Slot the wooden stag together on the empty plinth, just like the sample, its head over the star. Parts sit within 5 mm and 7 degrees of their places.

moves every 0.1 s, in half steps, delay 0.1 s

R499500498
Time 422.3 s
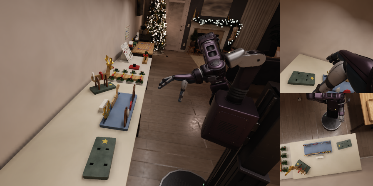C530 R540567376455586477415466540081t513490603i518589604m503590605r489590602l476588586e593524442

hold
Ri501500500r500491501l500498501
Rm501500500r500464495l502480506
Ri502500500m502500500r502447473l505455497
Rr502458456l506449473
Rr502481463l503469461
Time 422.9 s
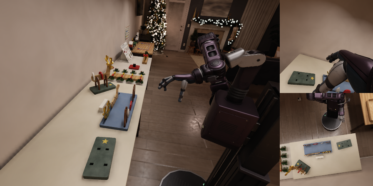C530 R540567376455586477415466540081t513490603i519589604m505590605r490542586l480553589e593524442

Rl501490471
Rl500500487
Rr500500496l501500495
R499498498
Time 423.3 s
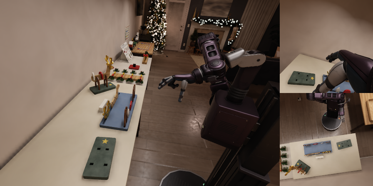C530 R540567376455586477415466540081t513489603i520589604m505590605r491533558l482532552e593524442

R499490498r500500498e500490500
R499480498r500501499e500480500
R499470498e500468500
R499462498e500460500
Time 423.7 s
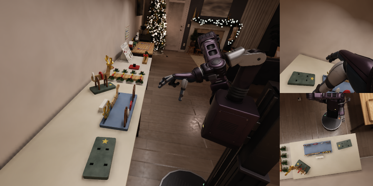C530 R540564376455586477415466540081t513489603i520589604m505590605r492534555l482532550e593521442

R499452498e500454500
R499442498e502452501
R499444498e502454501
R499450498e502454501
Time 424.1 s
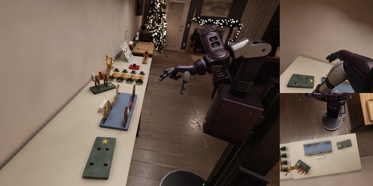C530 R540555376455586477415466540081t513489603i520589604m505590605r492534555l482532550e594512442

R499456498e500454500
R499454498e500454500
R499456498e500454500
R499454498e500454500
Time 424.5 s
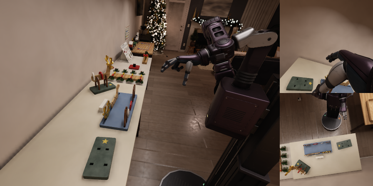C530 R540545376455586477415466540081t513489603i520589604m505590605r492534555l482532550e594503442

R500456500e500454500
R499454498e500454500
R499456498e500456500
R499456498e500456500
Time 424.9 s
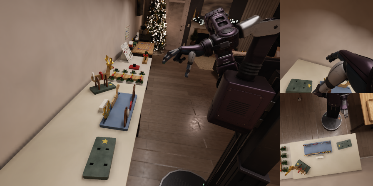C530 R540537376455586477415466540081t513489603i520589604m505590605r492534555l482532550e594494442

R499454498e500456500
R499456498e500456500
R499456498e500456500
R499458498e500456500
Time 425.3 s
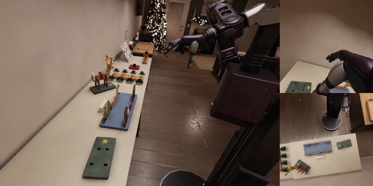C530 R540528376455586477415466540081t513489603i520589604m505590605r492534555l482532550e594485442

R499458498e500456500
R499456498e500456500
R499458498e498456501
R499458498e498456501
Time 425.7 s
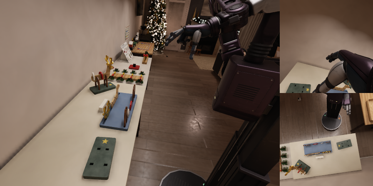C530 R540519376455586477415466540081t513489603i520589604m505590605r492534555l482532550e594477442

R499456498e500454500
R499454498e500454500
R499454498e500454500
R499460498e498454499
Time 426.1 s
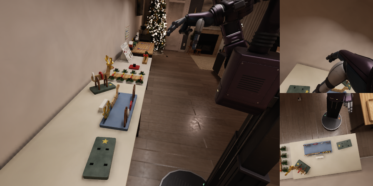C530 R540511376455586477415466540081t513489603i520589604m505590605r492534555l482532550e594468442

R499470498e495458497
R499482498e498472499
hold
hold
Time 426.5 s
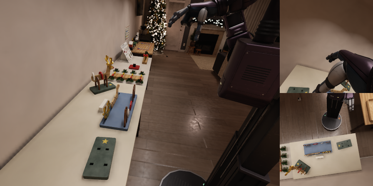C530 R540506376455586477415466540081t513489603i520589604m505590605r492534555l482532550e593462442

R499498498
hold
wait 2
B502499503
B506498513
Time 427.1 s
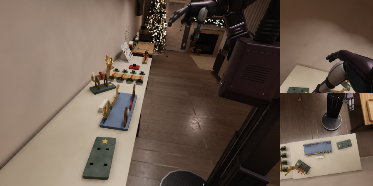C530 R540505376455586477415466540081t513489603i520589604m505590605r492534555l482532550e593462442

B513496527
B520494541
B527492553
B532492563
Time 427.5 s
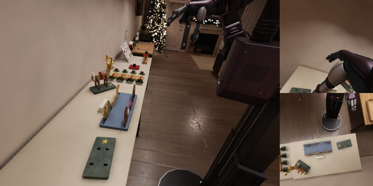C530 R536505373457586474412466532081t513489603i520589604m505590605r492534555l482532550e580462444

B536491571
B537490574
B538490576
B537491574
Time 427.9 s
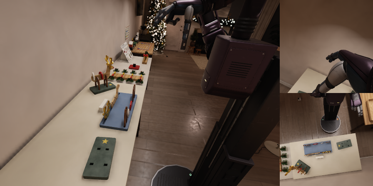C530 R524505365464586465407466513081t513489603i520589604m505590605r492534555l482532550e553462443

B535491570
B532491563
B526493553
B520495541
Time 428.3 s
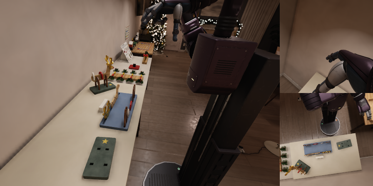C530 R516505356471586459406466495081t513489603i520589604m505590605r492534555l482532550e530462438

B513496527
B507498513
hold
hold
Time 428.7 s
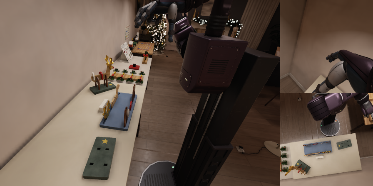C530 R514505352474586457407466488081t513489603i520589604m505590605r492534555l482532550e524462436

hold
hold
hold
R490506507496504495500e506498513
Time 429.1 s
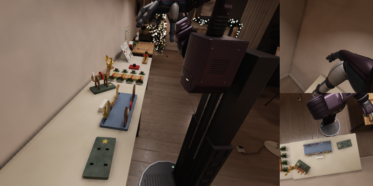C530 R514505352474586457407466488081t513489603i520589604m505590605r492534555l482532550e524462436

R480512516492510488500t500501500i500499500m500499500e511496526
R465518530486516481500e514496542
R455522541481522476500t500503501i500498501m500498500e501506549
R449526547478526473500t500501501i500499501e483518552
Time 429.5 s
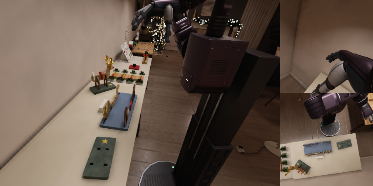C530 R510508356478585453403474497081t513491603i520588604m505589605r492534555l482532550e526462442

R447530548479526470500t500502501m500498500e471530552
R448530545480526472500t500501500
R450530545480528472500t500502501
R452528544479528475500t500501500i500499500m500499500
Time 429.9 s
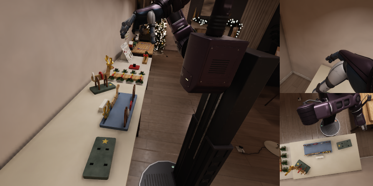C530 R500513365485581444402494517081t513492604i520586605m505587605r492534555l482532550e520468453

R457528545479528475500
R457530545479528475500t500508502i500497501m500495501l500501499
R458530545479528475500t500502500i500501499m500497500l500501500
R458530545479530477500t500506501i500501500m500496500
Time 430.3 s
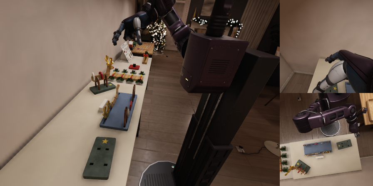C530 R491519374487574434407515534073t513497605i519581607m505584606r492534555l482533550e516476463

R460530544479530477500t500516502i500494501m500491500r500500498l500500498e496534545
R462530544479530477500t500501500i500503499m500499500r500499500l500499500
R464530543479530477500t500508500i500499500m500495500r500500499l500500499
R465530545479530477500t500491497i501503498m500504499r500500501l500500501
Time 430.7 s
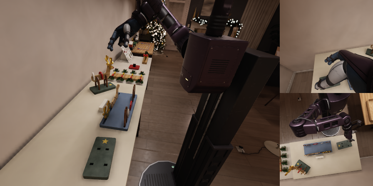C530 R483525383485566426420535548062t513505606i519580607m505579606r492534554l482533549e515484471

R467532545477528477500t500498500i500501500m500498500
R467534545477528477500t500509500i500495500m500494500r500500499l501500499
R469534544478530479500t500497499i500498499m500501500r500500501l500500501
R471534543478530479500t500502500i500500499m500499500r500500501l501500500
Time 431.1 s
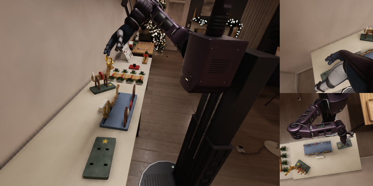C530 R476531392480557420436554555057t513507606i520578607m505575605r492534554l482533549e516493479

R473536545477530477500t500493499i500502499m500503500l500500501
R473536545477530477500t500496499e516536535
R475536544477530477500m500501500
R477538544478530479500t500504500i500498500m500496499r500500499
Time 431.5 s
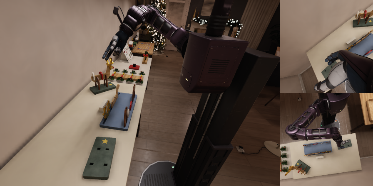C530 R470537401471548417457571556065t513501605i520579606m505578605r492534556l482533550e518500486

R477538544478530479500t500501500m500499500r500499500
R479538543478530479500t500509500i500496500m500496500r500500499l500500499
R481538545478530479500t500500499i500498500m500500501r500500501l501500500
R483540544476530480500t500505500i500498500m500497500r500501500
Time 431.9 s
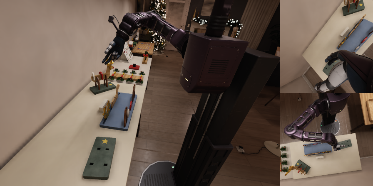C530 R465545410460539417480584550057t513506605i520576605m505575605r492533555l482533550e522508492

R485542544476530480500t500497500m501500500l500500501
R485540544476530480500t500498500m500500499
R488540545476530482500t500498500i500499500m500500499
R489540544476530482500m500499500
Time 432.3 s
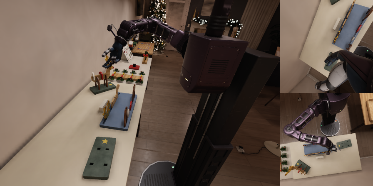C530 R461553420448532421501593537057t513505605i520575605m505574605r492534555l482533550e526515497

R491540544476532482500i500501500
R491540544476532482500t500507500i500498500m500497500l500500499
R493540543476532482500t500502500i500497500m500498500
R496540545477530484500t500511500i500494500m500495500r500500499
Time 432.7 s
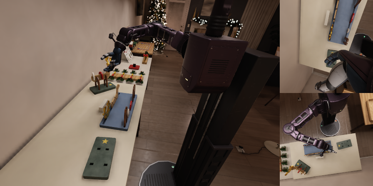C530 R459560429436526428519596519053t513507605i519574605m505572605r492534555l482533550e532520501

R498538544477530484500t500499500i500498500m500499500r500499500l501500500
R498538544475532484500t500499500
R500538544475532484500t500497500i501500500m500501500r500500501
R500538544475532486500i500499500
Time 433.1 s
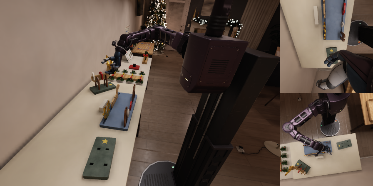C530 R458568439424523439531595497049t513509605i520571605m505570605r492533555l482533550e537525504

R502536543475534486500i501500500
R504534543476534488500t500507500i500497500m500497500r500500499
R504534545476534488500t500502500i500498500r500500499
R506532544476534488500t500510499i499494500m500494500
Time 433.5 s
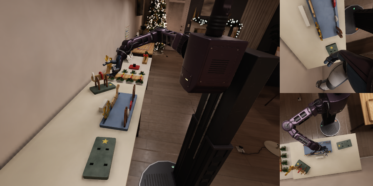C530 R458575448414521453536590474045t513512605i520569606m505569605r492534555l482533550e543528506

R506532544476534490500t500500499i499500500m500500501r500500501
R508530543475534490500t500498500i500499500m500500501
R508530543475534490500t500497500m500499500
R508528543475536490500m500499500
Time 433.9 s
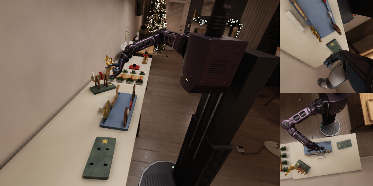C530 R459581458407521471533581451041t513513604i520567606m505567606r492534556l482533550e548530507

R510528543477536492500t500501500m500499499
R512526542478536494500t500506500i500497500m500497499r500500499
R512526542478534494500t500501500i500499500m500499500
R512524542478534494500t500507499i500496499m500496499
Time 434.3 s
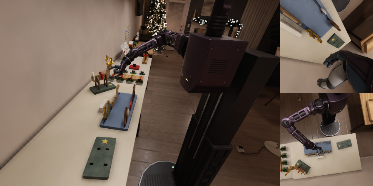C530 R460587467403522491523569432036t513516604i520565606m505564605r492534555l482533550e553531508

R513522540478536494500t500499500i500499500m500500501
R513522540476538494500t500505500i500497500m500498500
R515520539476536496500t500499500i500500501m500500501
R515520539478536496500t500498500
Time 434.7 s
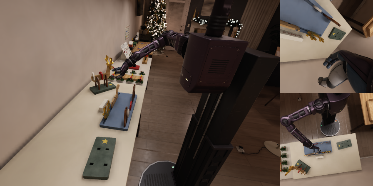C530 R463592477404526510507556418031t513519604i520562605m505563605r492534555l482533550e557531508

R517520539478536496500
R516520535479538498500i500500499
R518520534479538498500
R520520534479538498500
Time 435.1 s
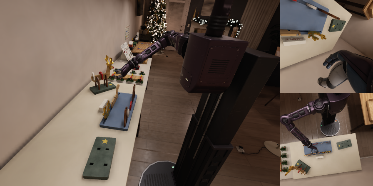C530 R466596486409531529486543411034t513516604i520563605m505563606r492534555l482533550e559531509

R520520534479538498500e502492501
R520520534479538498500
R521520531479538498500
R523522531479538498500
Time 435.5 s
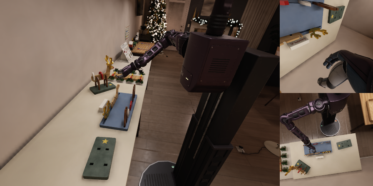C530 R471601493420538546464530412034t513516604i520563605m505563606r492534555l482533550e560530509

R523522531481538499500
R525522530481540499500
R524522528481540499500
R524522527481538499500
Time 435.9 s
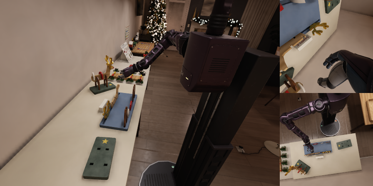C530 R476605500434546559442519421034t513516604i520563605m505563606r492534555l482533550e560530509

R524524527481536499500
R522520521485532498500
R516514514489524499500
R510508506494514500500
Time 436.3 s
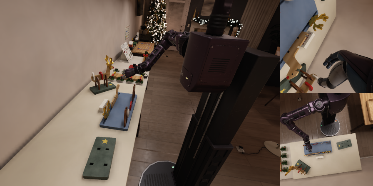C530 R481610506449554567425511435034t513516604i520563605m505563606r492534555l482533550e559531509

hold
hold
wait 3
R498498494
hold
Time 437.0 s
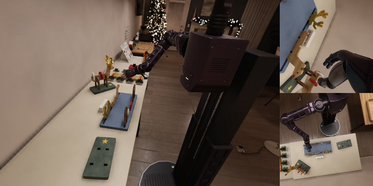C530 R482611506452555568423510437034t513516604i520563605m505563606r492534555l482533550e559531509

hold
hold
R504502501498506501500
R510506506496514499500
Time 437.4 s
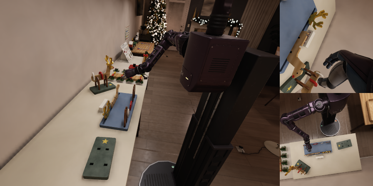C530 R482611506452555568422509438034t513516604i520563605m505563606r492534555l482533550e559531509

R517512510492524500500
R523514514487532499500
R525516516485536500500
R525518516485538500500
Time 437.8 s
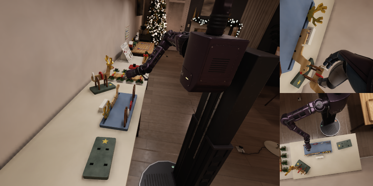C530 R486614509466561572412505454034t513516604i520563605m505563606r492534555l482533550e558531508

R525520516485538500500
R524518518485538500500
R524518520485538500500
R524518520486538502500
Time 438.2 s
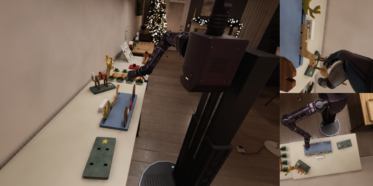C530 R492618513484568572403501477034t513516604i520563605m505563606r492534555l482533550e556532508

R526518518486536502500
R526518518485536500500
R524526518485536500500
R521536517487534499500m500499499
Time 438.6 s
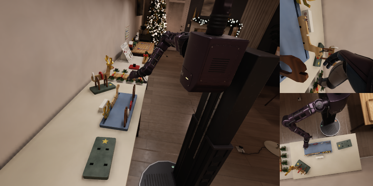C530 R497622517501575566400500502034t513516604i520563605m505563606r492534555l482533550e554533508

R513546511492522500500t500505500i500498500m500496499
R507554502498510499500t500504500i500496500
R501556498m500497500
R501556498t500502500i500499500m500499500e467538484
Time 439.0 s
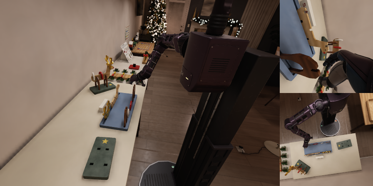C530 R499633519508577563401500512027t513520604i520560605m505559605r492534555l482533550e546538506

R499548498500500500500t500506499i500498500m500497499r500500498l500500499
R501538498t500501500i500500501m500499500r500500501l500500501
R499522496t500504500i500498500m500498500r500500499l500500499
Rt500499501i500499500m500501501r500500501l500500501
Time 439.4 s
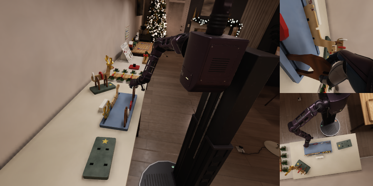C530 R499641518508577563401500512023t513523604i520559606m505557605r492534555l482533550e542544503

Rt500504499i500497499m500498499r500500499l500500499
Rt500501500i500499500m500499500r500500501l500500501
Rt500505499i500497500m500497500r500500499l500500499
R502498499t500502501i500496501m500497501r500500501l500500501
Ri500496500m500496500
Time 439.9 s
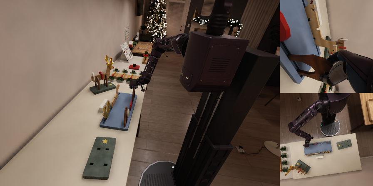C530 R499641518508577563401500512015t513527604i520555605m505555605r492534555l482533549e542544503

Rt500502501i500495500m500495500
Rt500504500i500494500m500495500
Rt500505500i500495500m500496500
Rt500505500i500494500m500495500
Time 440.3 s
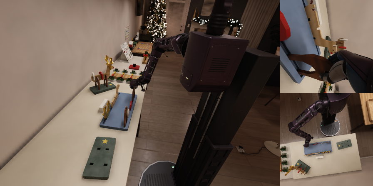C530 R500641519508577563401500512008t513529605i520549606m505549605r492534556l482533550e542544503

Rt500503499i500498499m500499499
Rt501508497i499496498m500498498r500500499l500500499
R499498498t501511496i499496498m500497498r500500497l501500498
R499486498
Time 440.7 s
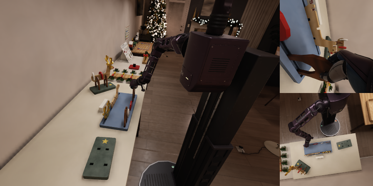C530 R500641519508577563401500512006t513530605i520548605m506549605r492534554l482533549e542544503

R499472498i499494498m499495498l501500498
R501464498r500500498l500500498
R501464498r500500498l500500498
R499474498
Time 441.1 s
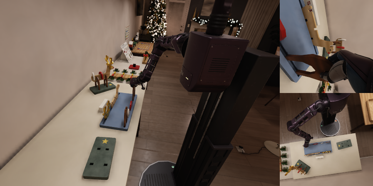C530 R500635518508577563401500512006t513530605i520548606m505549605r492533552l482533547e546540505

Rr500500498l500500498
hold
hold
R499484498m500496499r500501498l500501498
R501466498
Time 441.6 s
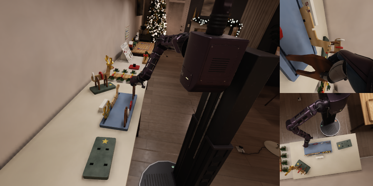C530 R499633519508577563401500512006t513530605i520548606m505549605r492533550l482533545e547539506

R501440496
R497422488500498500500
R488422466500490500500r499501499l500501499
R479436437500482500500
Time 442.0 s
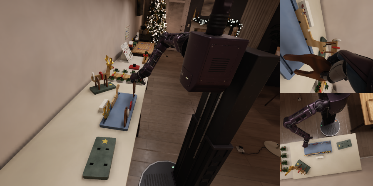C530 R499621517507577563401500511000t513535603i520545604m505547605r492534548l482534543e555532508

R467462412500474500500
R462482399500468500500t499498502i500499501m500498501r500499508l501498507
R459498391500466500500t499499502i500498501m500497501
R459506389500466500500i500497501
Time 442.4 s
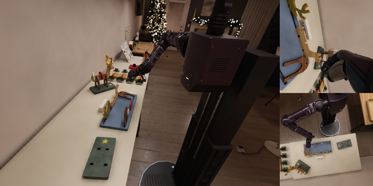C530 R492615501496577563400500493000t513535604i520544605m505544605r491534552l482533546e552533507

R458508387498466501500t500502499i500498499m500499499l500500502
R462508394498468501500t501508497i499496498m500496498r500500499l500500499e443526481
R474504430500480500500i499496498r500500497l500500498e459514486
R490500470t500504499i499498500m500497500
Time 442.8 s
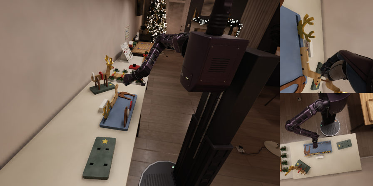C530 R484616480482578560404500472000t513536604i520542605m505543605r492534555l482533549e541538504

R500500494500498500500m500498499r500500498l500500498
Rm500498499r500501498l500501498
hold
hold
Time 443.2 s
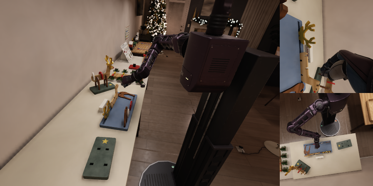C530 R483616479481577560405500470000t512536604i520543606m505542605r492534551l482533546e541539504

Ri500499499
Rt500496501i501509502m499497497
Rt500480503i500525503m499489482r500500501
Rt498463501i495539500m499490468r500499502l500500501
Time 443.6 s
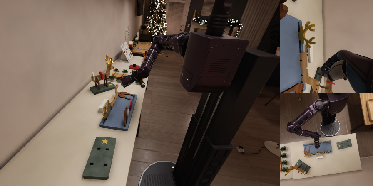C530 R483616479481577560405500470003t513530606i520553608m504537599r492535551l482534546e541539504

Rt500462498i494535497m500497467r500499504
Rt501472496i495522495m501505477l500500501
Ri496509497l500500501
Rr500500501l500500501
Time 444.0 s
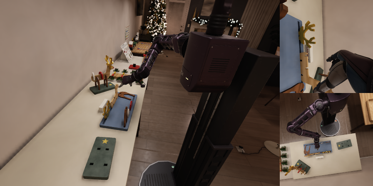C530 R483616479481577560405500470057t513491604i514586605m505536564r492534555l482534547e541539504

Rm500501499l500500501
Rl500500501
R499502498l501499502
R499510498e500512500
R501526498e500526500
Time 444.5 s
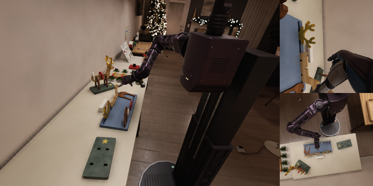C530 R483617479481577560405500470061t513489603i513589604m505537563r492534555l482533549e541539504

R501542498e502542499
R501552498e498546499
R499550498e498548499
R499550498e498550499
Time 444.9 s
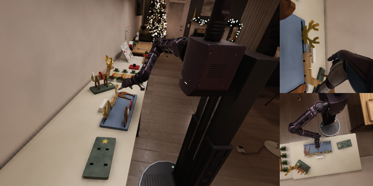C530 R484625478481577560405500470061t513489603i512589604m505537563r492534555l482533550e540548504

R499550498e500550500
R499550498e500550500
R499546498e502548501
R501548498e502550501
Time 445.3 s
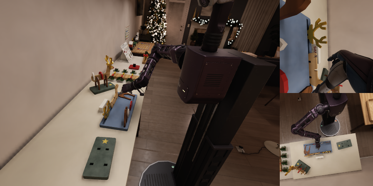C530 R483635479481577560405500470061t513489603i512589604m505537563r492534555l482533550e540558504

R501546498e504548501
R501536498e504540501
R499520498e507528504
Re505514503
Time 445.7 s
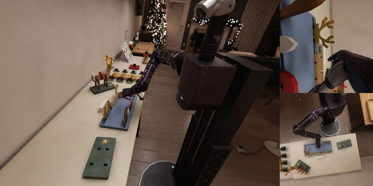C530 R483643478481577560405500470061t513489603i512589604m505537563r492534555l482533550e541566504

hold
hold
hold
hold
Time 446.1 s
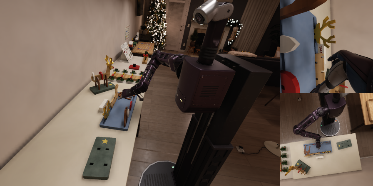C530 R483644478481577560405500470061t513489603i512589604m505537563r492534555l482533550e541566504

R499500504499506502500t499501500
R497500511496514507500i500499500
R493500519491524513500t500508502i500493502m500500499r500500499l500500499
R492500523490530515500t500503501i500497501r500501500l500500501
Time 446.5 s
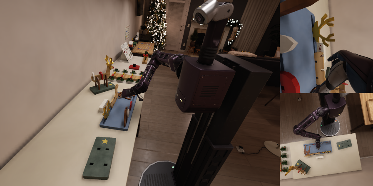C530 R483644481483578560403495478057t512492604i513586605m505537563r492534555l482533550e541567504

R490500525488534516500r500501500
R491500527488534516500t500501500i500499500r500500501l500500501
R489500528488536516500m500500501
R490502525488536516500t500502500i500498500
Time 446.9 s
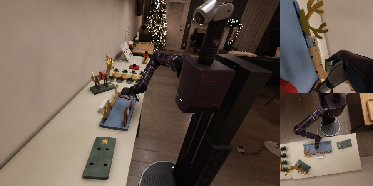C530 R481644486487582556401484502052t513495605i513583605m505537562r492534556l482533551e540568503

R490502525488536516500t500505501i500495501m500500499r500500499l500500499
R492502525488536516500t500503500i500497500m501500500
R493502527488536516500t500504501i500496501m500500499
R492502525490534515500t500502499i500499499m500500501
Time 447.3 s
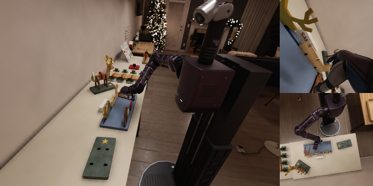C530 R479645491492585552407474527046t513499605i513579606m506537562r492534555l482533550e538569503

R493502521491528513500t500502500i500498500m499500500
R495502512492522508500t500506501i500494501m500500498r500500498l500500498e484496494
R496508501491518507500t500501500i500499500m500499500r500500501l500500501e466484489
R497504505493516506500t500498499i500502499m500500501r500500501l500500501e443458481
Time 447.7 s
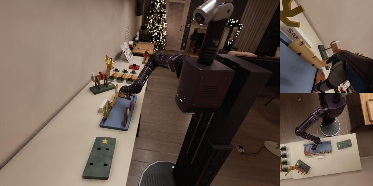C530 R479646494494588547415471544040t513503606i513575606m505537561r492534554l482533549e535569501

R494500516494522508500t500497499i500503499m500500501e437452476
R493494529495530512500e450460478
R495500528491536513500t500502500i500498500e469482484
R497504526489538513500t500507501i500493501m500500499r500500499l501500499e483494490
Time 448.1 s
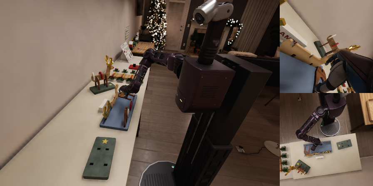C530 R477646498495590544427467560043t513501605i513577605m505537562r492534555l482533550e525562497

R496506524489538511500t500505500i500495500m500500501r499500500l501500500
R494504522489538511500t500501500i500499500m500500501r499500500
R496506522489538511500t500504500i500496500m500500499r500500499l500500499
R496506522489538511500t500502500i500497500m500500499r501500500l500500501
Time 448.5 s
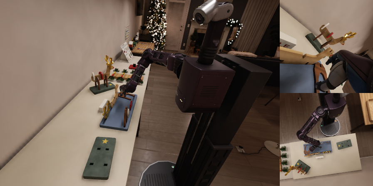C530 R476647503498593537448468579036t513506605i513572606m505537562r491534555l482533550e524563496

R496506522489536511500m501500500l500500501
R496506522489536511500t500502500i500497500m500500501r500500501l500500501
R496508522489538511500t500503500
R498508521489538511500
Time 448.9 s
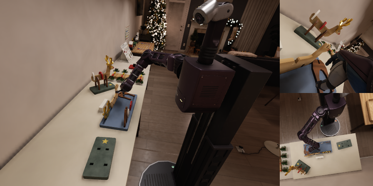C530 R476649508500595530472471592031t513509605i513568606m505537562r492534556l482533551e523564495

R498508521489538511500t500503500
R500508521488538510500i500496499l500500499
R497508519486538510500t500500499i500499500
R499508519486536510500t500501500
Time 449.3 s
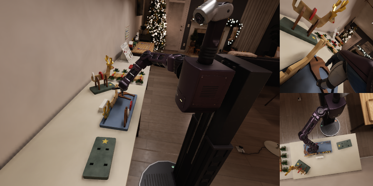C530 R475651512499598522498478598027t513512605i513565605m505537563r492534556l482533550e522566494

R499510519488536510500
R499510519488538510500
R499512519488538508500
R501510518488538508500
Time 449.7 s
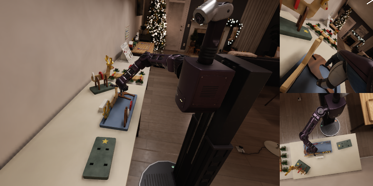C530 R474654516498599514525487596027t513512605i513566606m505537563r492534556l482533550e520568493

R501512518488538508500
R500512516488538508500e490512486
R502510514488532508500e489510489
R501506510491524505500
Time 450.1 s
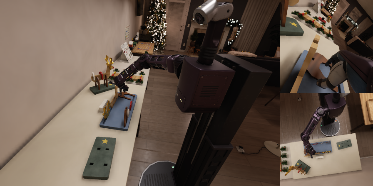C530 R474656519495600506548497588027t513512605i513566606m505537563r492534556l482533550e518571491

R502502506495514504500
hold
hold
hold
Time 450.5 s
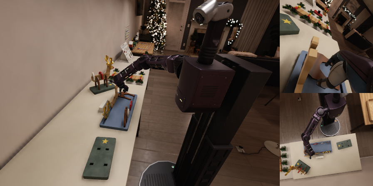C530 R474657520494600504553500585027t513512605i513566606m505537563r492534556l482533550e518572490

hold
hold
R504498501
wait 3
R501510498
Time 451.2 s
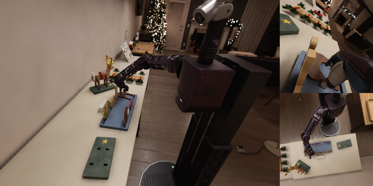C530 R475657520494600504553500585027t513512605i513566606m505537563r492534556l482533550e518571490

R501520498
R499528498500502500500
R499530498
R499528498
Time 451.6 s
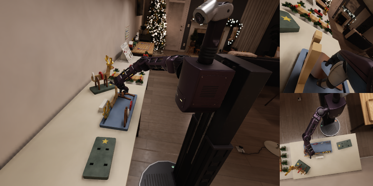C530 R475662520494600504554500584027t513512605i513566606m505537563r492534556l482533550e516575487

R501524498
R501514498
R501506498
hold
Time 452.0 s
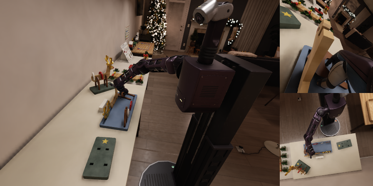C530 R474665520494600504554500584027t513512605i513566606m505537563r492534556l482533550e515578485

Rt500505500i500494500
hold
Rt500505500i500494500
Rt500505499i500492499
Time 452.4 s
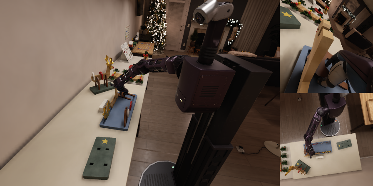C530 R475665520494600504554500584020t513517605i513563606m505537562r492534556l482533550e515578485

Rt500505499i500492499
Rt499505500i500493500
Rt500502499i501496499
Rt500507499i501491498m500500498r500500498l501500499
Rt501509498i502490497m500500497l501500498
Rt501510498i501490498r500500497
Rm500500497l501500498
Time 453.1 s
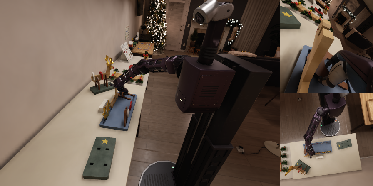C530 R475665520494600504554500584015t513519604i513558605m505537560r492534553l482533548e515578485

R501492498t501507499i501493499r500500498l500500498
R503486497t500504499i500495499m500500497r500500498l500500498
R509478495l500501499
R516474491r500501499
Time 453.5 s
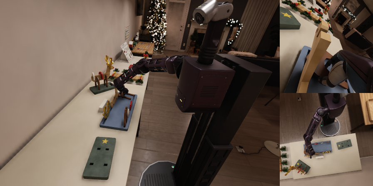C530 R475663520494600504554500584016t513519604i512558606m505537557r492534551l482533546e516576487

R524472489t501505499
R528474488
R527476486499500498500
R523478487t500502500i501498500m500500501
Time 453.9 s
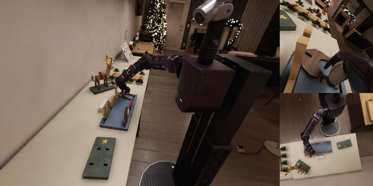C530 R480659518494600504554500584009t514524603i513554605m505536556r492534551l482534546e521571493

R514486492t499501501i500498501m500500506r500499505l500499504
Rt499501501i500498501
Rt499502501i500497501
Rt500504500i501494500
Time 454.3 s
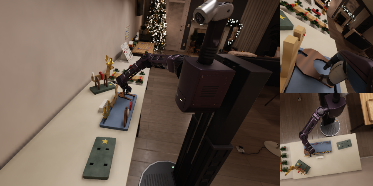C530 R481657517495600504554500584007t513525604i513552606m505536562r492533555l482533550e523570494

Rt500505500i501494500
R501498498t500505500i501493500
Rt500504500i500494499
Rt500499500i500499500
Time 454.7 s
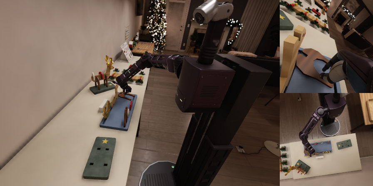C530 R481657517495600504554500584000t513530605i514544606m505536562r492533556l482533550e523570494

R498500501t500485500i499519500
R496502501t500479500i499525500
R492502502t500483500
R492502502500502500500
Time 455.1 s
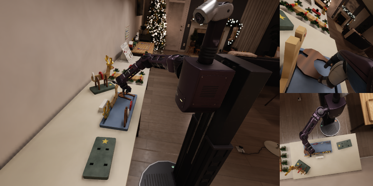C530 R480657517495600504554500584025t513513605i513565606m505536562r492533556l482533550e522570494

R490502503
R490504503
R490504503
R492504502501502502500
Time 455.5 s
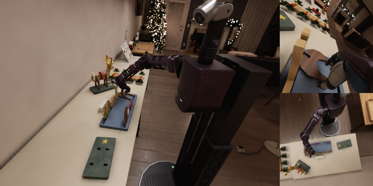C530 R478658518495600504555500584030t513510605i513568605m505536562r492533556l482533550e520572492

R492504502
R491502505
R490504503
R490506503
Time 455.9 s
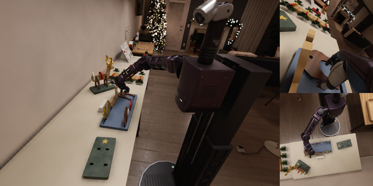C530 R476659519494600504555500583030t513510605i513568605m505536562r492533556l482533550e518573490

R492510502
R494512502500502500500
R498516501
R500518500
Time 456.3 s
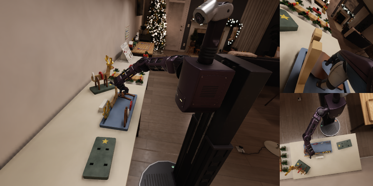C530 R475662520494600503556500583030t513510605i513568605m505536562r492533556l482533550e516576487

R501518498
R501516498
hold
hold
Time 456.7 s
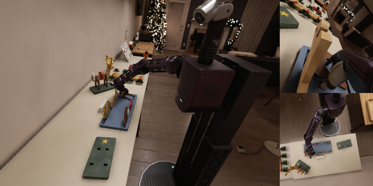C530 R475665520494600504556500583030t513510605i513568605m505536562r492533556l482533550e516579485

R502498499
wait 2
Rt500506500i500495500
hold
Rt500506500i500495500
Rt500505500i500495500
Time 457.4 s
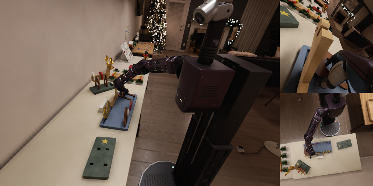C530 R475665520494600504556500583024t513514605i513565605m505536562r492533556l482533550e516579485

Rt500504500i500495500
Rt500504500i500495500
Rt500505500i500494500
Rt500501500i500498500
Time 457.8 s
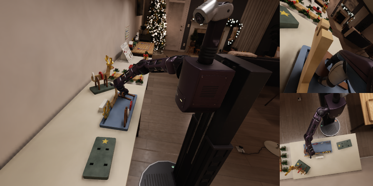C530 R475665520494600504556500583016t513519605i513559605m505536561r492534555l482533549e516579485

R501500498t500505499i500494499r500501499
Rt501509497i501490497m500500497r500500498l500500498
Rr500500497l501500498
Rt500510498i501489498
Rt500509499i501491499m500500497r500500498l501500498
Rt500506499i501494499r500500498
Rt500507499i501493499m500500497r500500498l500500498
hold
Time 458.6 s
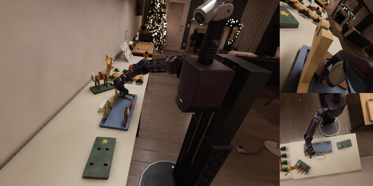C530 R475665520494600504556500583016t513519605i513559606m505537556r492533551l483533546e516579485

R501498498t501508498i501492498m500501499r500501498l500501499
R501494498t501509498m500501499
R502492499l500501499
R502488499t500506499i500495499r499501499
R501490498m500500501r499501500
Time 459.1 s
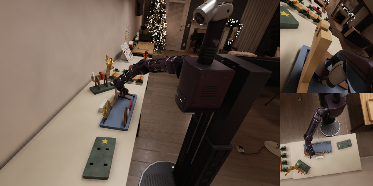C530 R475665520494600504556500583016t513520604i513559605m505538555r492534550l482534545e516578486

Rl500500501
Rt500505499i501494499r500500501
hold
hold
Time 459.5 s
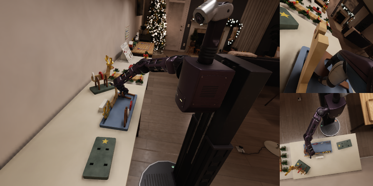C530 R475664520494600504556500583016t513520604i512559605m505537556r492535550l482534545e516578486

Rt500506499i501493499m500499501
Rt500507499i501492499
Rt500508499i501492498m500500499r500500499
Rl500500499
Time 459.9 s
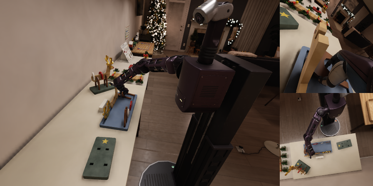C530 R475664520494600504556500583015t512520604i513559606m505537557r492535550l482534546e516578486

R502494499r500501499
R502492499
R502490499
R501488498
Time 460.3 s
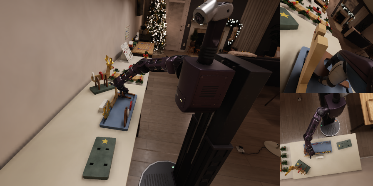C530 R475663520494600504556500583016t512520605i513558605m505537555r492535549l482534545e516577487

hold
hold
hold
R507494496
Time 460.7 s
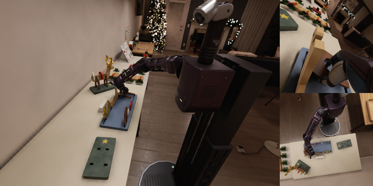C530 R475662520494600504556500583016t512520605i513558605m505537555r492536549l482534545e517576487

R514488492
R523482487499498502500
R528478482497496505500
R533472476494494508500t501509498i501492498
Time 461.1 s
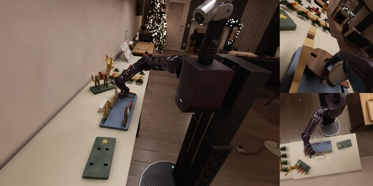C530 R478659518493600503555502583016t512520605i513558605m505537555r492536549l482534545e521572492

R537464469491490513500t501510498i501490498m500500499r500500499l500501499
R538454458486484518500t502512497i502489497m500500498r500500498
R535448447483480521500t502513497i502487497l500501499
R524444437480478524500t501514496i502486496m500501499r500501499
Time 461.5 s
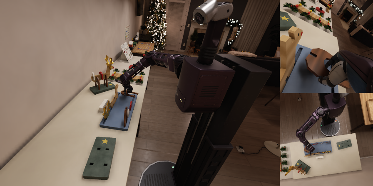C530 R485651510482598494546514588015t513520604i513558605m505537554r492536548l481535544e534564502

R510442433478476527500t501516496i502484496m500501499
R499442430478472527500
R490444426480472526500t501515496l500500499
R481446422480472526500
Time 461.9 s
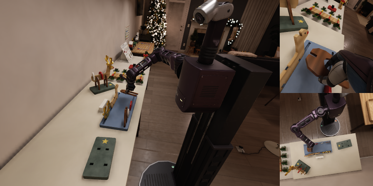C530 R485640497467592477526532591015t513521604i513558605m505538553r492536547l481535543e547559507

R473446418482472526500
R468448415482472526500
R465450412482472526500
R464452406482470526500
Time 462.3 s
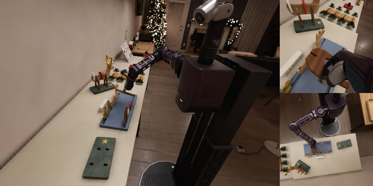C530 R479630480458581460502545589015t513521604i513558605m505538553r492536547l481535542e550558507

R463454402484470525500t501513497i502485496
R464458400486472525500t500515496i502484495
R466462399486474525500t500514497i502485496
R469466396486474525500t500509498i502490498e458498489
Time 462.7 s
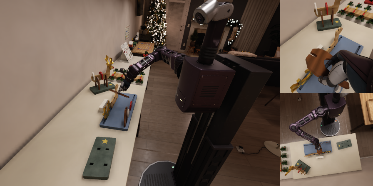C530 R471621461455569444478552582015t512521604i512558605m505538553r492536547l481535542e545558506

R471472394486474525500t500507499i501493499l501500501
R476476390486474525500i501492498m500499501r500499500
R482482389486474525500i501491498r500499501
R486486388484474525500t501509498i502489498
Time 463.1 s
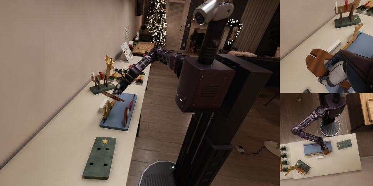C530 R466616439455556430455554572015t512520605i512558605m505537553r492536548l482535543e535559503

R490494389484476525500t501509498i502492498e453538474
R494500388482476526500t501510498i502490498r500500499e462566469
R500506386483476528500t501511497i501489497e471590464
R502512387483476528500t501513497i501487497m500501499e481602460
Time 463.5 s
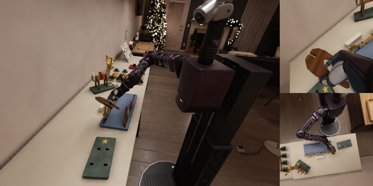C530 R464615417460541418436551557015t513520605i513558606m505537554r492535548l482535543e527570497

R506518388483478528500t501514496i502485496r499501499l500500499e485602452
R508524388481478528500t501515496i502484495e495606445
R511530389479478529500e510616437
R513538390479478529500e528626428
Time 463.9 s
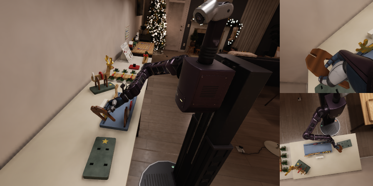C530 R465619395468523408419544539015t513521604i512558605m505538553r491536547l482535543e525591486

R514544394479478529500e544628417
R513548397479480529500e561626404
R512554399479480529500e573620390
R511560406478480527500e582608376
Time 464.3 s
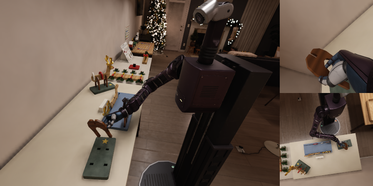C530 R468627374479504402407531521015t513521604i512558605m505538553r491536547l482535543e534615468

R511566414480480526500
R509564429481484522500
R507560444486488516500
R504548463491492511500
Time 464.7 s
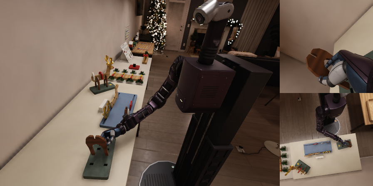C530 R470638360492489401402519506015t513521604i512558605m505538553r491536547l482535543e545628444

R502536479
R500520492499498502500
Rt500511498i502489498
Rt500507499i502493499
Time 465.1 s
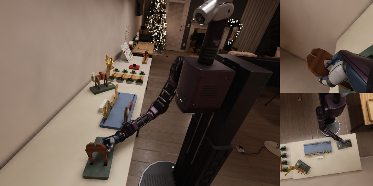C530 R470643358494486401401516504015t513520604i512558605m505538553r491536547l482535543e546629438

Rm500499501r500500501l500500501
R501500498i501492498
Rr500499501l501499501
hold
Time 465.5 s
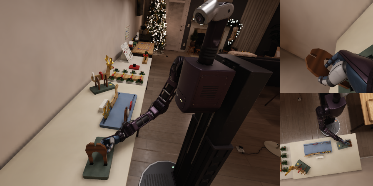C530 R470643357494487401401516504015t512520605i513558605m505537554r491536548l482535543e546629438

hold
R499502496
hold
R499500498
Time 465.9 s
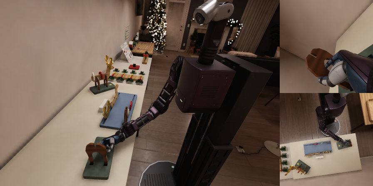C530 R470643357494487401401516504015t512520605i512558605m505537554r491535548l482534544e546629438

hold
hold
R502506499497500505500
R502514501494500508500
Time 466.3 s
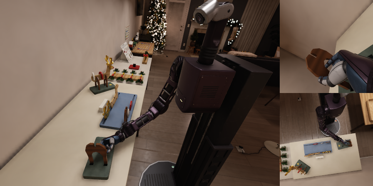C530 R470643357494486401401515503015t512520605i512558605m505537554r491535548l482534544e546629437

R504518501
R502518499497500503500
R502516499499500502500
R500514500
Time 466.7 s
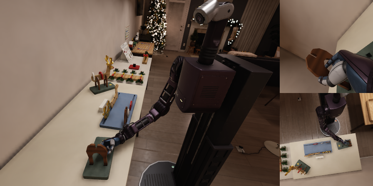C530 R470647358495483402401512503015t512520605i512558605m505537554r491535548l482534544e547630433

hold
hold
R501500498
hold
hold
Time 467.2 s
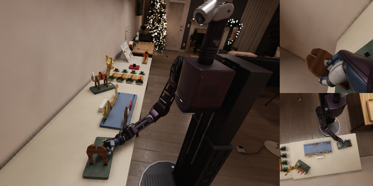C530 R470648358495483402401512503015t512520605i512558605m505537554r491535548l482534544e547630432

R499506498
R499514498
R499518498502498499500
R499516498t500506499i501495499m500500501
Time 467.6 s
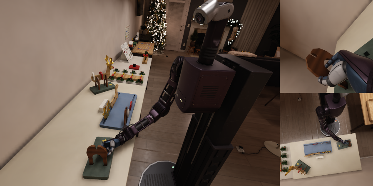C530 R470649358495483402401512503015t512520605i512558605m505537554r491535548l482534544e547629431

R499510498t500502500i500498500
Rt500499500i500501500m500500499
Rt500497500i500503500m500500499
Rt500495500i500505500
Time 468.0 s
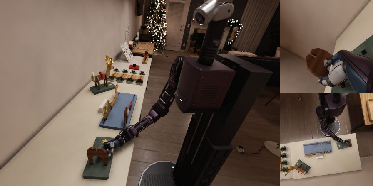C530 R470651358496484401401512502017t512518605i512559605m505537554r491535548l482534544e546629431

Rt500492500i500507500m500499504r500499503l500499503
Rt500495500m500500505
Rm500500505
Rm500500505r500500502l500500501
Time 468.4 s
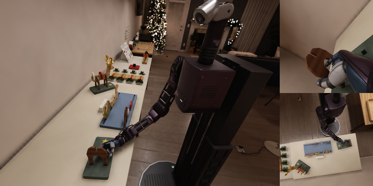C530 R470651358496484401401512502027t512512605i512566605m505537557r491534551l482533546e546629431

Rl500500501
R501500502m500500503r500500502l500500501
R501498512l500500501
R502496522r500500502l501500501
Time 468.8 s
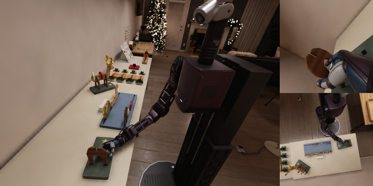C530 R470651358496484401401512502027t512512605i512566605m505536562r491534553l481533547e546629432

R501490533l501500501
R502482537r500500502l501500501
R502472531l500500501
R501468518l500500501
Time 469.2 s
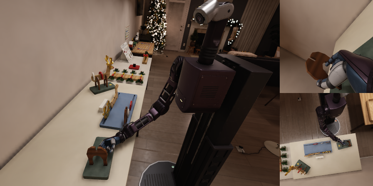C530 R470649364496484401401512502027t512512605i512566605m505537562r491534555l482533549e548629439

R500476506
R500490500
hold
hold
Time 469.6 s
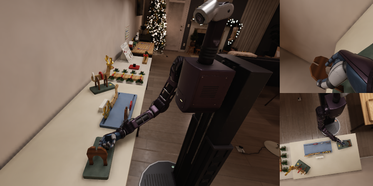C530 R470645366496484401401512502027t512512605i512566605m505537562r491534555l482533550e548629442

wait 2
R501492498e501492498
R501478498e501478498
R499460498e500462500
R499448498e500454506
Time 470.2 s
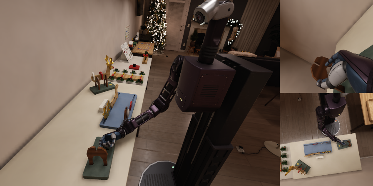C530 R470642366496484401401512502027t512512605i512566605m505537562r491534555l482533550e548625442

R500442500e500452508
R502448499e501454504
R501452498e501454502
R501456498e499454498
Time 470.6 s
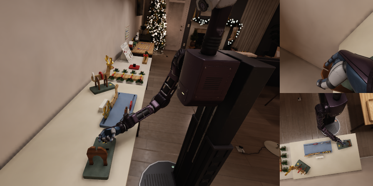C530 R470632366496484401401512502027t512512605i512566605m505537562r491534555l482533550e548616443

R499454498e499452498
R499454498e499452498
R501456498e499454498
R501466498e500456494
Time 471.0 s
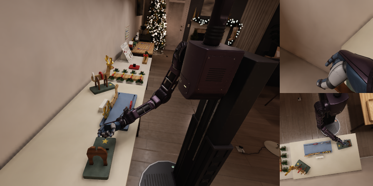C530 R470623366496484401401512502027t512512605i512566605m505537562r491534555l482533550e548607442

R501480498e500470492
hold
hold
hold
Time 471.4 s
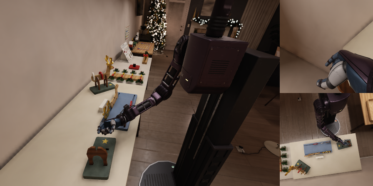C530 R470619366496484401401512502027t512512605i512566605m505537562r491534555l482533550e548603441

hold
hold
Rt500499500i501503501m500500502
Rt500493500i502509501m499502515
Rt500485500i504514500m498514532
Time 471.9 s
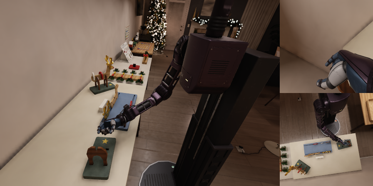C530 R470619366496484401401512502029t512511605i513569606m505536564r491534555l482533550e548603441

Rt501481498i505518498m499541538
Rt501485498i505512499m501550526
Ri504508498m502532509
Rm501518500
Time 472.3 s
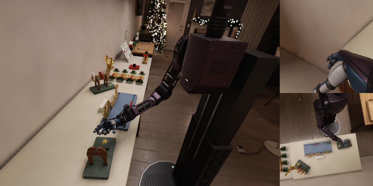C530 R470619366496484401401512502079t513491604i519588605m504579606r491534555l482533550e548603441

hold
Rm500505500
Ri500503499
hold
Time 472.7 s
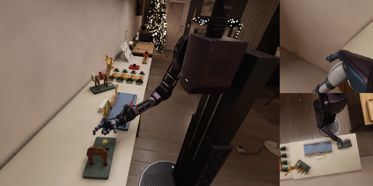C530 R470619366496484401401512502081t513490603i520586605m505590605r491534555l482533550e548603441

R500498500t500511501i500495500m500493500
R501486502503502503500t500516501i500488500m500488500
R504476507508504508500t499514501m500488500
R509478516516510514500t499512500m500488500
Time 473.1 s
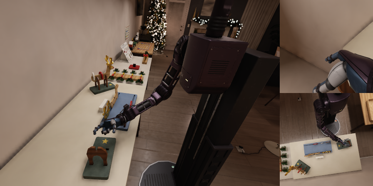C530 R470618367495485401401511503065t513502605i520577607m505581605r491534555l482533550e549603443

R511486524524514520500t500512500i500492499m500488500
R510490530528516526500t500506500i500488500m500488500
R510492530530518527500t500505500m500495500
R511494532532518524500t500503500i500495500m500495500
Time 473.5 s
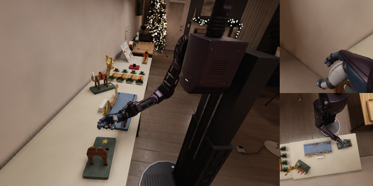C530 R472615372487500401401496513041t513513605i520566605m505566605r491534555l482533550e555604447

R513496532531518523500t500499500i501500500m500499500
R513496532533518520500t500503499i500498499m500497499
R512496530533518520500t500501500i500499500m500499500
R512496530534518518500t500506499i499497500m500497499r500500499
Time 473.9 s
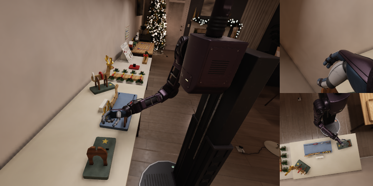C530 R474615379474519405405478522035t513515604i520563605m505563605r491534555l482533550e563603451

R512496530534520518500t501511498i499495500m500494499r500500497l500500498
R510496530535520515500t500499500i500501500m500500501r500499500l500500501
R512496530535520513500t500496501i501502500m500502501r500500501
R513496532536520511500l500500501
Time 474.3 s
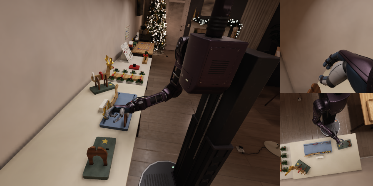C530 R476615385459536416411462527028t513520604i519561605m505561605r491534554l482533549e569603453

R513498532538522508500r500500501e514490529
R512498530537522506500
R510498530537522504500l501500500
R510498530536520502500
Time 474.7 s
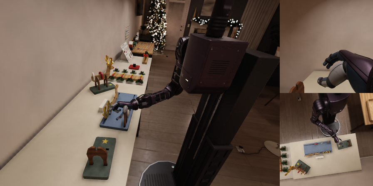C530 R478615392446553434418451528034t513516605i520562605m505563605r491534556l482533550e572601458

R511498532537520500500
R511498532537520498500
R511500532538520496500
R511500532538522494500
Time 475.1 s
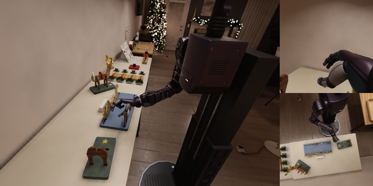C530 R480615400439566457421444526034t513516605i520562605m505563605r491534556l482533550e573600461

R511500532537522492500
R511500532537520490500
R509500533536518488500e493502496
R507502533535518484500
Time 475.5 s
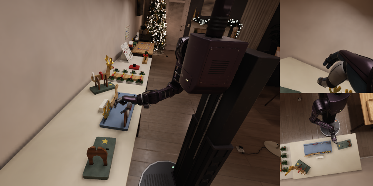C530 R482615408439578484421443522034t513516605i520562605m505563605r491534556l482533550e573600460

R507502533534518482500
R507502533536518480500e505512465
R507502533536516480500e519516449
R507504533533516478500e524516437
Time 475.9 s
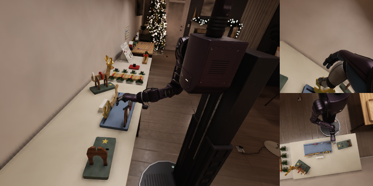C530 R484616416449585510417448519034t513516605i520562605m505563605r491534556l482533550e573602454

R507504533533514476500e516512439
R507504533532512473500e505510445
R505504532531510471500e501510444
R504502530529508471500e499508438
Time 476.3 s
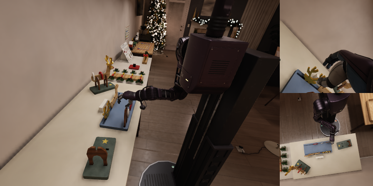C530 R486617423466588532410459516034t513516605i520562605m505563605r491534556l482533550e575604443

R504504528529506469500e498506432
R505504526528506467500e492504434
R504506524528504465500e488502428
R504508522527502463500e489498424
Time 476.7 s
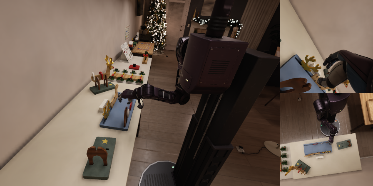C530 R488618430486586550404476514034t513516605i520562605m505563605r491534556l482533550e574605430

R502514522526502466500e488496428
R503530520523500469500e487496454
R502544516518500476500e489500484
R500548508510500485500e492502510
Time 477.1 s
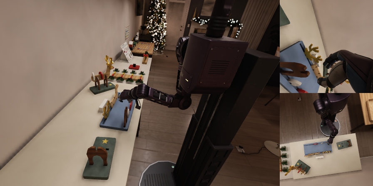C530 R489622435505578563401496512034t513516605i520562605m505563605r491534556l482533550e572605421

R499542502505500495500e494504524
R500526500e498502521
hold
hold
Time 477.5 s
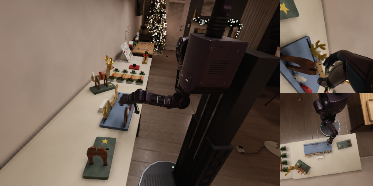C530 R489628436508575565401500512034t513516605i520562605m505563605r491534556l482533550e572605424

hold
hold
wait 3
R498512499t500502500m500499500e497502511
R498526499t500507499i499498500m500497499r500500499l500500499e496502522
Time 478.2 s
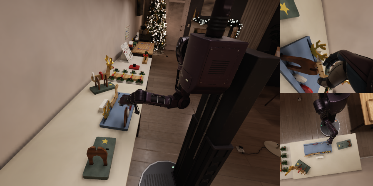C530 R489629436508575565401500512034t513516605i520562605m505563605r491534556l482533550e572605425

R499540498t500504500i500496500m500495500r501500500l500499500e495502528
R499548498t500504500i500496500m500495500r501500500e498500521
R499546498i500496500r500500501l500500501
R499538498t500502500i500499500m500499500r499500500
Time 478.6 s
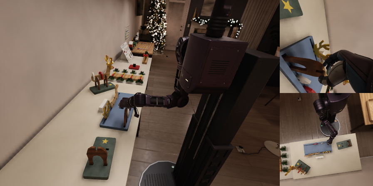C530 R489637436508575565401500513024t513521604i520559605m505558605r492534555l482532550e571606429

R499522498t500507499i500497500m500497499r499500498l500501498
Rt500501500i500499500m500499500r500500499l500500499
Rt500505499i500497500m500497500r500500499
Rt500503500i500496500m500496500r500500501l500500501
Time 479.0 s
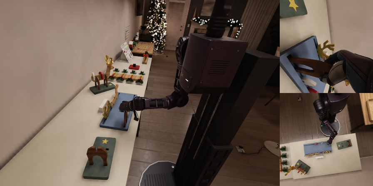C530 R489641436508575565401500512018t513525604i520556605m505555605r492534554l482533549e571606429

Rm500496500
Ri500496500m500496500
Rt500503500i500496500m500496500
Ri500496500m500496500
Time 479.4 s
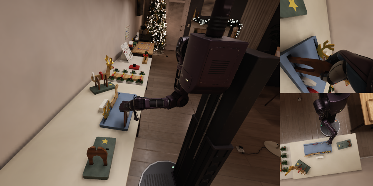C530 R489640436508575565401500512010t513528604i520551605m505551605r492534555l482533550e571606429

Rt500501500i500495500
Rt500498500i500495500m500501500
Rt500503499i499499499m500499499
Rt501510497i499499498m500497498r500500498l501500499
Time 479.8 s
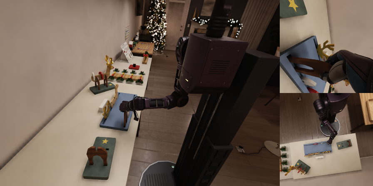C530 R489640436508575565401500512009t513527605i520547606m505549605r492534555l482533550e571606429

Rt501512497i499499499m500495499l501500498
R501498498t501509497i499497499r500500497
R501486498t500507498i499496499m500495498l501500498
R499474498r500500498l500500498
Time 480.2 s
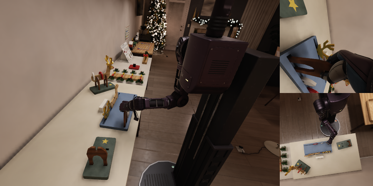C530 R489640436508575565401500512006t513530604i520549605m505549606r492534553l482533548e571606429

R499464498r500500498l500500498
R499464498
R499476498r500500498l500500498
hold
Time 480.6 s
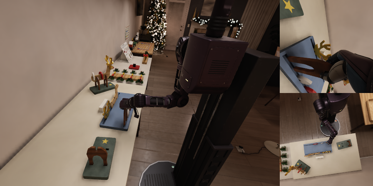C530 R489634436508576565401500512006t513530604i519549605m506548605r492533551l482533546e571606428

Rr500501498l500501498
hold
hold
R499486496500498500500
R497474490500492500500i500497499r500501499l500501499e502500491
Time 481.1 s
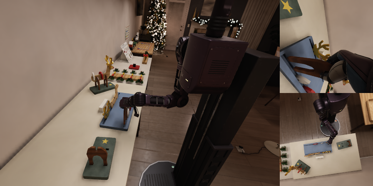C530 R489633436508575565401500512006t513530604i519549605m506548605r492534548l482534544e571606428

R491468475500480500500
R487470460500468500500
R483472453500462500500e503500503
R480474451500460500500r499501499e499500504
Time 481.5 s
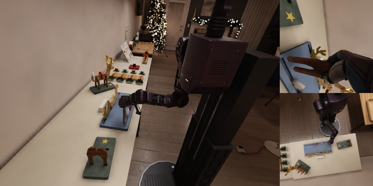C530 R486627429496576565400500494006t513530604i520549605m506548605r492535548l482535543e571606428

R480476451500458500500
R480476451500458500500
R481478453500458500500
R479480454500460500500
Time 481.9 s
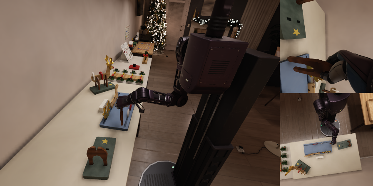C530 R481622420478576562406500467006t513530604i520549605m506548605r491536547l482535543e569606431

R478484452500460500500
R481488453500460500500
R481492453498458501500
R481496453498458501500
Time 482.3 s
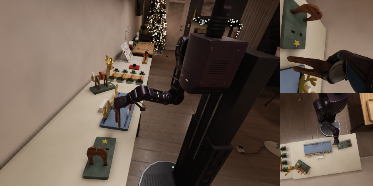C530 R477620411462575554418500442006t513530604i520549605m506548605r491536547l481535543e564606436

R479498454498458501500
R479502454500460500500e456492543
R479508454500458500500
R479512454500458500500
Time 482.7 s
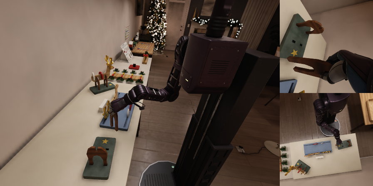C530 R472620402449575541437500422006t513530604i520549605m506548605r491536547l481535543e557604443

R479516454499458498500
R479520454499458498500
R479524454498458501500
R478524456498460501500
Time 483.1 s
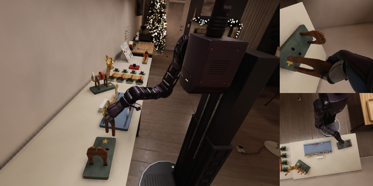C530 R468624393440576525462500408006t513530604i520549605m506548605r491536547l481535543e548602449

R478526456499460498500
R477526454499458498500
R477530454500458500500
R479532456498460501500
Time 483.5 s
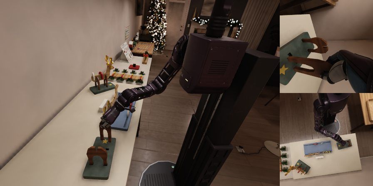C530 R463629384435576508488500401006t513530604i520549605m506548605r491536547l481535543e537597452

R485532469498472501500
R491530482499482498500
R497520490
hold
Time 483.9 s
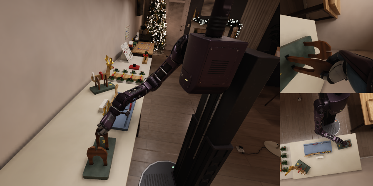C530 R461635379435576499502500400006t513530604i520549605m506548605r491536547l481535543e530594452

hold
R501500498
hold
R501504498498500501500
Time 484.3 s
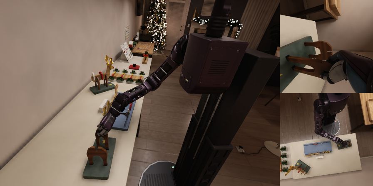C530 R461635379435576499502500400006t513530604i520549605m506548605r491536547l481535543e530594452

R501510498
R503514497
R503514497
R503510495
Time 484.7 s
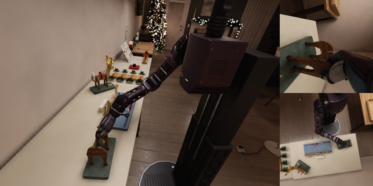C530 R461637379435576498502499400006t513530604i520549605m506548605r491536547l481535543e531594452

R501506498
hold
hold
hold
R499506498
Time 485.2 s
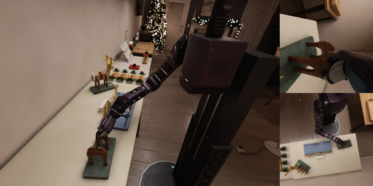C530 R461638379435576498502499400006t513530604i520549605m506548605r491536547l481535543e531595452

R499512498
R501514498
R501514498t500506498i500498499m499496498
Rt500502500i500499500m500499500
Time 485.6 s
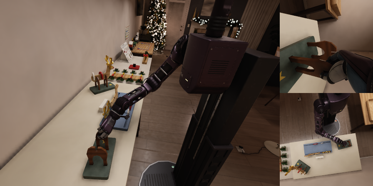C530 R461641379435576498502499400006t513530604i520549605m505548605r491536547l481535543e531595451

Rt500499500i500501500m500501500
Rt500497500i500503500m501503500
Rt500495500i500505500m500505500
Rt500493500i500506500m500507500r500499504l501498502
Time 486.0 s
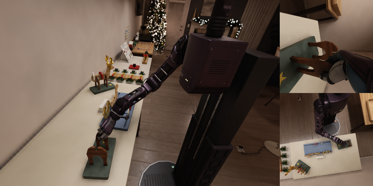C530 R461641379435576498502499400012t513526604i520552605m506551605r491536547l481535543e531595451

Rt500496500i500505500r500499503l500499502
Rr500499506l500499505
R501498498t500498500i500503500m500503500r500500503l500500503
R501484498r500500503
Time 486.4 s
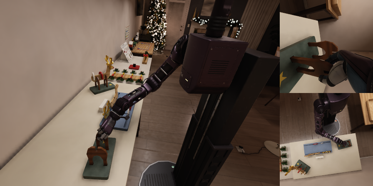C530 R461641379435576498502499400022t513522604i520557605m506557605r491535552l482534547e531595451

R502466499t500494500i500505500m500505500l500500501
R502440506500502500500r500500502l500500501
R504424515499508498500i500504500m500504500l500500501
R510438545499520496500l501500501
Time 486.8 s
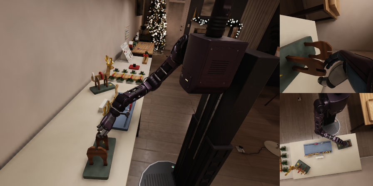C530 R461631380435576499500499400032t513517604i520562605m506562605r491535554l481534548e531594454

R515464577498532492500r500499501
R519486599497540490500
R520490602497542490500l500500501e563508541
R518492601498542492500e562506537
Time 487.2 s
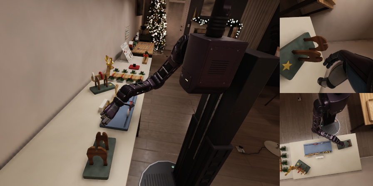C530 R465626398441580512477497403034t513516604i520563605m506563605r491534555l482534549e540595462

R517492599498542492500e558502536
R516492602496542493500l500499500e553498535
R514494602495542491500
R512500603495542491500
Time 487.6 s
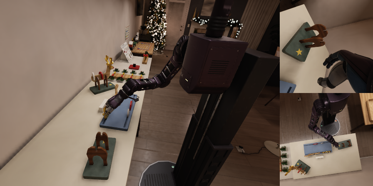C530 R468625419451584525451497413034t513516604i520563605m506563605r491534555l482533550e551595469

R507502602496542493500
R504508603496542493500
R501510601496542493500
R497514602496542493500
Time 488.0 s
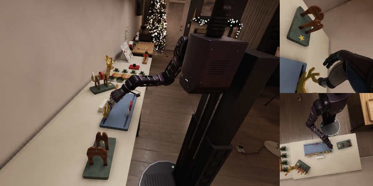C530 R470626439464587533428497430034t513516604i520563605m506563605r491534555l482533550e558593474

R493518604494542493500
R489524603493542496500
R487526601493542496500
R483530602493542496500
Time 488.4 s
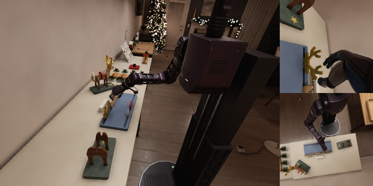C530 R469630460477590537412497453034t513516604i520563605m506563605r491534555l482533550e561591476

R480534601493540496500
R476538602493540496500
R477538604493542496500
R474538603493542498500
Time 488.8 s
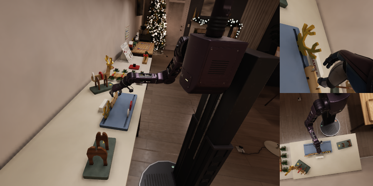C530 R465637480490593536402498480034t513516604i520563605m506563605r491534555l482533550e558591476

R476540602493542498500
R475540598493540498500
R478540591493536498500
R484538561496524499500
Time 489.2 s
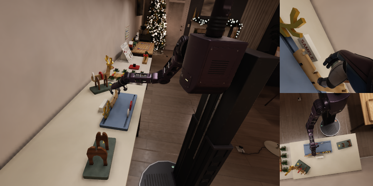C530 R461646500502595532400499507034t513516604i520563605m506563605r491534555l482533550e548591474

R492532531498514499500
R498520509
hold
hold
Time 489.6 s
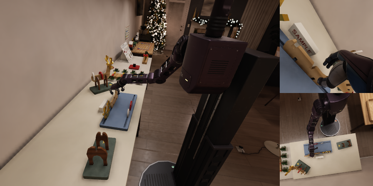C530 R460650504504595530401500513034t513516604i520563605m506563605r491534555l482533550e544590473

hold
hold
R499514498t500503500i500496500m500496500
R499530496t500504500i500498500m500498500l501500500
R499540496t500504500i500496500m500496500
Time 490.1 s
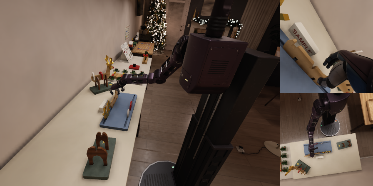C530 R460652504504595530401500513031t513518604i520561605m506561605r491534555l482533550e542590472

R499538496t500504500i500496500m500496500
R501524498i500498500m500498500
R501510498i500498500m500498500
Rt500504499i500498499m500498499
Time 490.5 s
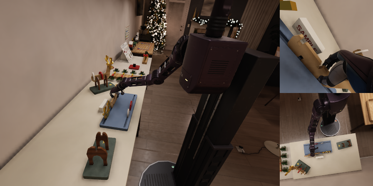C530 R460659504504595530401500513023t513522604i520557605m506558605r491534555l482533550e540591470

Rt500504500i500496500m500495500
Ri500496500
Rt500502501m500496501
Rt499503500i500496500m500495500
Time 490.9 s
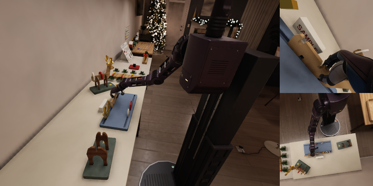C530 R460659504504595530401500513015t513525604i520553605m506553605r491534555l482533550e540591470

Rt499504500i500496500m500495500
Ri500496501m500494500
Rt500499500i500496500m500495500
Ri500495500m500500499
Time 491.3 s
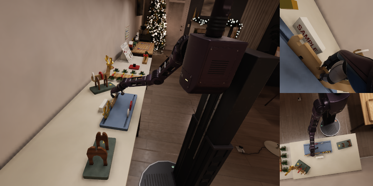C530 R460659504504595530401500513008t512528605i520549606m506548606r491534555l482533550e540591470

Ri500494500
Rt500502500m500499500
Rt501507498i499498498m499495499
Rt501512497i498496497m499493498r500500497l500500498
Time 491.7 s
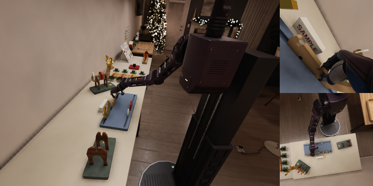C530 R460659504504595530401500513008t512526605i521546607m506547605r491534555l482533550e540591470

R501496498m499495498
R501484498t501511497i499495498m500495498l501500498
R501472498r500500498l501501498
R502464499r500500498
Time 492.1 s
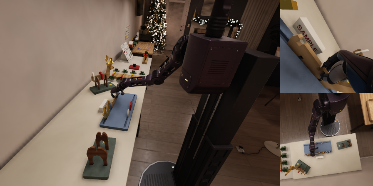C530 R460657504504595530401500513006t513528605i520546605m505546606r491534553l482533547e541591471

R501464498
R499474498r500500498l500500498
hold
hold
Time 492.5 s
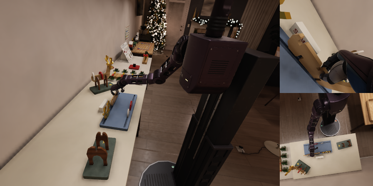C530 R460652504504595530401500513006t513528605i520546605m506546606r491534550l482534545e543590472

Rr500501498l500501498
hold
R501490498t501513496i498494498m499493497
R501474498r500501499
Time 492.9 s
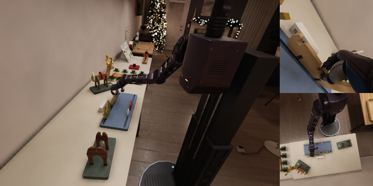C530 R460651504504595530401500513006t513528605i520546605m505546606r492534548l482534543e543590473

R501450498l500501500
R502424499r500501499
R502408493r500501499
R501400481502498499500e516490519
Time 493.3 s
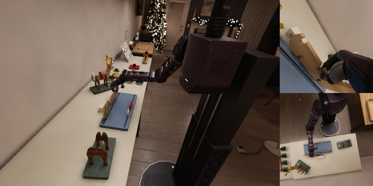C530 R460638504504595531401500513006t513528605i520546605m505546606r492536547l482535543e547589477

R501408458
R502422433502498499500
R502440408
R503456391502498499500
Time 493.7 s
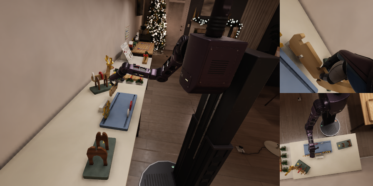C530 R460623493503595532401500511006t513528605i520546606m505546606r492536547l482535543e548589476

R502468381
R501476377502496499500
R497480385500496500500e477494498
R496486404500496500500e460434571
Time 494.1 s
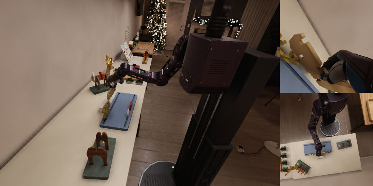C530 R460618470503594533400500509006t513528605i520546606m505546606r492536547l482535543e545593470

R500492423e439386610
R506498438e423370598
R509500442499500498500e415376561
R508498438t500513496e410386529
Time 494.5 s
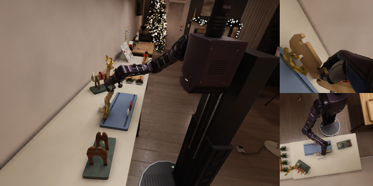C530 R460617456502594534400499508006t513528605i520546606m505546606r492536547l482535543e531571486

R506496438e412394504
R504496439e413402485
R503494429499498498500e406406460
R503494412e398408433
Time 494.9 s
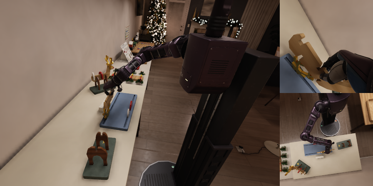C530 R460617443502594534400499507005t512528605i520546605m505546606r492536547l482535543e514552484

R503494398501498498500e399414405
R504494387501498498500e407426382
R504494381504498499500e423440372
R506496378502496499500e440458365
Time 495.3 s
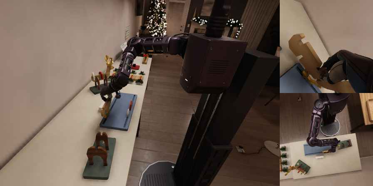C530 R460616422502594535400500506005t512528605i520546605m505546606r492536547l482535543e495538462

R505498376502496499500e455466361
R505498374e470476363
R504498372502498499500e484496367
R505500374502496499500e497510383
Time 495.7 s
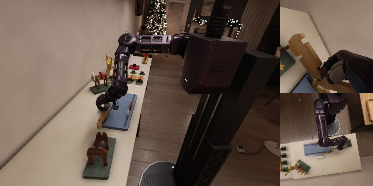C530 R461616398502593536400500504005t512528605i520546605m505546606r492536547l482535543e488533436

R508502378e505510384
R507502382500496500500
R506508401
R503516437501498502500
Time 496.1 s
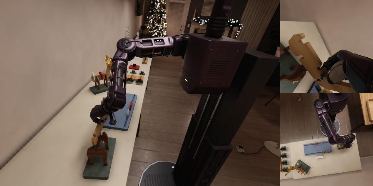C530 R461617376502593537400501502005t512528605i520546605m505546606r492536547l482535543e490537416

R502520468
R501514489
hold
hold
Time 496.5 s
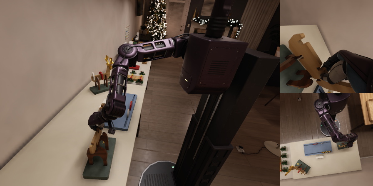C530 R461620372501593537400500502005t512528605i520546605m505546606r492536547l482535543e492540412

hold
Rt500513496m500493496
hold
R504498501
hold
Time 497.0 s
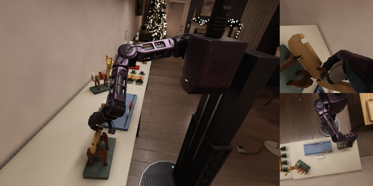C530 R461620372501593537400500502005t512528605i520546605m506546605r492536547l482535543e491540412

hold
hold
R504508499498500501500
R504518499e503524510
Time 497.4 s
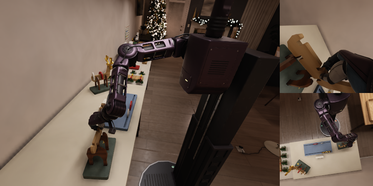C530 R461620372500593537400500502005t512528605i520546605m506546605r492536547l482535543e491541412

R504528499498500501500e505536511
R502532499e508540506
R502528499e507530504
R502522499e506526500
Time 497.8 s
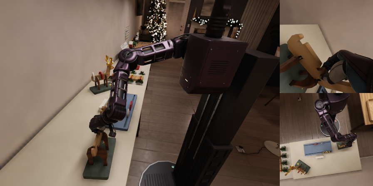C530 R461626372501593536400500502005t512528605i520546605m506546605r492536547l482535543e493548413

R504516499e505518503
R502512499e504516501
R502508499
hold
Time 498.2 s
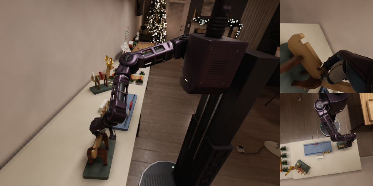C530 R461629372500593536400500502005t512528605i520546605m506546605r492536547l482535543e494551413

hold
hold
R502502499
R502508499498500501500
R502516499e506522507
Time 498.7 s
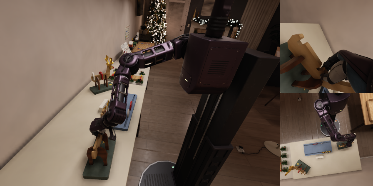C530 R461630372500594535400500501005t512528605i520546605m506546605r492536547l482535543e494552413

R502518499e508528506
R502518499e509526504
R502514499499500502500t500510497i499496498m499494497e507520502
Rt500503499i500499499m500498499
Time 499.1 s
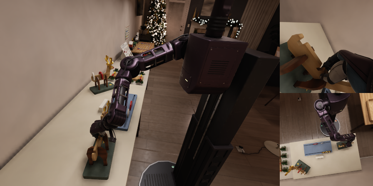C530 R461634372500594535400499502006t512528605i520546605m506546605r492536547l482535543e495556414

R502502499t500499500i500501500m500501500
Rt500497500i500503500m500503500
Rt500495500i500505500m500505500
Rt500492499i500510500m500511499r500500503l501498502
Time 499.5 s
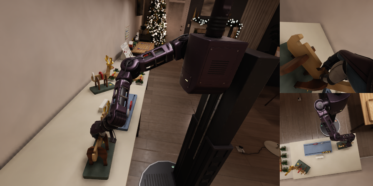C530 R461634372499594534400499502012t512524605i520549605m506549606r492536547l482535543e496557414

Rt501497500i500508500m500508500r500499503l500499502
R502500499r500498506l500499503
R502498499i500502500m499502500r500499503
R502484499r500500503e494482500
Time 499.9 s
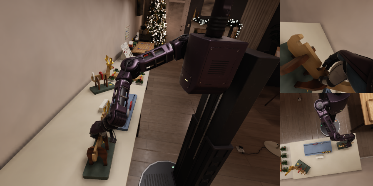C530 R461634372499594534400499502023t513521605i520557605m506557605r492534552l482534546e496557414

R502464499t500499500i500502500m500502500r500500502l501498503e485458498
R502436499e478430494
R502414499t500497500i500503500m500502500r500500502e476406496
R501400502t500498500i500502500m500502500l500500501e479392500
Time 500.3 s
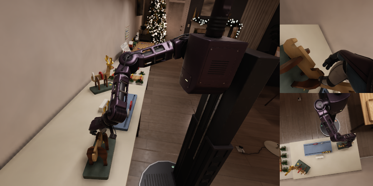C530 R461624372499594534400498501026t512520605i520559605m506559605r492534554l482532549e492545414

R501400510t500497500i500502500m500503500r500500501e484398509
R496412538504502499500m500502500e487404527
R491430567506502498500t500498500i500502500m500502500l500501501
R485460595508504498500e493432556
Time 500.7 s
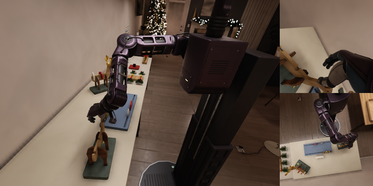C530 R460607379499593536400498502032t512517605i520561605m505562605r492534555l482532550e489526419

R484492608508504498500t500499500e495458564
R482514615508504500500e496480569
R484526614508504500500e497500573
R488534615510504499500e500508568
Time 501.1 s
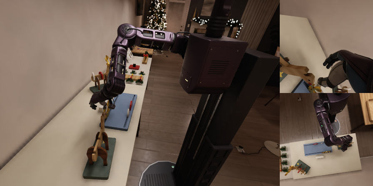C530 R457608401501592540400499504033t512516605i520562605m505562605r492534555l482533550e488521432

R492538614510504499500e503516570
R500540614510502499500e506516565
R510544611508502500500
R520546611508504500500
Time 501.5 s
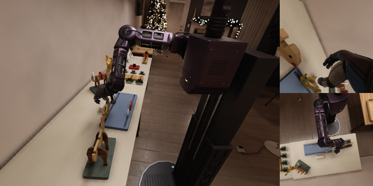C530 R457616424502589546400499506033t512516605i520562605m505562605r492534555l482533550e489525445

R530546608510504499500
R541548605510504499500
R551548600508502500500e537560598
R562550595508502498500e547566603
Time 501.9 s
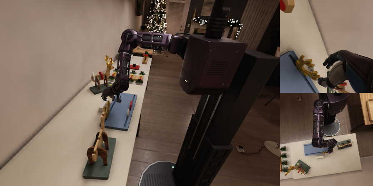C530 R464625444504586551400500508033t512516605i520562605m505562605r492534555l482533550e494532460

R567550593508504500500e553562593
R572550586508504500500e557562580
R575548583508504500500e562558574
R579550582508502500500
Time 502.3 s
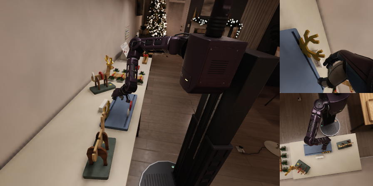C530 R477635462506583555401500511033t512516605i520562605m505562605r492534555l482533550e505544477

R579550582508502500500
R573550577508502500500e558540546
R567548569508502498500e567546546
R546544547e557542534
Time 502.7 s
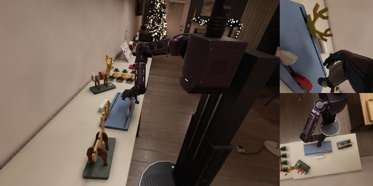C530 R492645478507580559401500512033t512516605i520562605m505562605r492534555l482533550e516552486

R526536526502502499500e535534515
R508522508e518522503
hold
hold
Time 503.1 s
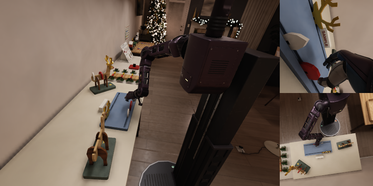C530 R495650481508579560401500513033t512516605i520562605m505562605r492534555l482533550e521557488

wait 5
R499498496
hold
hold
hold
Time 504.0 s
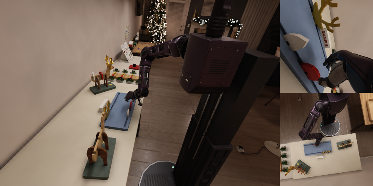C530 R495650481508580560401500513033t512516605i520562605m505562605r492534555l482533550e521557488

R501508498t500502500m500499500
R501518498t500504500i500496500m500495500e505518495
R501530498501498502500t501506499i500498500m500498499r500500499l500500499e510530493
R499536498t500504500i500496500m500496500r500499500l501500500e514534492
R501534498t500503500i500499500m500499500e514534490
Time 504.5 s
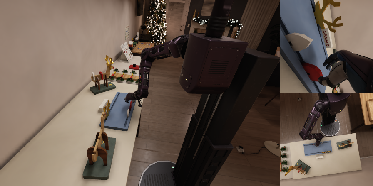C530 R495654481507580560401500512026t513521604i520560605m505559605r492534555l482533550e522562487

R501526498t500504499i500498499m500497499r500500498l500500498e510524493
R501514498t500501500i500499500m500499500r500501500l499500500e507514496
R499506498t500505499i500497500m500498500r500501499l500500499
Rt500499500i500501500m500501500r500500501l500500501
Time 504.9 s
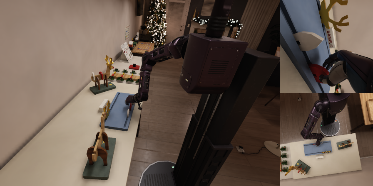C530 R495658481507580560401499512021t513524604i520558605m505557605r492534554l482533549e524565485

Rt500504500i500499500m500498500r500500499l500500499
Rt500502501i500496501m500496501r500500501l500500501
Ri500497501
Rt500503500i500495500m500495500
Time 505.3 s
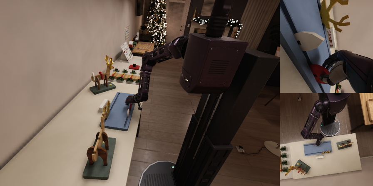C530 R495659481507580560401499512015t513527604i520555606m505554605r492534555l482533549e524565485

Rt500505500i500493500m500494500
Rm500494500
Ri500493500m500497500
Rt500503499i500497499m500498499
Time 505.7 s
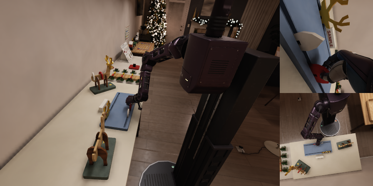C530 R495659481507580560401499512007t513529605i520549606m506549606r492534555l482533550e524565485

Rt500508497i499496498m500497498r500500499l500500499
Rt501509497i499497498r500500497l501500498
R502496499i499496499m499496499
R501486498l501500498e510494512
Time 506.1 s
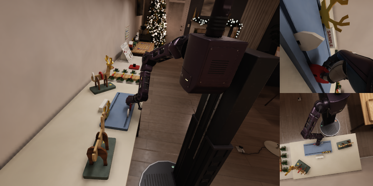C530 R495659481507580560401499512006t513530605i520548606m506549606r492534554l482533549e524565486

R499472498r500500498l500500498e516488520
R500464500
R502464499
R502476499i499495498m500496498r500501498l500501499
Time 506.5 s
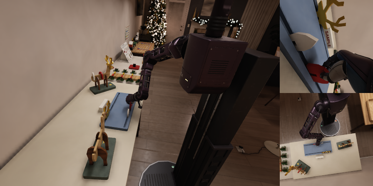C530 R495653481507580560401499512006t513530605i520548606m505548606r492534551l482533547e526562489

hold
hold
hold
R501484498
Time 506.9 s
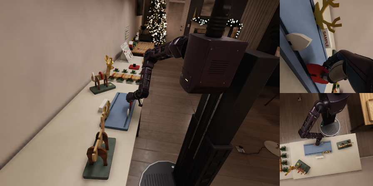C530 R495651481507580560401499512006t513529605i520548606m505548606r492535550l482534546e527561490

R502472493
R504472484498500499500e542504524
R500472492499500498500e579524532
R500470500e595534530
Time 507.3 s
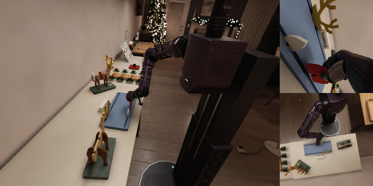C530 R495647479507580559401500512006t513529605i520548606m505548606r492535550l482534546e534562494

R497468505502498501500e588532519
R499470502e580530511
R496470501e572528505
R497466497501498502500e568530498
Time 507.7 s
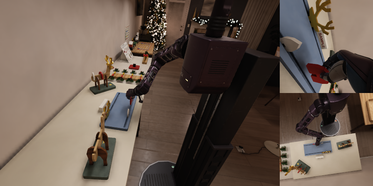C530 R495642480507580560401501511006t513529605i520548606m505548606r492535550l482534546e549568496

R490452480501492502500e573542486
R485436467502486501500e577554472
R478428450503478503500e562558462
R469428434503470503500e536554459
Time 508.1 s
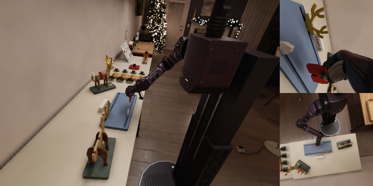C530 R493632476503580560400500505006t513529605i520548606m505548606r492535550l482534546e563577492

R462434417503462503500e508546461
R458440408501458502500e485538463
R457444406501458502500e473534464
R457446406501458502500e468532459
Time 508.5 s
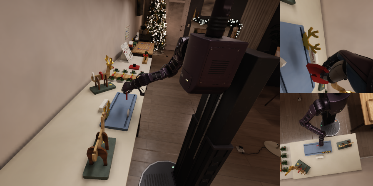C530 R485619460487579560402499480006t513529605i520548606m505548606r492535550l482534546e562585484

R462448407501458502500e465532456
R464452406501458502500e462532454
R468456407501460502500e461528455
R470460407501458502500e455520457
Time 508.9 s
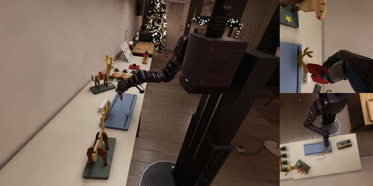C530 R477610442470579554411498454006t513529605i520548606m505548606r492535550l482534546e554592475

R474464406501458502500
R478468404501458502500
R482472405501460502500
R483476403499458502500
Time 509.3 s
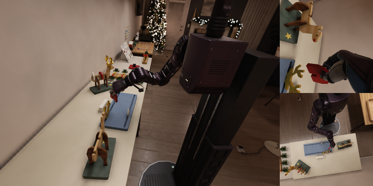C530 R471603424455578544428498431006t513529605i520548606m505548606r492535550l482534546e544593468

R485480402498458501500
R490484403500458500500
R494488402500458500500
R498494401499458502500
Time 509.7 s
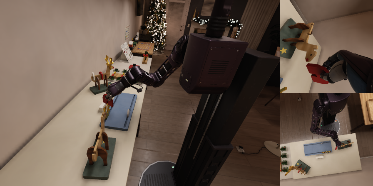C530 R468599405444577530450498414006t513529605i520548606m505548606r492535550l482534546e534593461

R499496401499458502500
R499496401498458501500
R498500403498460501500
R498508401498460501500
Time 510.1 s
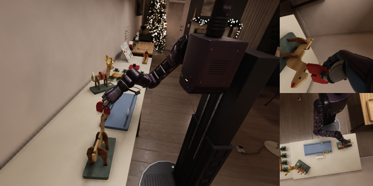C530 R467598385437577513476497403006t513529605i520548606m505548606r492535550l482534546e526591454

R500526411498462501500
R500546425498468501500
R501564452498478501500
R501574475
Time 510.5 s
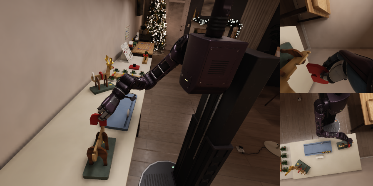C530 R467604368436577498499496400006t513529605i520548606m505548606r492535550l482534546e523591448

R502570493
R502558499500500500500
R502534499
R502516499
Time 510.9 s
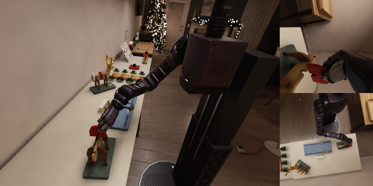C530 R467617367436577496502496400006t513529605i520548606m505548606r492535550l482534546e526593448

hold
hold
Rt500508498m500496498l500500499
R500502500
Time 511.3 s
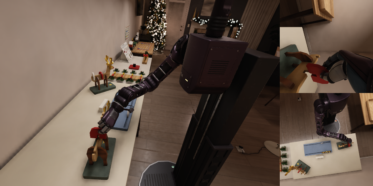C530 R467618367436577496502496400006t513529605i520548606m505548606r492535550l482534545e526593448

R500512500502500499500
R501522502
R502528499502500499500
R502530499
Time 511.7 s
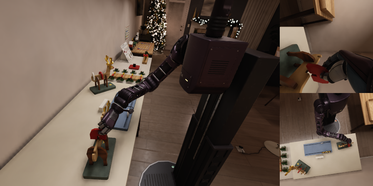C530 R467621367436577497502497400006t512529605i520548606m505548606r492535550l482534545e527594448

R501526498
R501522498
R501518498
R502514499
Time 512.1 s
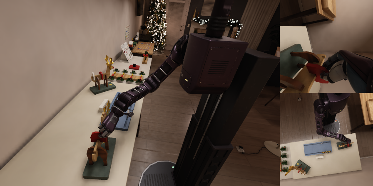C530 R467626367436577497502497400006t512529605i520548606m505548606r492535550l482534545e528594447

hold
hold
hold
R501506498500502500500
R501512496501504502500
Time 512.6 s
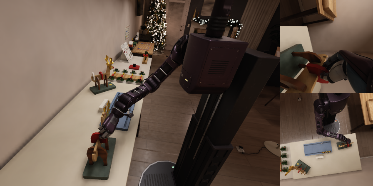C530 R467627367436577497502497400006t512529605i520548606m505548606r492535550l482534545e529595447

R503516495502504501500
R503514495502504501500t500506498i499497499m500497498
Rt500502500i500499500m500499500
R502504499t500499500i500501500m500501500
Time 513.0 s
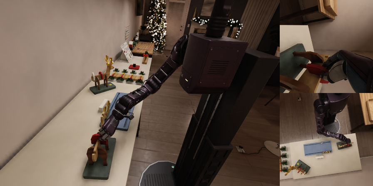C530 R467630367436576499499498400006t512529605i520548606m505548606r492535550l482534545e530596445

Rt500497500i500503500m500503500
Rt500495500i500505500m500505500
Rt500492500i500508500m500508500r500500502l500499502
Rt500495500r500500503
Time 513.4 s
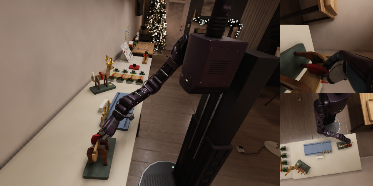C530 R467630367435576499499498400015t512525605i520552606m505552606r492535550l482534545e530596446

Rt500498499m500503499l501498503
Rr499500502
Rl500500501
R499498498t500498500i500502499m500503500r500500502l500500501
R499484498
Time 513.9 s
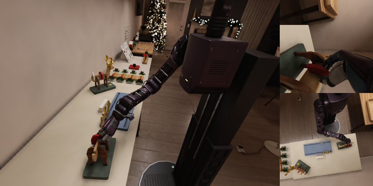C530 R467630367436576499499498400023t512522604i520557606m505557605r491535553l482532548e530596446

R502468499500502500500t500495500i500505500m500505500l500500501
R510452512500508500500r500499501
R520446528500518500500
R532460547499530498500l500501501
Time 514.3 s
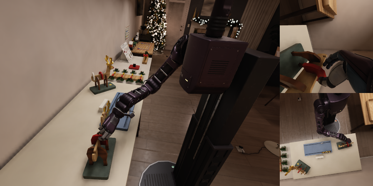C530 R468623369436576501495498400032t512517604i520562605m505562605r492534555l482532549e531596447

R539478560499538498500e569528510
R541492567499542498500e579528509
R542494569502544499500
R542496569502544499500
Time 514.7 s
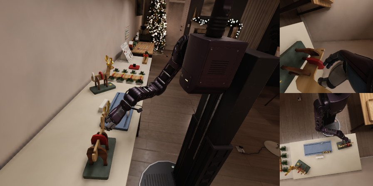C530 R475619381439578516471497404033t512516604i520562606m505562605r492534555l482533550e545601450

R541496567502544499500
R538500568502544499500
R534504570502544499500
R530508573499544498500
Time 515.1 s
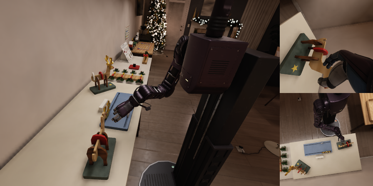C530 R483618395447578533445498416033t512516604i520562606m505562605r492534555l482533550e559603451

R528512571499544498500e569504493
R522518573502544499500e565502488
R518522574502544499500
R515526577502544499500
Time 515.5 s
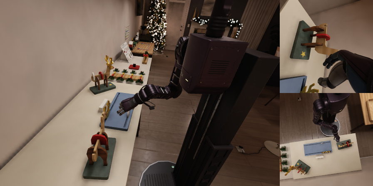C530 R489621410459578547423498436033t512516604i520562606m505562605r492534555l482533550e571603450

R511530576499544498500
R507536577499544498500
R503540578499542498500
R502544581502542499500
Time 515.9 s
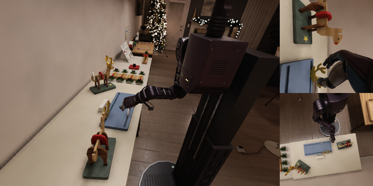C530 R491627426475579556408499461033t512516604i520562606m505562605r492534555l482533550e577603449

R497544580500542500500
R497546580500544500500
R495546580499544498500
R497548580499542498500e489504497
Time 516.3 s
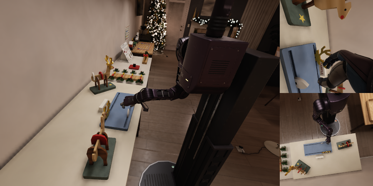C530 R492636443493580560401499489033t512516604i520562606m505562605r492534555l482533550e578603447

R497548573499538498500
R498544552500526500500
R498538530500516500500
R499522511
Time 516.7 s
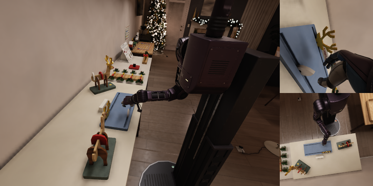C530 R492645456507580560401500511033t512516604i520562606m505562605r492534555l482533550e576604447

hold
hold
hold
R499510498t501503500i500498500m500499500
R499522496t501506499i500496499m500498499r500500498l500500498
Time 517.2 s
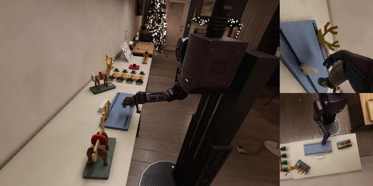C530 R492647457508580559401500513033t512516604i520562606m505562605r492534555l482533550e576604447

R499536496t500501500i500499500m500499500r500500501l501500500
R499542496t500504500i500497500m500498500r500500499l501500499e489500505
R499542496t500502501i500497501m500497501r500500501l500500501e488498508
R499532498i500496500m500496500
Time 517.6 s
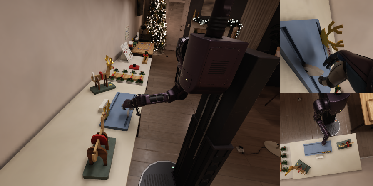C530 R492654456508580560401500513026t513521604i520559605m505560605r492534555l482533549e574604447

R499518498t500501500i500498500m500499500
Rt500506498i500496499m500497499r500500499l500500499
Rt500501500i500500499m500498500r500500501l501500500
Rt500503500i500495500m500496500
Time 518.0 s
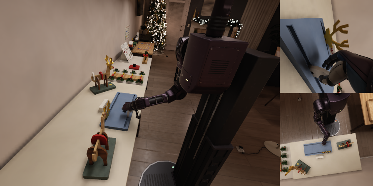C530 R492658456508580560401500513018t513525604i520555605m505557605r492534555l482533550e573604447

Rm500496501r500500501l500500501
Rt500503500m500496500
Rt500503500i500495500m500495500
Rt500503500i500495500m500495500
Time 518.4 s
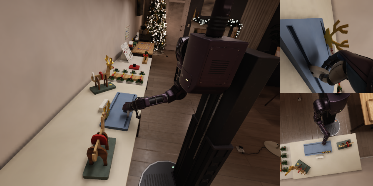C530 R492658456508580559401500513012t513527604i520551605m505552605r492534556l482533550e573604447

Rt500503500i500494500m500495500
Rt500499500i500499500m500495500
Rt500501500i499498499m500499500
R499500498502500499500t500506499i499496499m500499499r500500499l500500499
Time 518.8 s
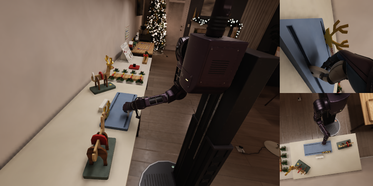C530 R492657456508580560401500513008t513526605i520547606m505547606r492534556l482533550e573604447

Rt500509498i499496499r500500497l501500498
R499498498i499496499m500497499
R499488498i499495499r500500497l501500498
R500474500t501507498i499495498l500500498
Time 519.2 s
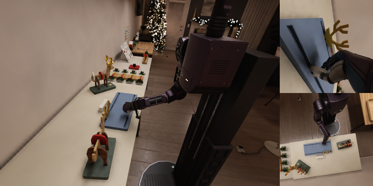C530 R492657456508580560401500513006t513528605i520547606m506548606r492534553l483533548e573604447

R502464499r500500498l500500498
R501466498
R499478498
R499490498m499497498r500501499l500501499
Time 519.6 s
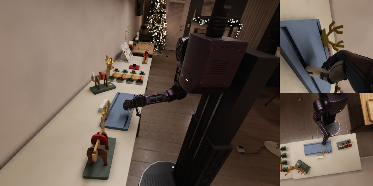C530 R492651456508580560401500513006t513528605i520546606m506547606r492534551l482533546e575604448

hold
hold
hold
R499484498
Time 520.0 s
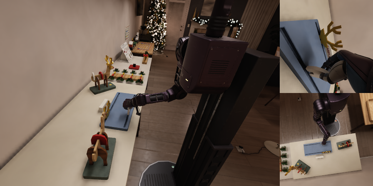C530 R492651456508580560401500513006t513528605i520546606m505547605r492534550l482534546e575604448

R498466494500498500500
R495440483500494500500
R493426467500486500500e506504486
R488424441500476500500e502506479
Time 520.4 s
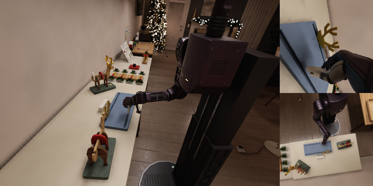C530 R491643454506580560401500510006t513528605i520546606m505547605r492534550l482534546e575604447

R484432419500466500500e495506481
R480438404500460500500e482504488
R479442402500458500500
R479446402500458500500
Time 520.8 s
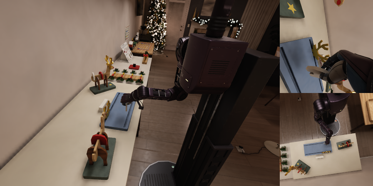C530 R487629439492580560401500487006t513528605i520546606m505547605r492534550l482534546e573605444

R480446404500458500500
R480450404500458500500
R479452402500458500500
R477458403498458501500e458502468
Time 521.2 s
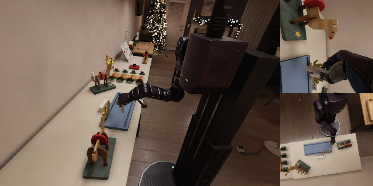C530 R483619420476580555408500460006t513528605i520546606m505547605r492534550l482534546e565605440

R477460403498458501500e462502459
R480464404498458501500e460500459
R480470406500458500500e457498464
R480474404500458500500e449494473
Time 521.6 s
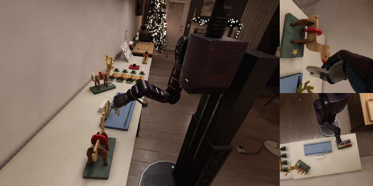C530 R478612401461580546423499436006t513528605i520546606m505547605r492534550l482534546e557606433

R478478404499458498500e441490483
R478484404498458499500
R478488404498458499500
R478492404498458501500
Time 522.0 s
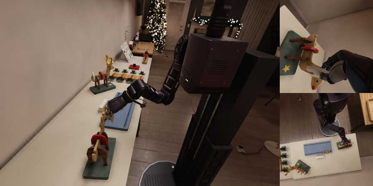C530 R473608383450580533444500417006t513528605i520546606m505547605r492534550l482534546e546603428

R478494404498456501500e425476498
R478496404498456501500e404464514
R476500407498458499500e391450520
R477504409498458499500e394440513
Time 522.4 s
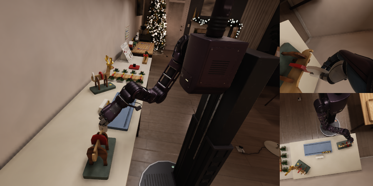C530 R468606363442580517470500404006t513528605i520546606m505547605r492534550l482534546e529597429

R478510415499460498500e415444499
R482526434499470498500e450464491
R490540457498480499500
R497544480
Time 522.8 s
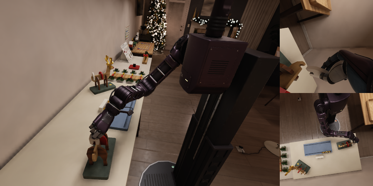C530 R464610348441580504493500400006t513528605i520546606m505547605r492534550l482534546e517589427

R500538494
R502524499
hold
hold
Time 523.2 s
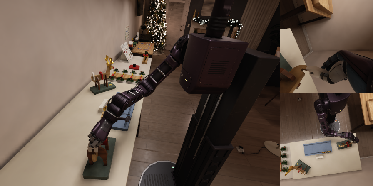C530 R464616347441581502496499400006t513528605i520546606m505547605r492534550l482534546e519590427

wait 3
R502500499
R502502501
hold
hold
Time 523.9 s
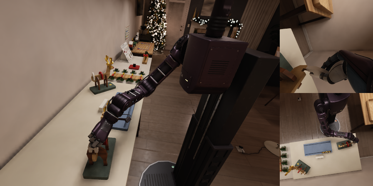C530 R464617347441581502496499400006t513528605i520546606m505547605r492534550l482534546e519590428

hold
R500506500501500498500t500508498i500496499m500498500r499501499l500500499
R498514501503502497500
R499522498
R501528498
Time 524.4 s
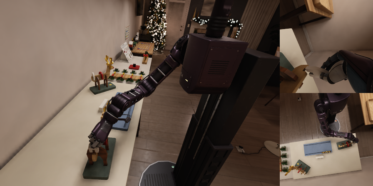C530 R463618347442581503495500400006t512529605i521546606m505548606r491535550l482534545e519590427

R502526499t501507498m500496498
R502522499
R502516499
R502512499
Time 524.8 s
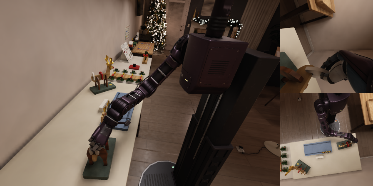C530 R464623347442581503495500400006t512528605i521546606m505548606r491535550l482534545e520591427

hold
hold
hold
R501500498t502508498
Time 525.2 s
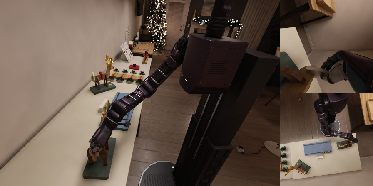C530 R464624347442581503495500400006t512528605i521546606m505548606r491535550l482534545e521591427

hold
R502506499498500501500
R502512501494502502500
R501518502491504505500
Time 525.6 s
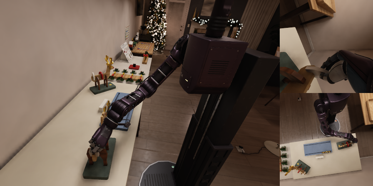C530 R464625347442581503495500400006t513528605i521547606m505548606r491535550l482534545e521592427

R501518502491504505500t501506498i499497499m500497499
Rt500502500i500499500m500499500
R502506499t500499500i500501500m500501500
Rt500497500i500503500m500503500
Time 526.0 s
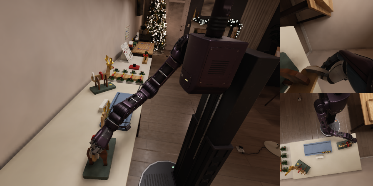C530 R464628348440580500493494400007t512528605i521547606m506548606r491535550l482534545e524593428

Rt500495500i500505500m500505500
Rt500492499i499511499m500508499r500499502l500499502
R502498499t500496499i499508499r500499504l501498502
Rt500499500l501498503
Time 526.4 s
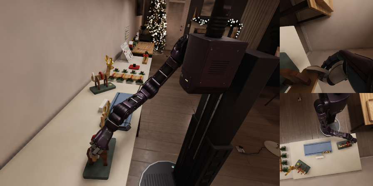C530 R464628348440580500493495400021t512522604i521555606m506555605r491535551l482533546e524594428

R502496499t500499500i500503500m500503500r500500503
R499484498
R500466500t500495500i500505500m500505500r500500502l500500501
R496446509500506500500
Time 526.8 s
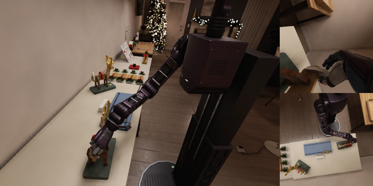C530 R464626348440580500493495400026t512520604i520559605m506559605r491534554l482532548e523593428

R491434521500512500500
R483446544500524500500l500501501
R474466563501534502500
R469484575502542501500
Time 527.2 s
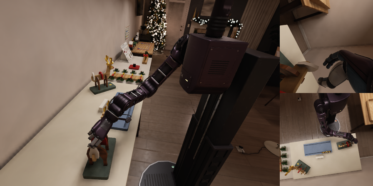C530 R461616354440580506482494402034t512516604i520563605m506562605r491534555l482532549e523593431

R468486577502544501500
R468486577502542501500
R469488577502542501500
R469490577504542501500
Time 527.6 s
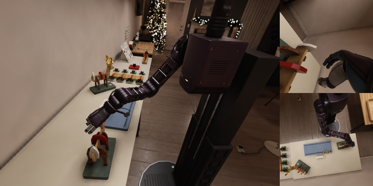C530 R455613370444580524455495411034t512516604i520563605m506562605r491534555l482533550e525595434

R474494578504544499500
R478498579502542499500
R481504580502542501500
R483508581504542501500
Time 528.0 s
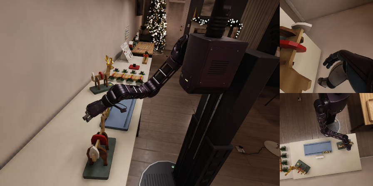C530 R450612386454579539432496427034t512516604i520563605m506562605r491534555l482533550e527596435

R487512580504542499500
R493516579502542499500
R495520578502542501500
R500526581504542501500
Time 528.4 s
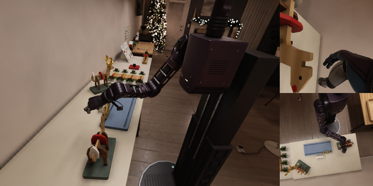C530 R448615402467579552414498449034t512516604i520563605m506562605r491534555l482533550e529597437

R502532582504542499500
R505534584502542499500
R507538585502542499500
R509538585502542499500e518508497
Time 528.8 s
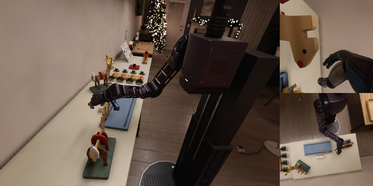C530 R449621419483578560403498475034t512516604i520563605m506562605r491534555l482533550e532598439

R511540584504542499500e516508491
R510542582504542499500e510504493
R509542576504538499500
R506540552502526499500
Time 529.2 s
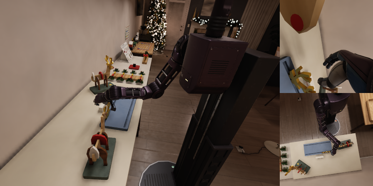C530 R451629436501577563400499503034t512516604i520563605m506562605r491534555l482533550e534599438

R504534528500516500500
R502520508500506500500
hold
R501500498
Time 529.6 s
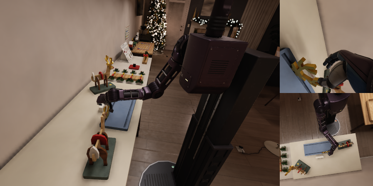C530 R452635442508577563401500513034t512516604i520563605m506562605r491534555l482533550e534599438

hold
hold
R501512498t501504500i500499500m500499500
R499526498t501508499i499497500m500497500r500500498l501500499
R501542496t500501500i500499500m500499500r500499500l501500500
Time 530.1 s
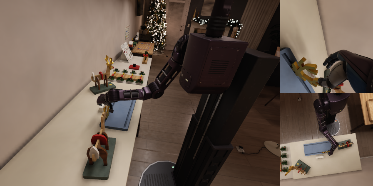C530 R452636442508577563401500513031t513518604i520562605m506562605r491534555l482533550e534599438

R499550496t500504499i500497499m500497499r500500499
R501548498t500501500i500496500m500496500r500500501l500500501
R499538498
R501520496i500497501
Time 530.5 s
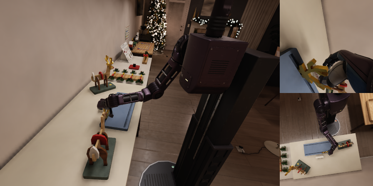C530 R452645442508577564401500513023t513522604i520558605m506558605r491534555l482533550e533599436

R501508496t500503500i500499500
R501500498t500500501i500499500
Rt500503500i500498500m500498500r500500499
Rt500503500i500495500m500496500r501500500
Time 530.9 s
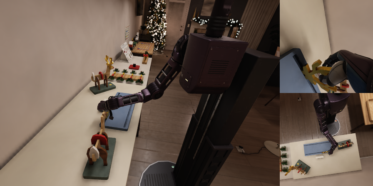C530 R452647442508577563401500512021t513523604i520556605m506557605r491534556l482533550e533599436

Rt500505500i500495500m500495500r501500500
Ri500495500m500495500r500500501
Rt500504500i500495500m500495500r499500500
Rt500504500i500495500m500495500
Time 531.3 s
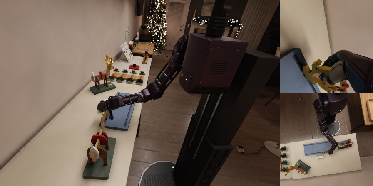C530 R452647442508577563401500512010t513528604i520550606m506551605r492534556l482533550e533599436

Rt500504500i500494500m500495500
Rt500502499i500498499m500499499
Rt500507497i499497498m499498498r500500499l500500499
Rt501511496i499497498m499497498r500500497l501500498
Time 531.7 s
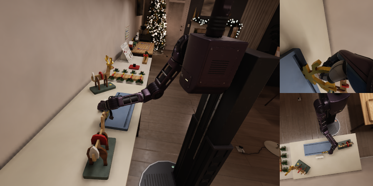C530 R452647442508577563401500512007t513528605i520547606m506548605r491534555l482533550e533599436

R501496498
R501486498t501509498i499495499l501500498
R501472498r500500498l500500498
R502464499i499495498r500500498l500500498
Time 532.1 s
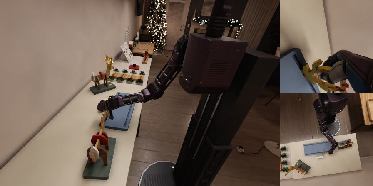C530 R452646442508577563401500512006t513530604i520548606m505549605r491534553l483533548e534599436

R501464498
R501478498r500500498l500500498
R499490498
hold
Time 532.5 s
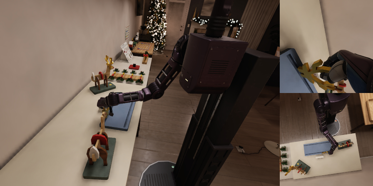C530 R452641442508577563401500512006t513529605i520548605m505548605r492533550l482533545e534599437

R502498499r500501498l501501498
hold
hold
R503484495500498500500
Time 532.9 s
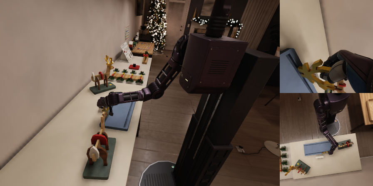C530 R452640442508577563401500512006t513529605i520548605m505548605r492534548l483534543e534599437

R504468491499494502500
R509456481494484508500r500501499l499501500
R517450470491472511500
R521448465489466513500
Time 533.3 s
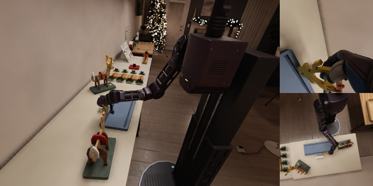C530 R453634439501579561400497505006t513530605i520548605m505549605r492535548l482534543e538600440

R521448463491464513500
R520450459492462508500e536508525
R518450460495460505500e531506521
R518452460499460504500
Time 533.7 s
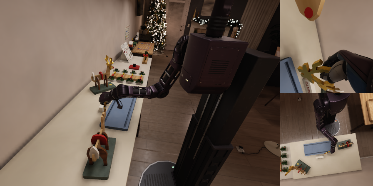C530 R456625432480582554402489481006t513530605i520548605m505549605r492535547l481535543e546602445

R518452462502460506500
R518452460503460503500
R518452462503460503500
R518454460505460503500
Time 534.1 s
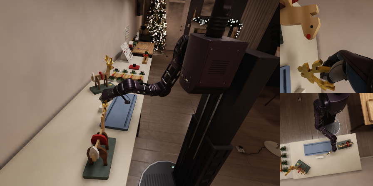C530 R459615424464581547412487455006t513530605i520548605m505549605r492535547l481535543e547601452

R518454460505458505500
R518454460507460504500
R518454460507460504500
R516454460507460504500e471474543
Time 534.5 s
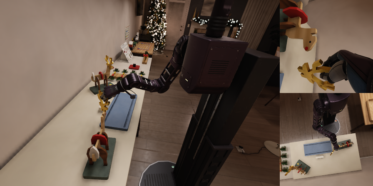C530 R462606416450577539428487432006t513530605i520548605m505549605r492535547l481535543e544598458

R516456460508460506500e467470545
R518454462508460506500
R520454459508460506500
R517454458508460506500
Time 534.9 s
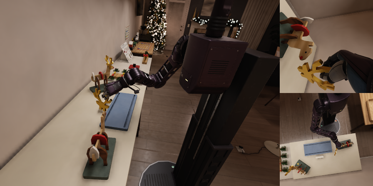C530 R465597409438573528449489415006t513530605i520548605m505549605r492535547l481535543e538592466

R519454455508460508500
R517452458508460508500
R519450455508460506500
R518450453508460500500
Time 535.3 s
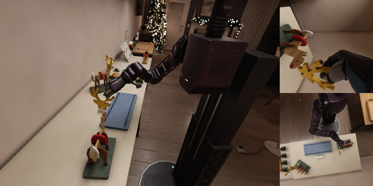C530 R468588400429569514474492404006t513530605i520548605m505549605r492535547l481535543e531587468

R518456452509462495500e433448506
R514486461509472493500e447452512
R510518475507482494500e478472512
R505536488
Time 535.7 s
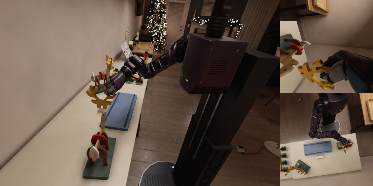C530 R471582392429570502496499400006t513530605i520548605m505549605r492535547l481535543e521579470

R505536495
R503524497
hold
hold
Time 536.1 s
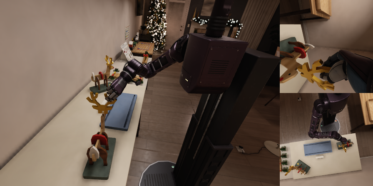C530 R471588391429571501498499400006t513530605i520548605m505549605r492535547l481535543e524581470

hold
hold
R499508498499500502500
R499516496
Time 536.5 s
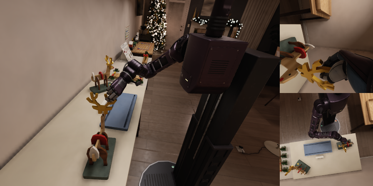C530 R471589391429570501498499400006t513530605i520548605m505549605r492535547l481535543e524581470

R501524496499500502500
R501526498
R501524498t500509497r500501499
R501518498
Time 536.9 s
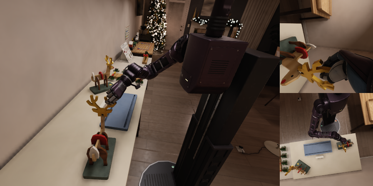C530 R471593391428570500498498400006t513530605i520548605m505549605r492535547l481535543e527583470

R501514498
R501512498
hold
hold
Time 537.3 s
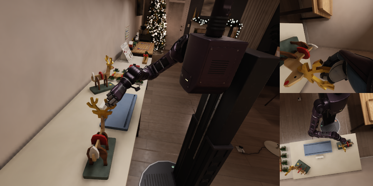C530 R471596391428570500498498400006t512530604i520548605m505549605r492536547l481535543e528584471

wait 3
R502506499498500501500
R502514499
R502518499498502501500
R501516498t500507498i499497499
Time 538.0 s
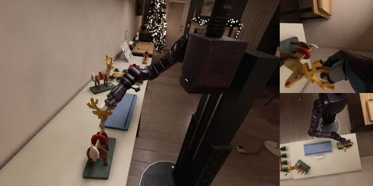C530 R471598391428570500498497400006t512530604i520548605m505549605r492536547l481535543e529584471

R501510498t500502500i500499500m500499500
Rt500499500i500501500m500501500
Rt500497500i500503500m500503500
Rt500495500i500505500m500505500
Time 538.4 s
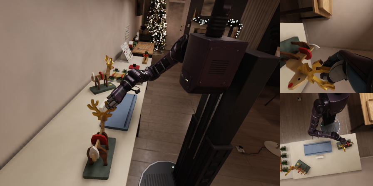C530 R471599391428570500497497400008t512528605i520549605m505550606r492536547l481535543e530585471

Rt500493500i500508500m500507500r500499503l500500501
Rt500495500i500506500l501498505
Rt500498500i500503500r500498506l500499503
Rr500499503
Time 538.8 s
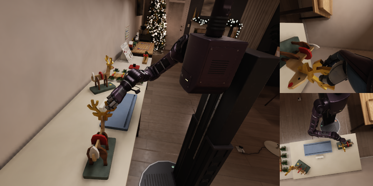C530 R471599391428570500497497400022t512522605i520556605m505556605r492535549l482533546e530585471

Rl501499502
R501498498t500498500i500502500m500502500r500500502
R501484498l501499502
R501464498t500495500i500505500m500505500
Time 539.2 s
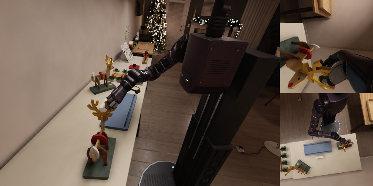C530 R471598391428570500497497400025t512521605i520558605m505558605r492534553l482532549e530585471

R501438496t501495500i500505500r500500502l500500501
R503420489i500504500m500504500
R508424454t500494500i500505500m500505500
R513440420e435496423
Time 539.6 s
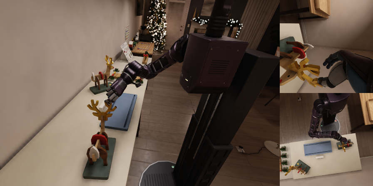C530 R472585388428570500497497400036t513515605i520564605m505564605r492534555l482532549e522582467

R519456395t500494500i500506500m500506500e425484411
R519466395e424464421
R515478419t500496500i500504500m500504500e438460442
R512486445e457466464
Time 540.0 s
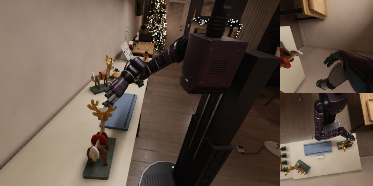C530 R474578369428570500497497400047t513509605i520569605m505570605r492534555l482532550e508576452

R507492473498500501500e479480483
hold
hold
R503500497
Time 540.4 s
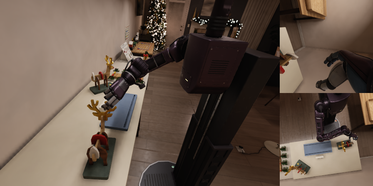C530 R475577366428569500497496400050t512508605i520570605m505571605r492534555l482532550e505574449

hold
hold
hold
hold
hold
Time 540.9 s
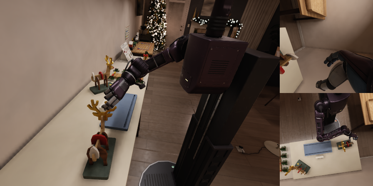C530 R475577366428569500497496400050t512508605i520570605m505571605r492534555l482532550e506574449

hold
hold
hold
hold
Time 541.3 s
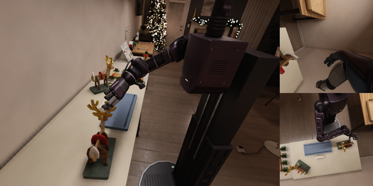C530 R475577366428569500497496400050t512508605i520570605m505571605r492534555l482532550e506574449

hold
hold
hold
hold
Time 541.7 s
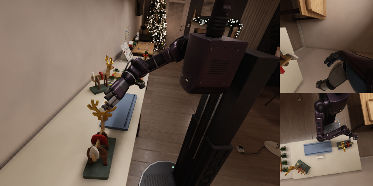C530 R475577366428569500497496400050t512508605i520570605m505571605r492534555l482532550e506574449

done
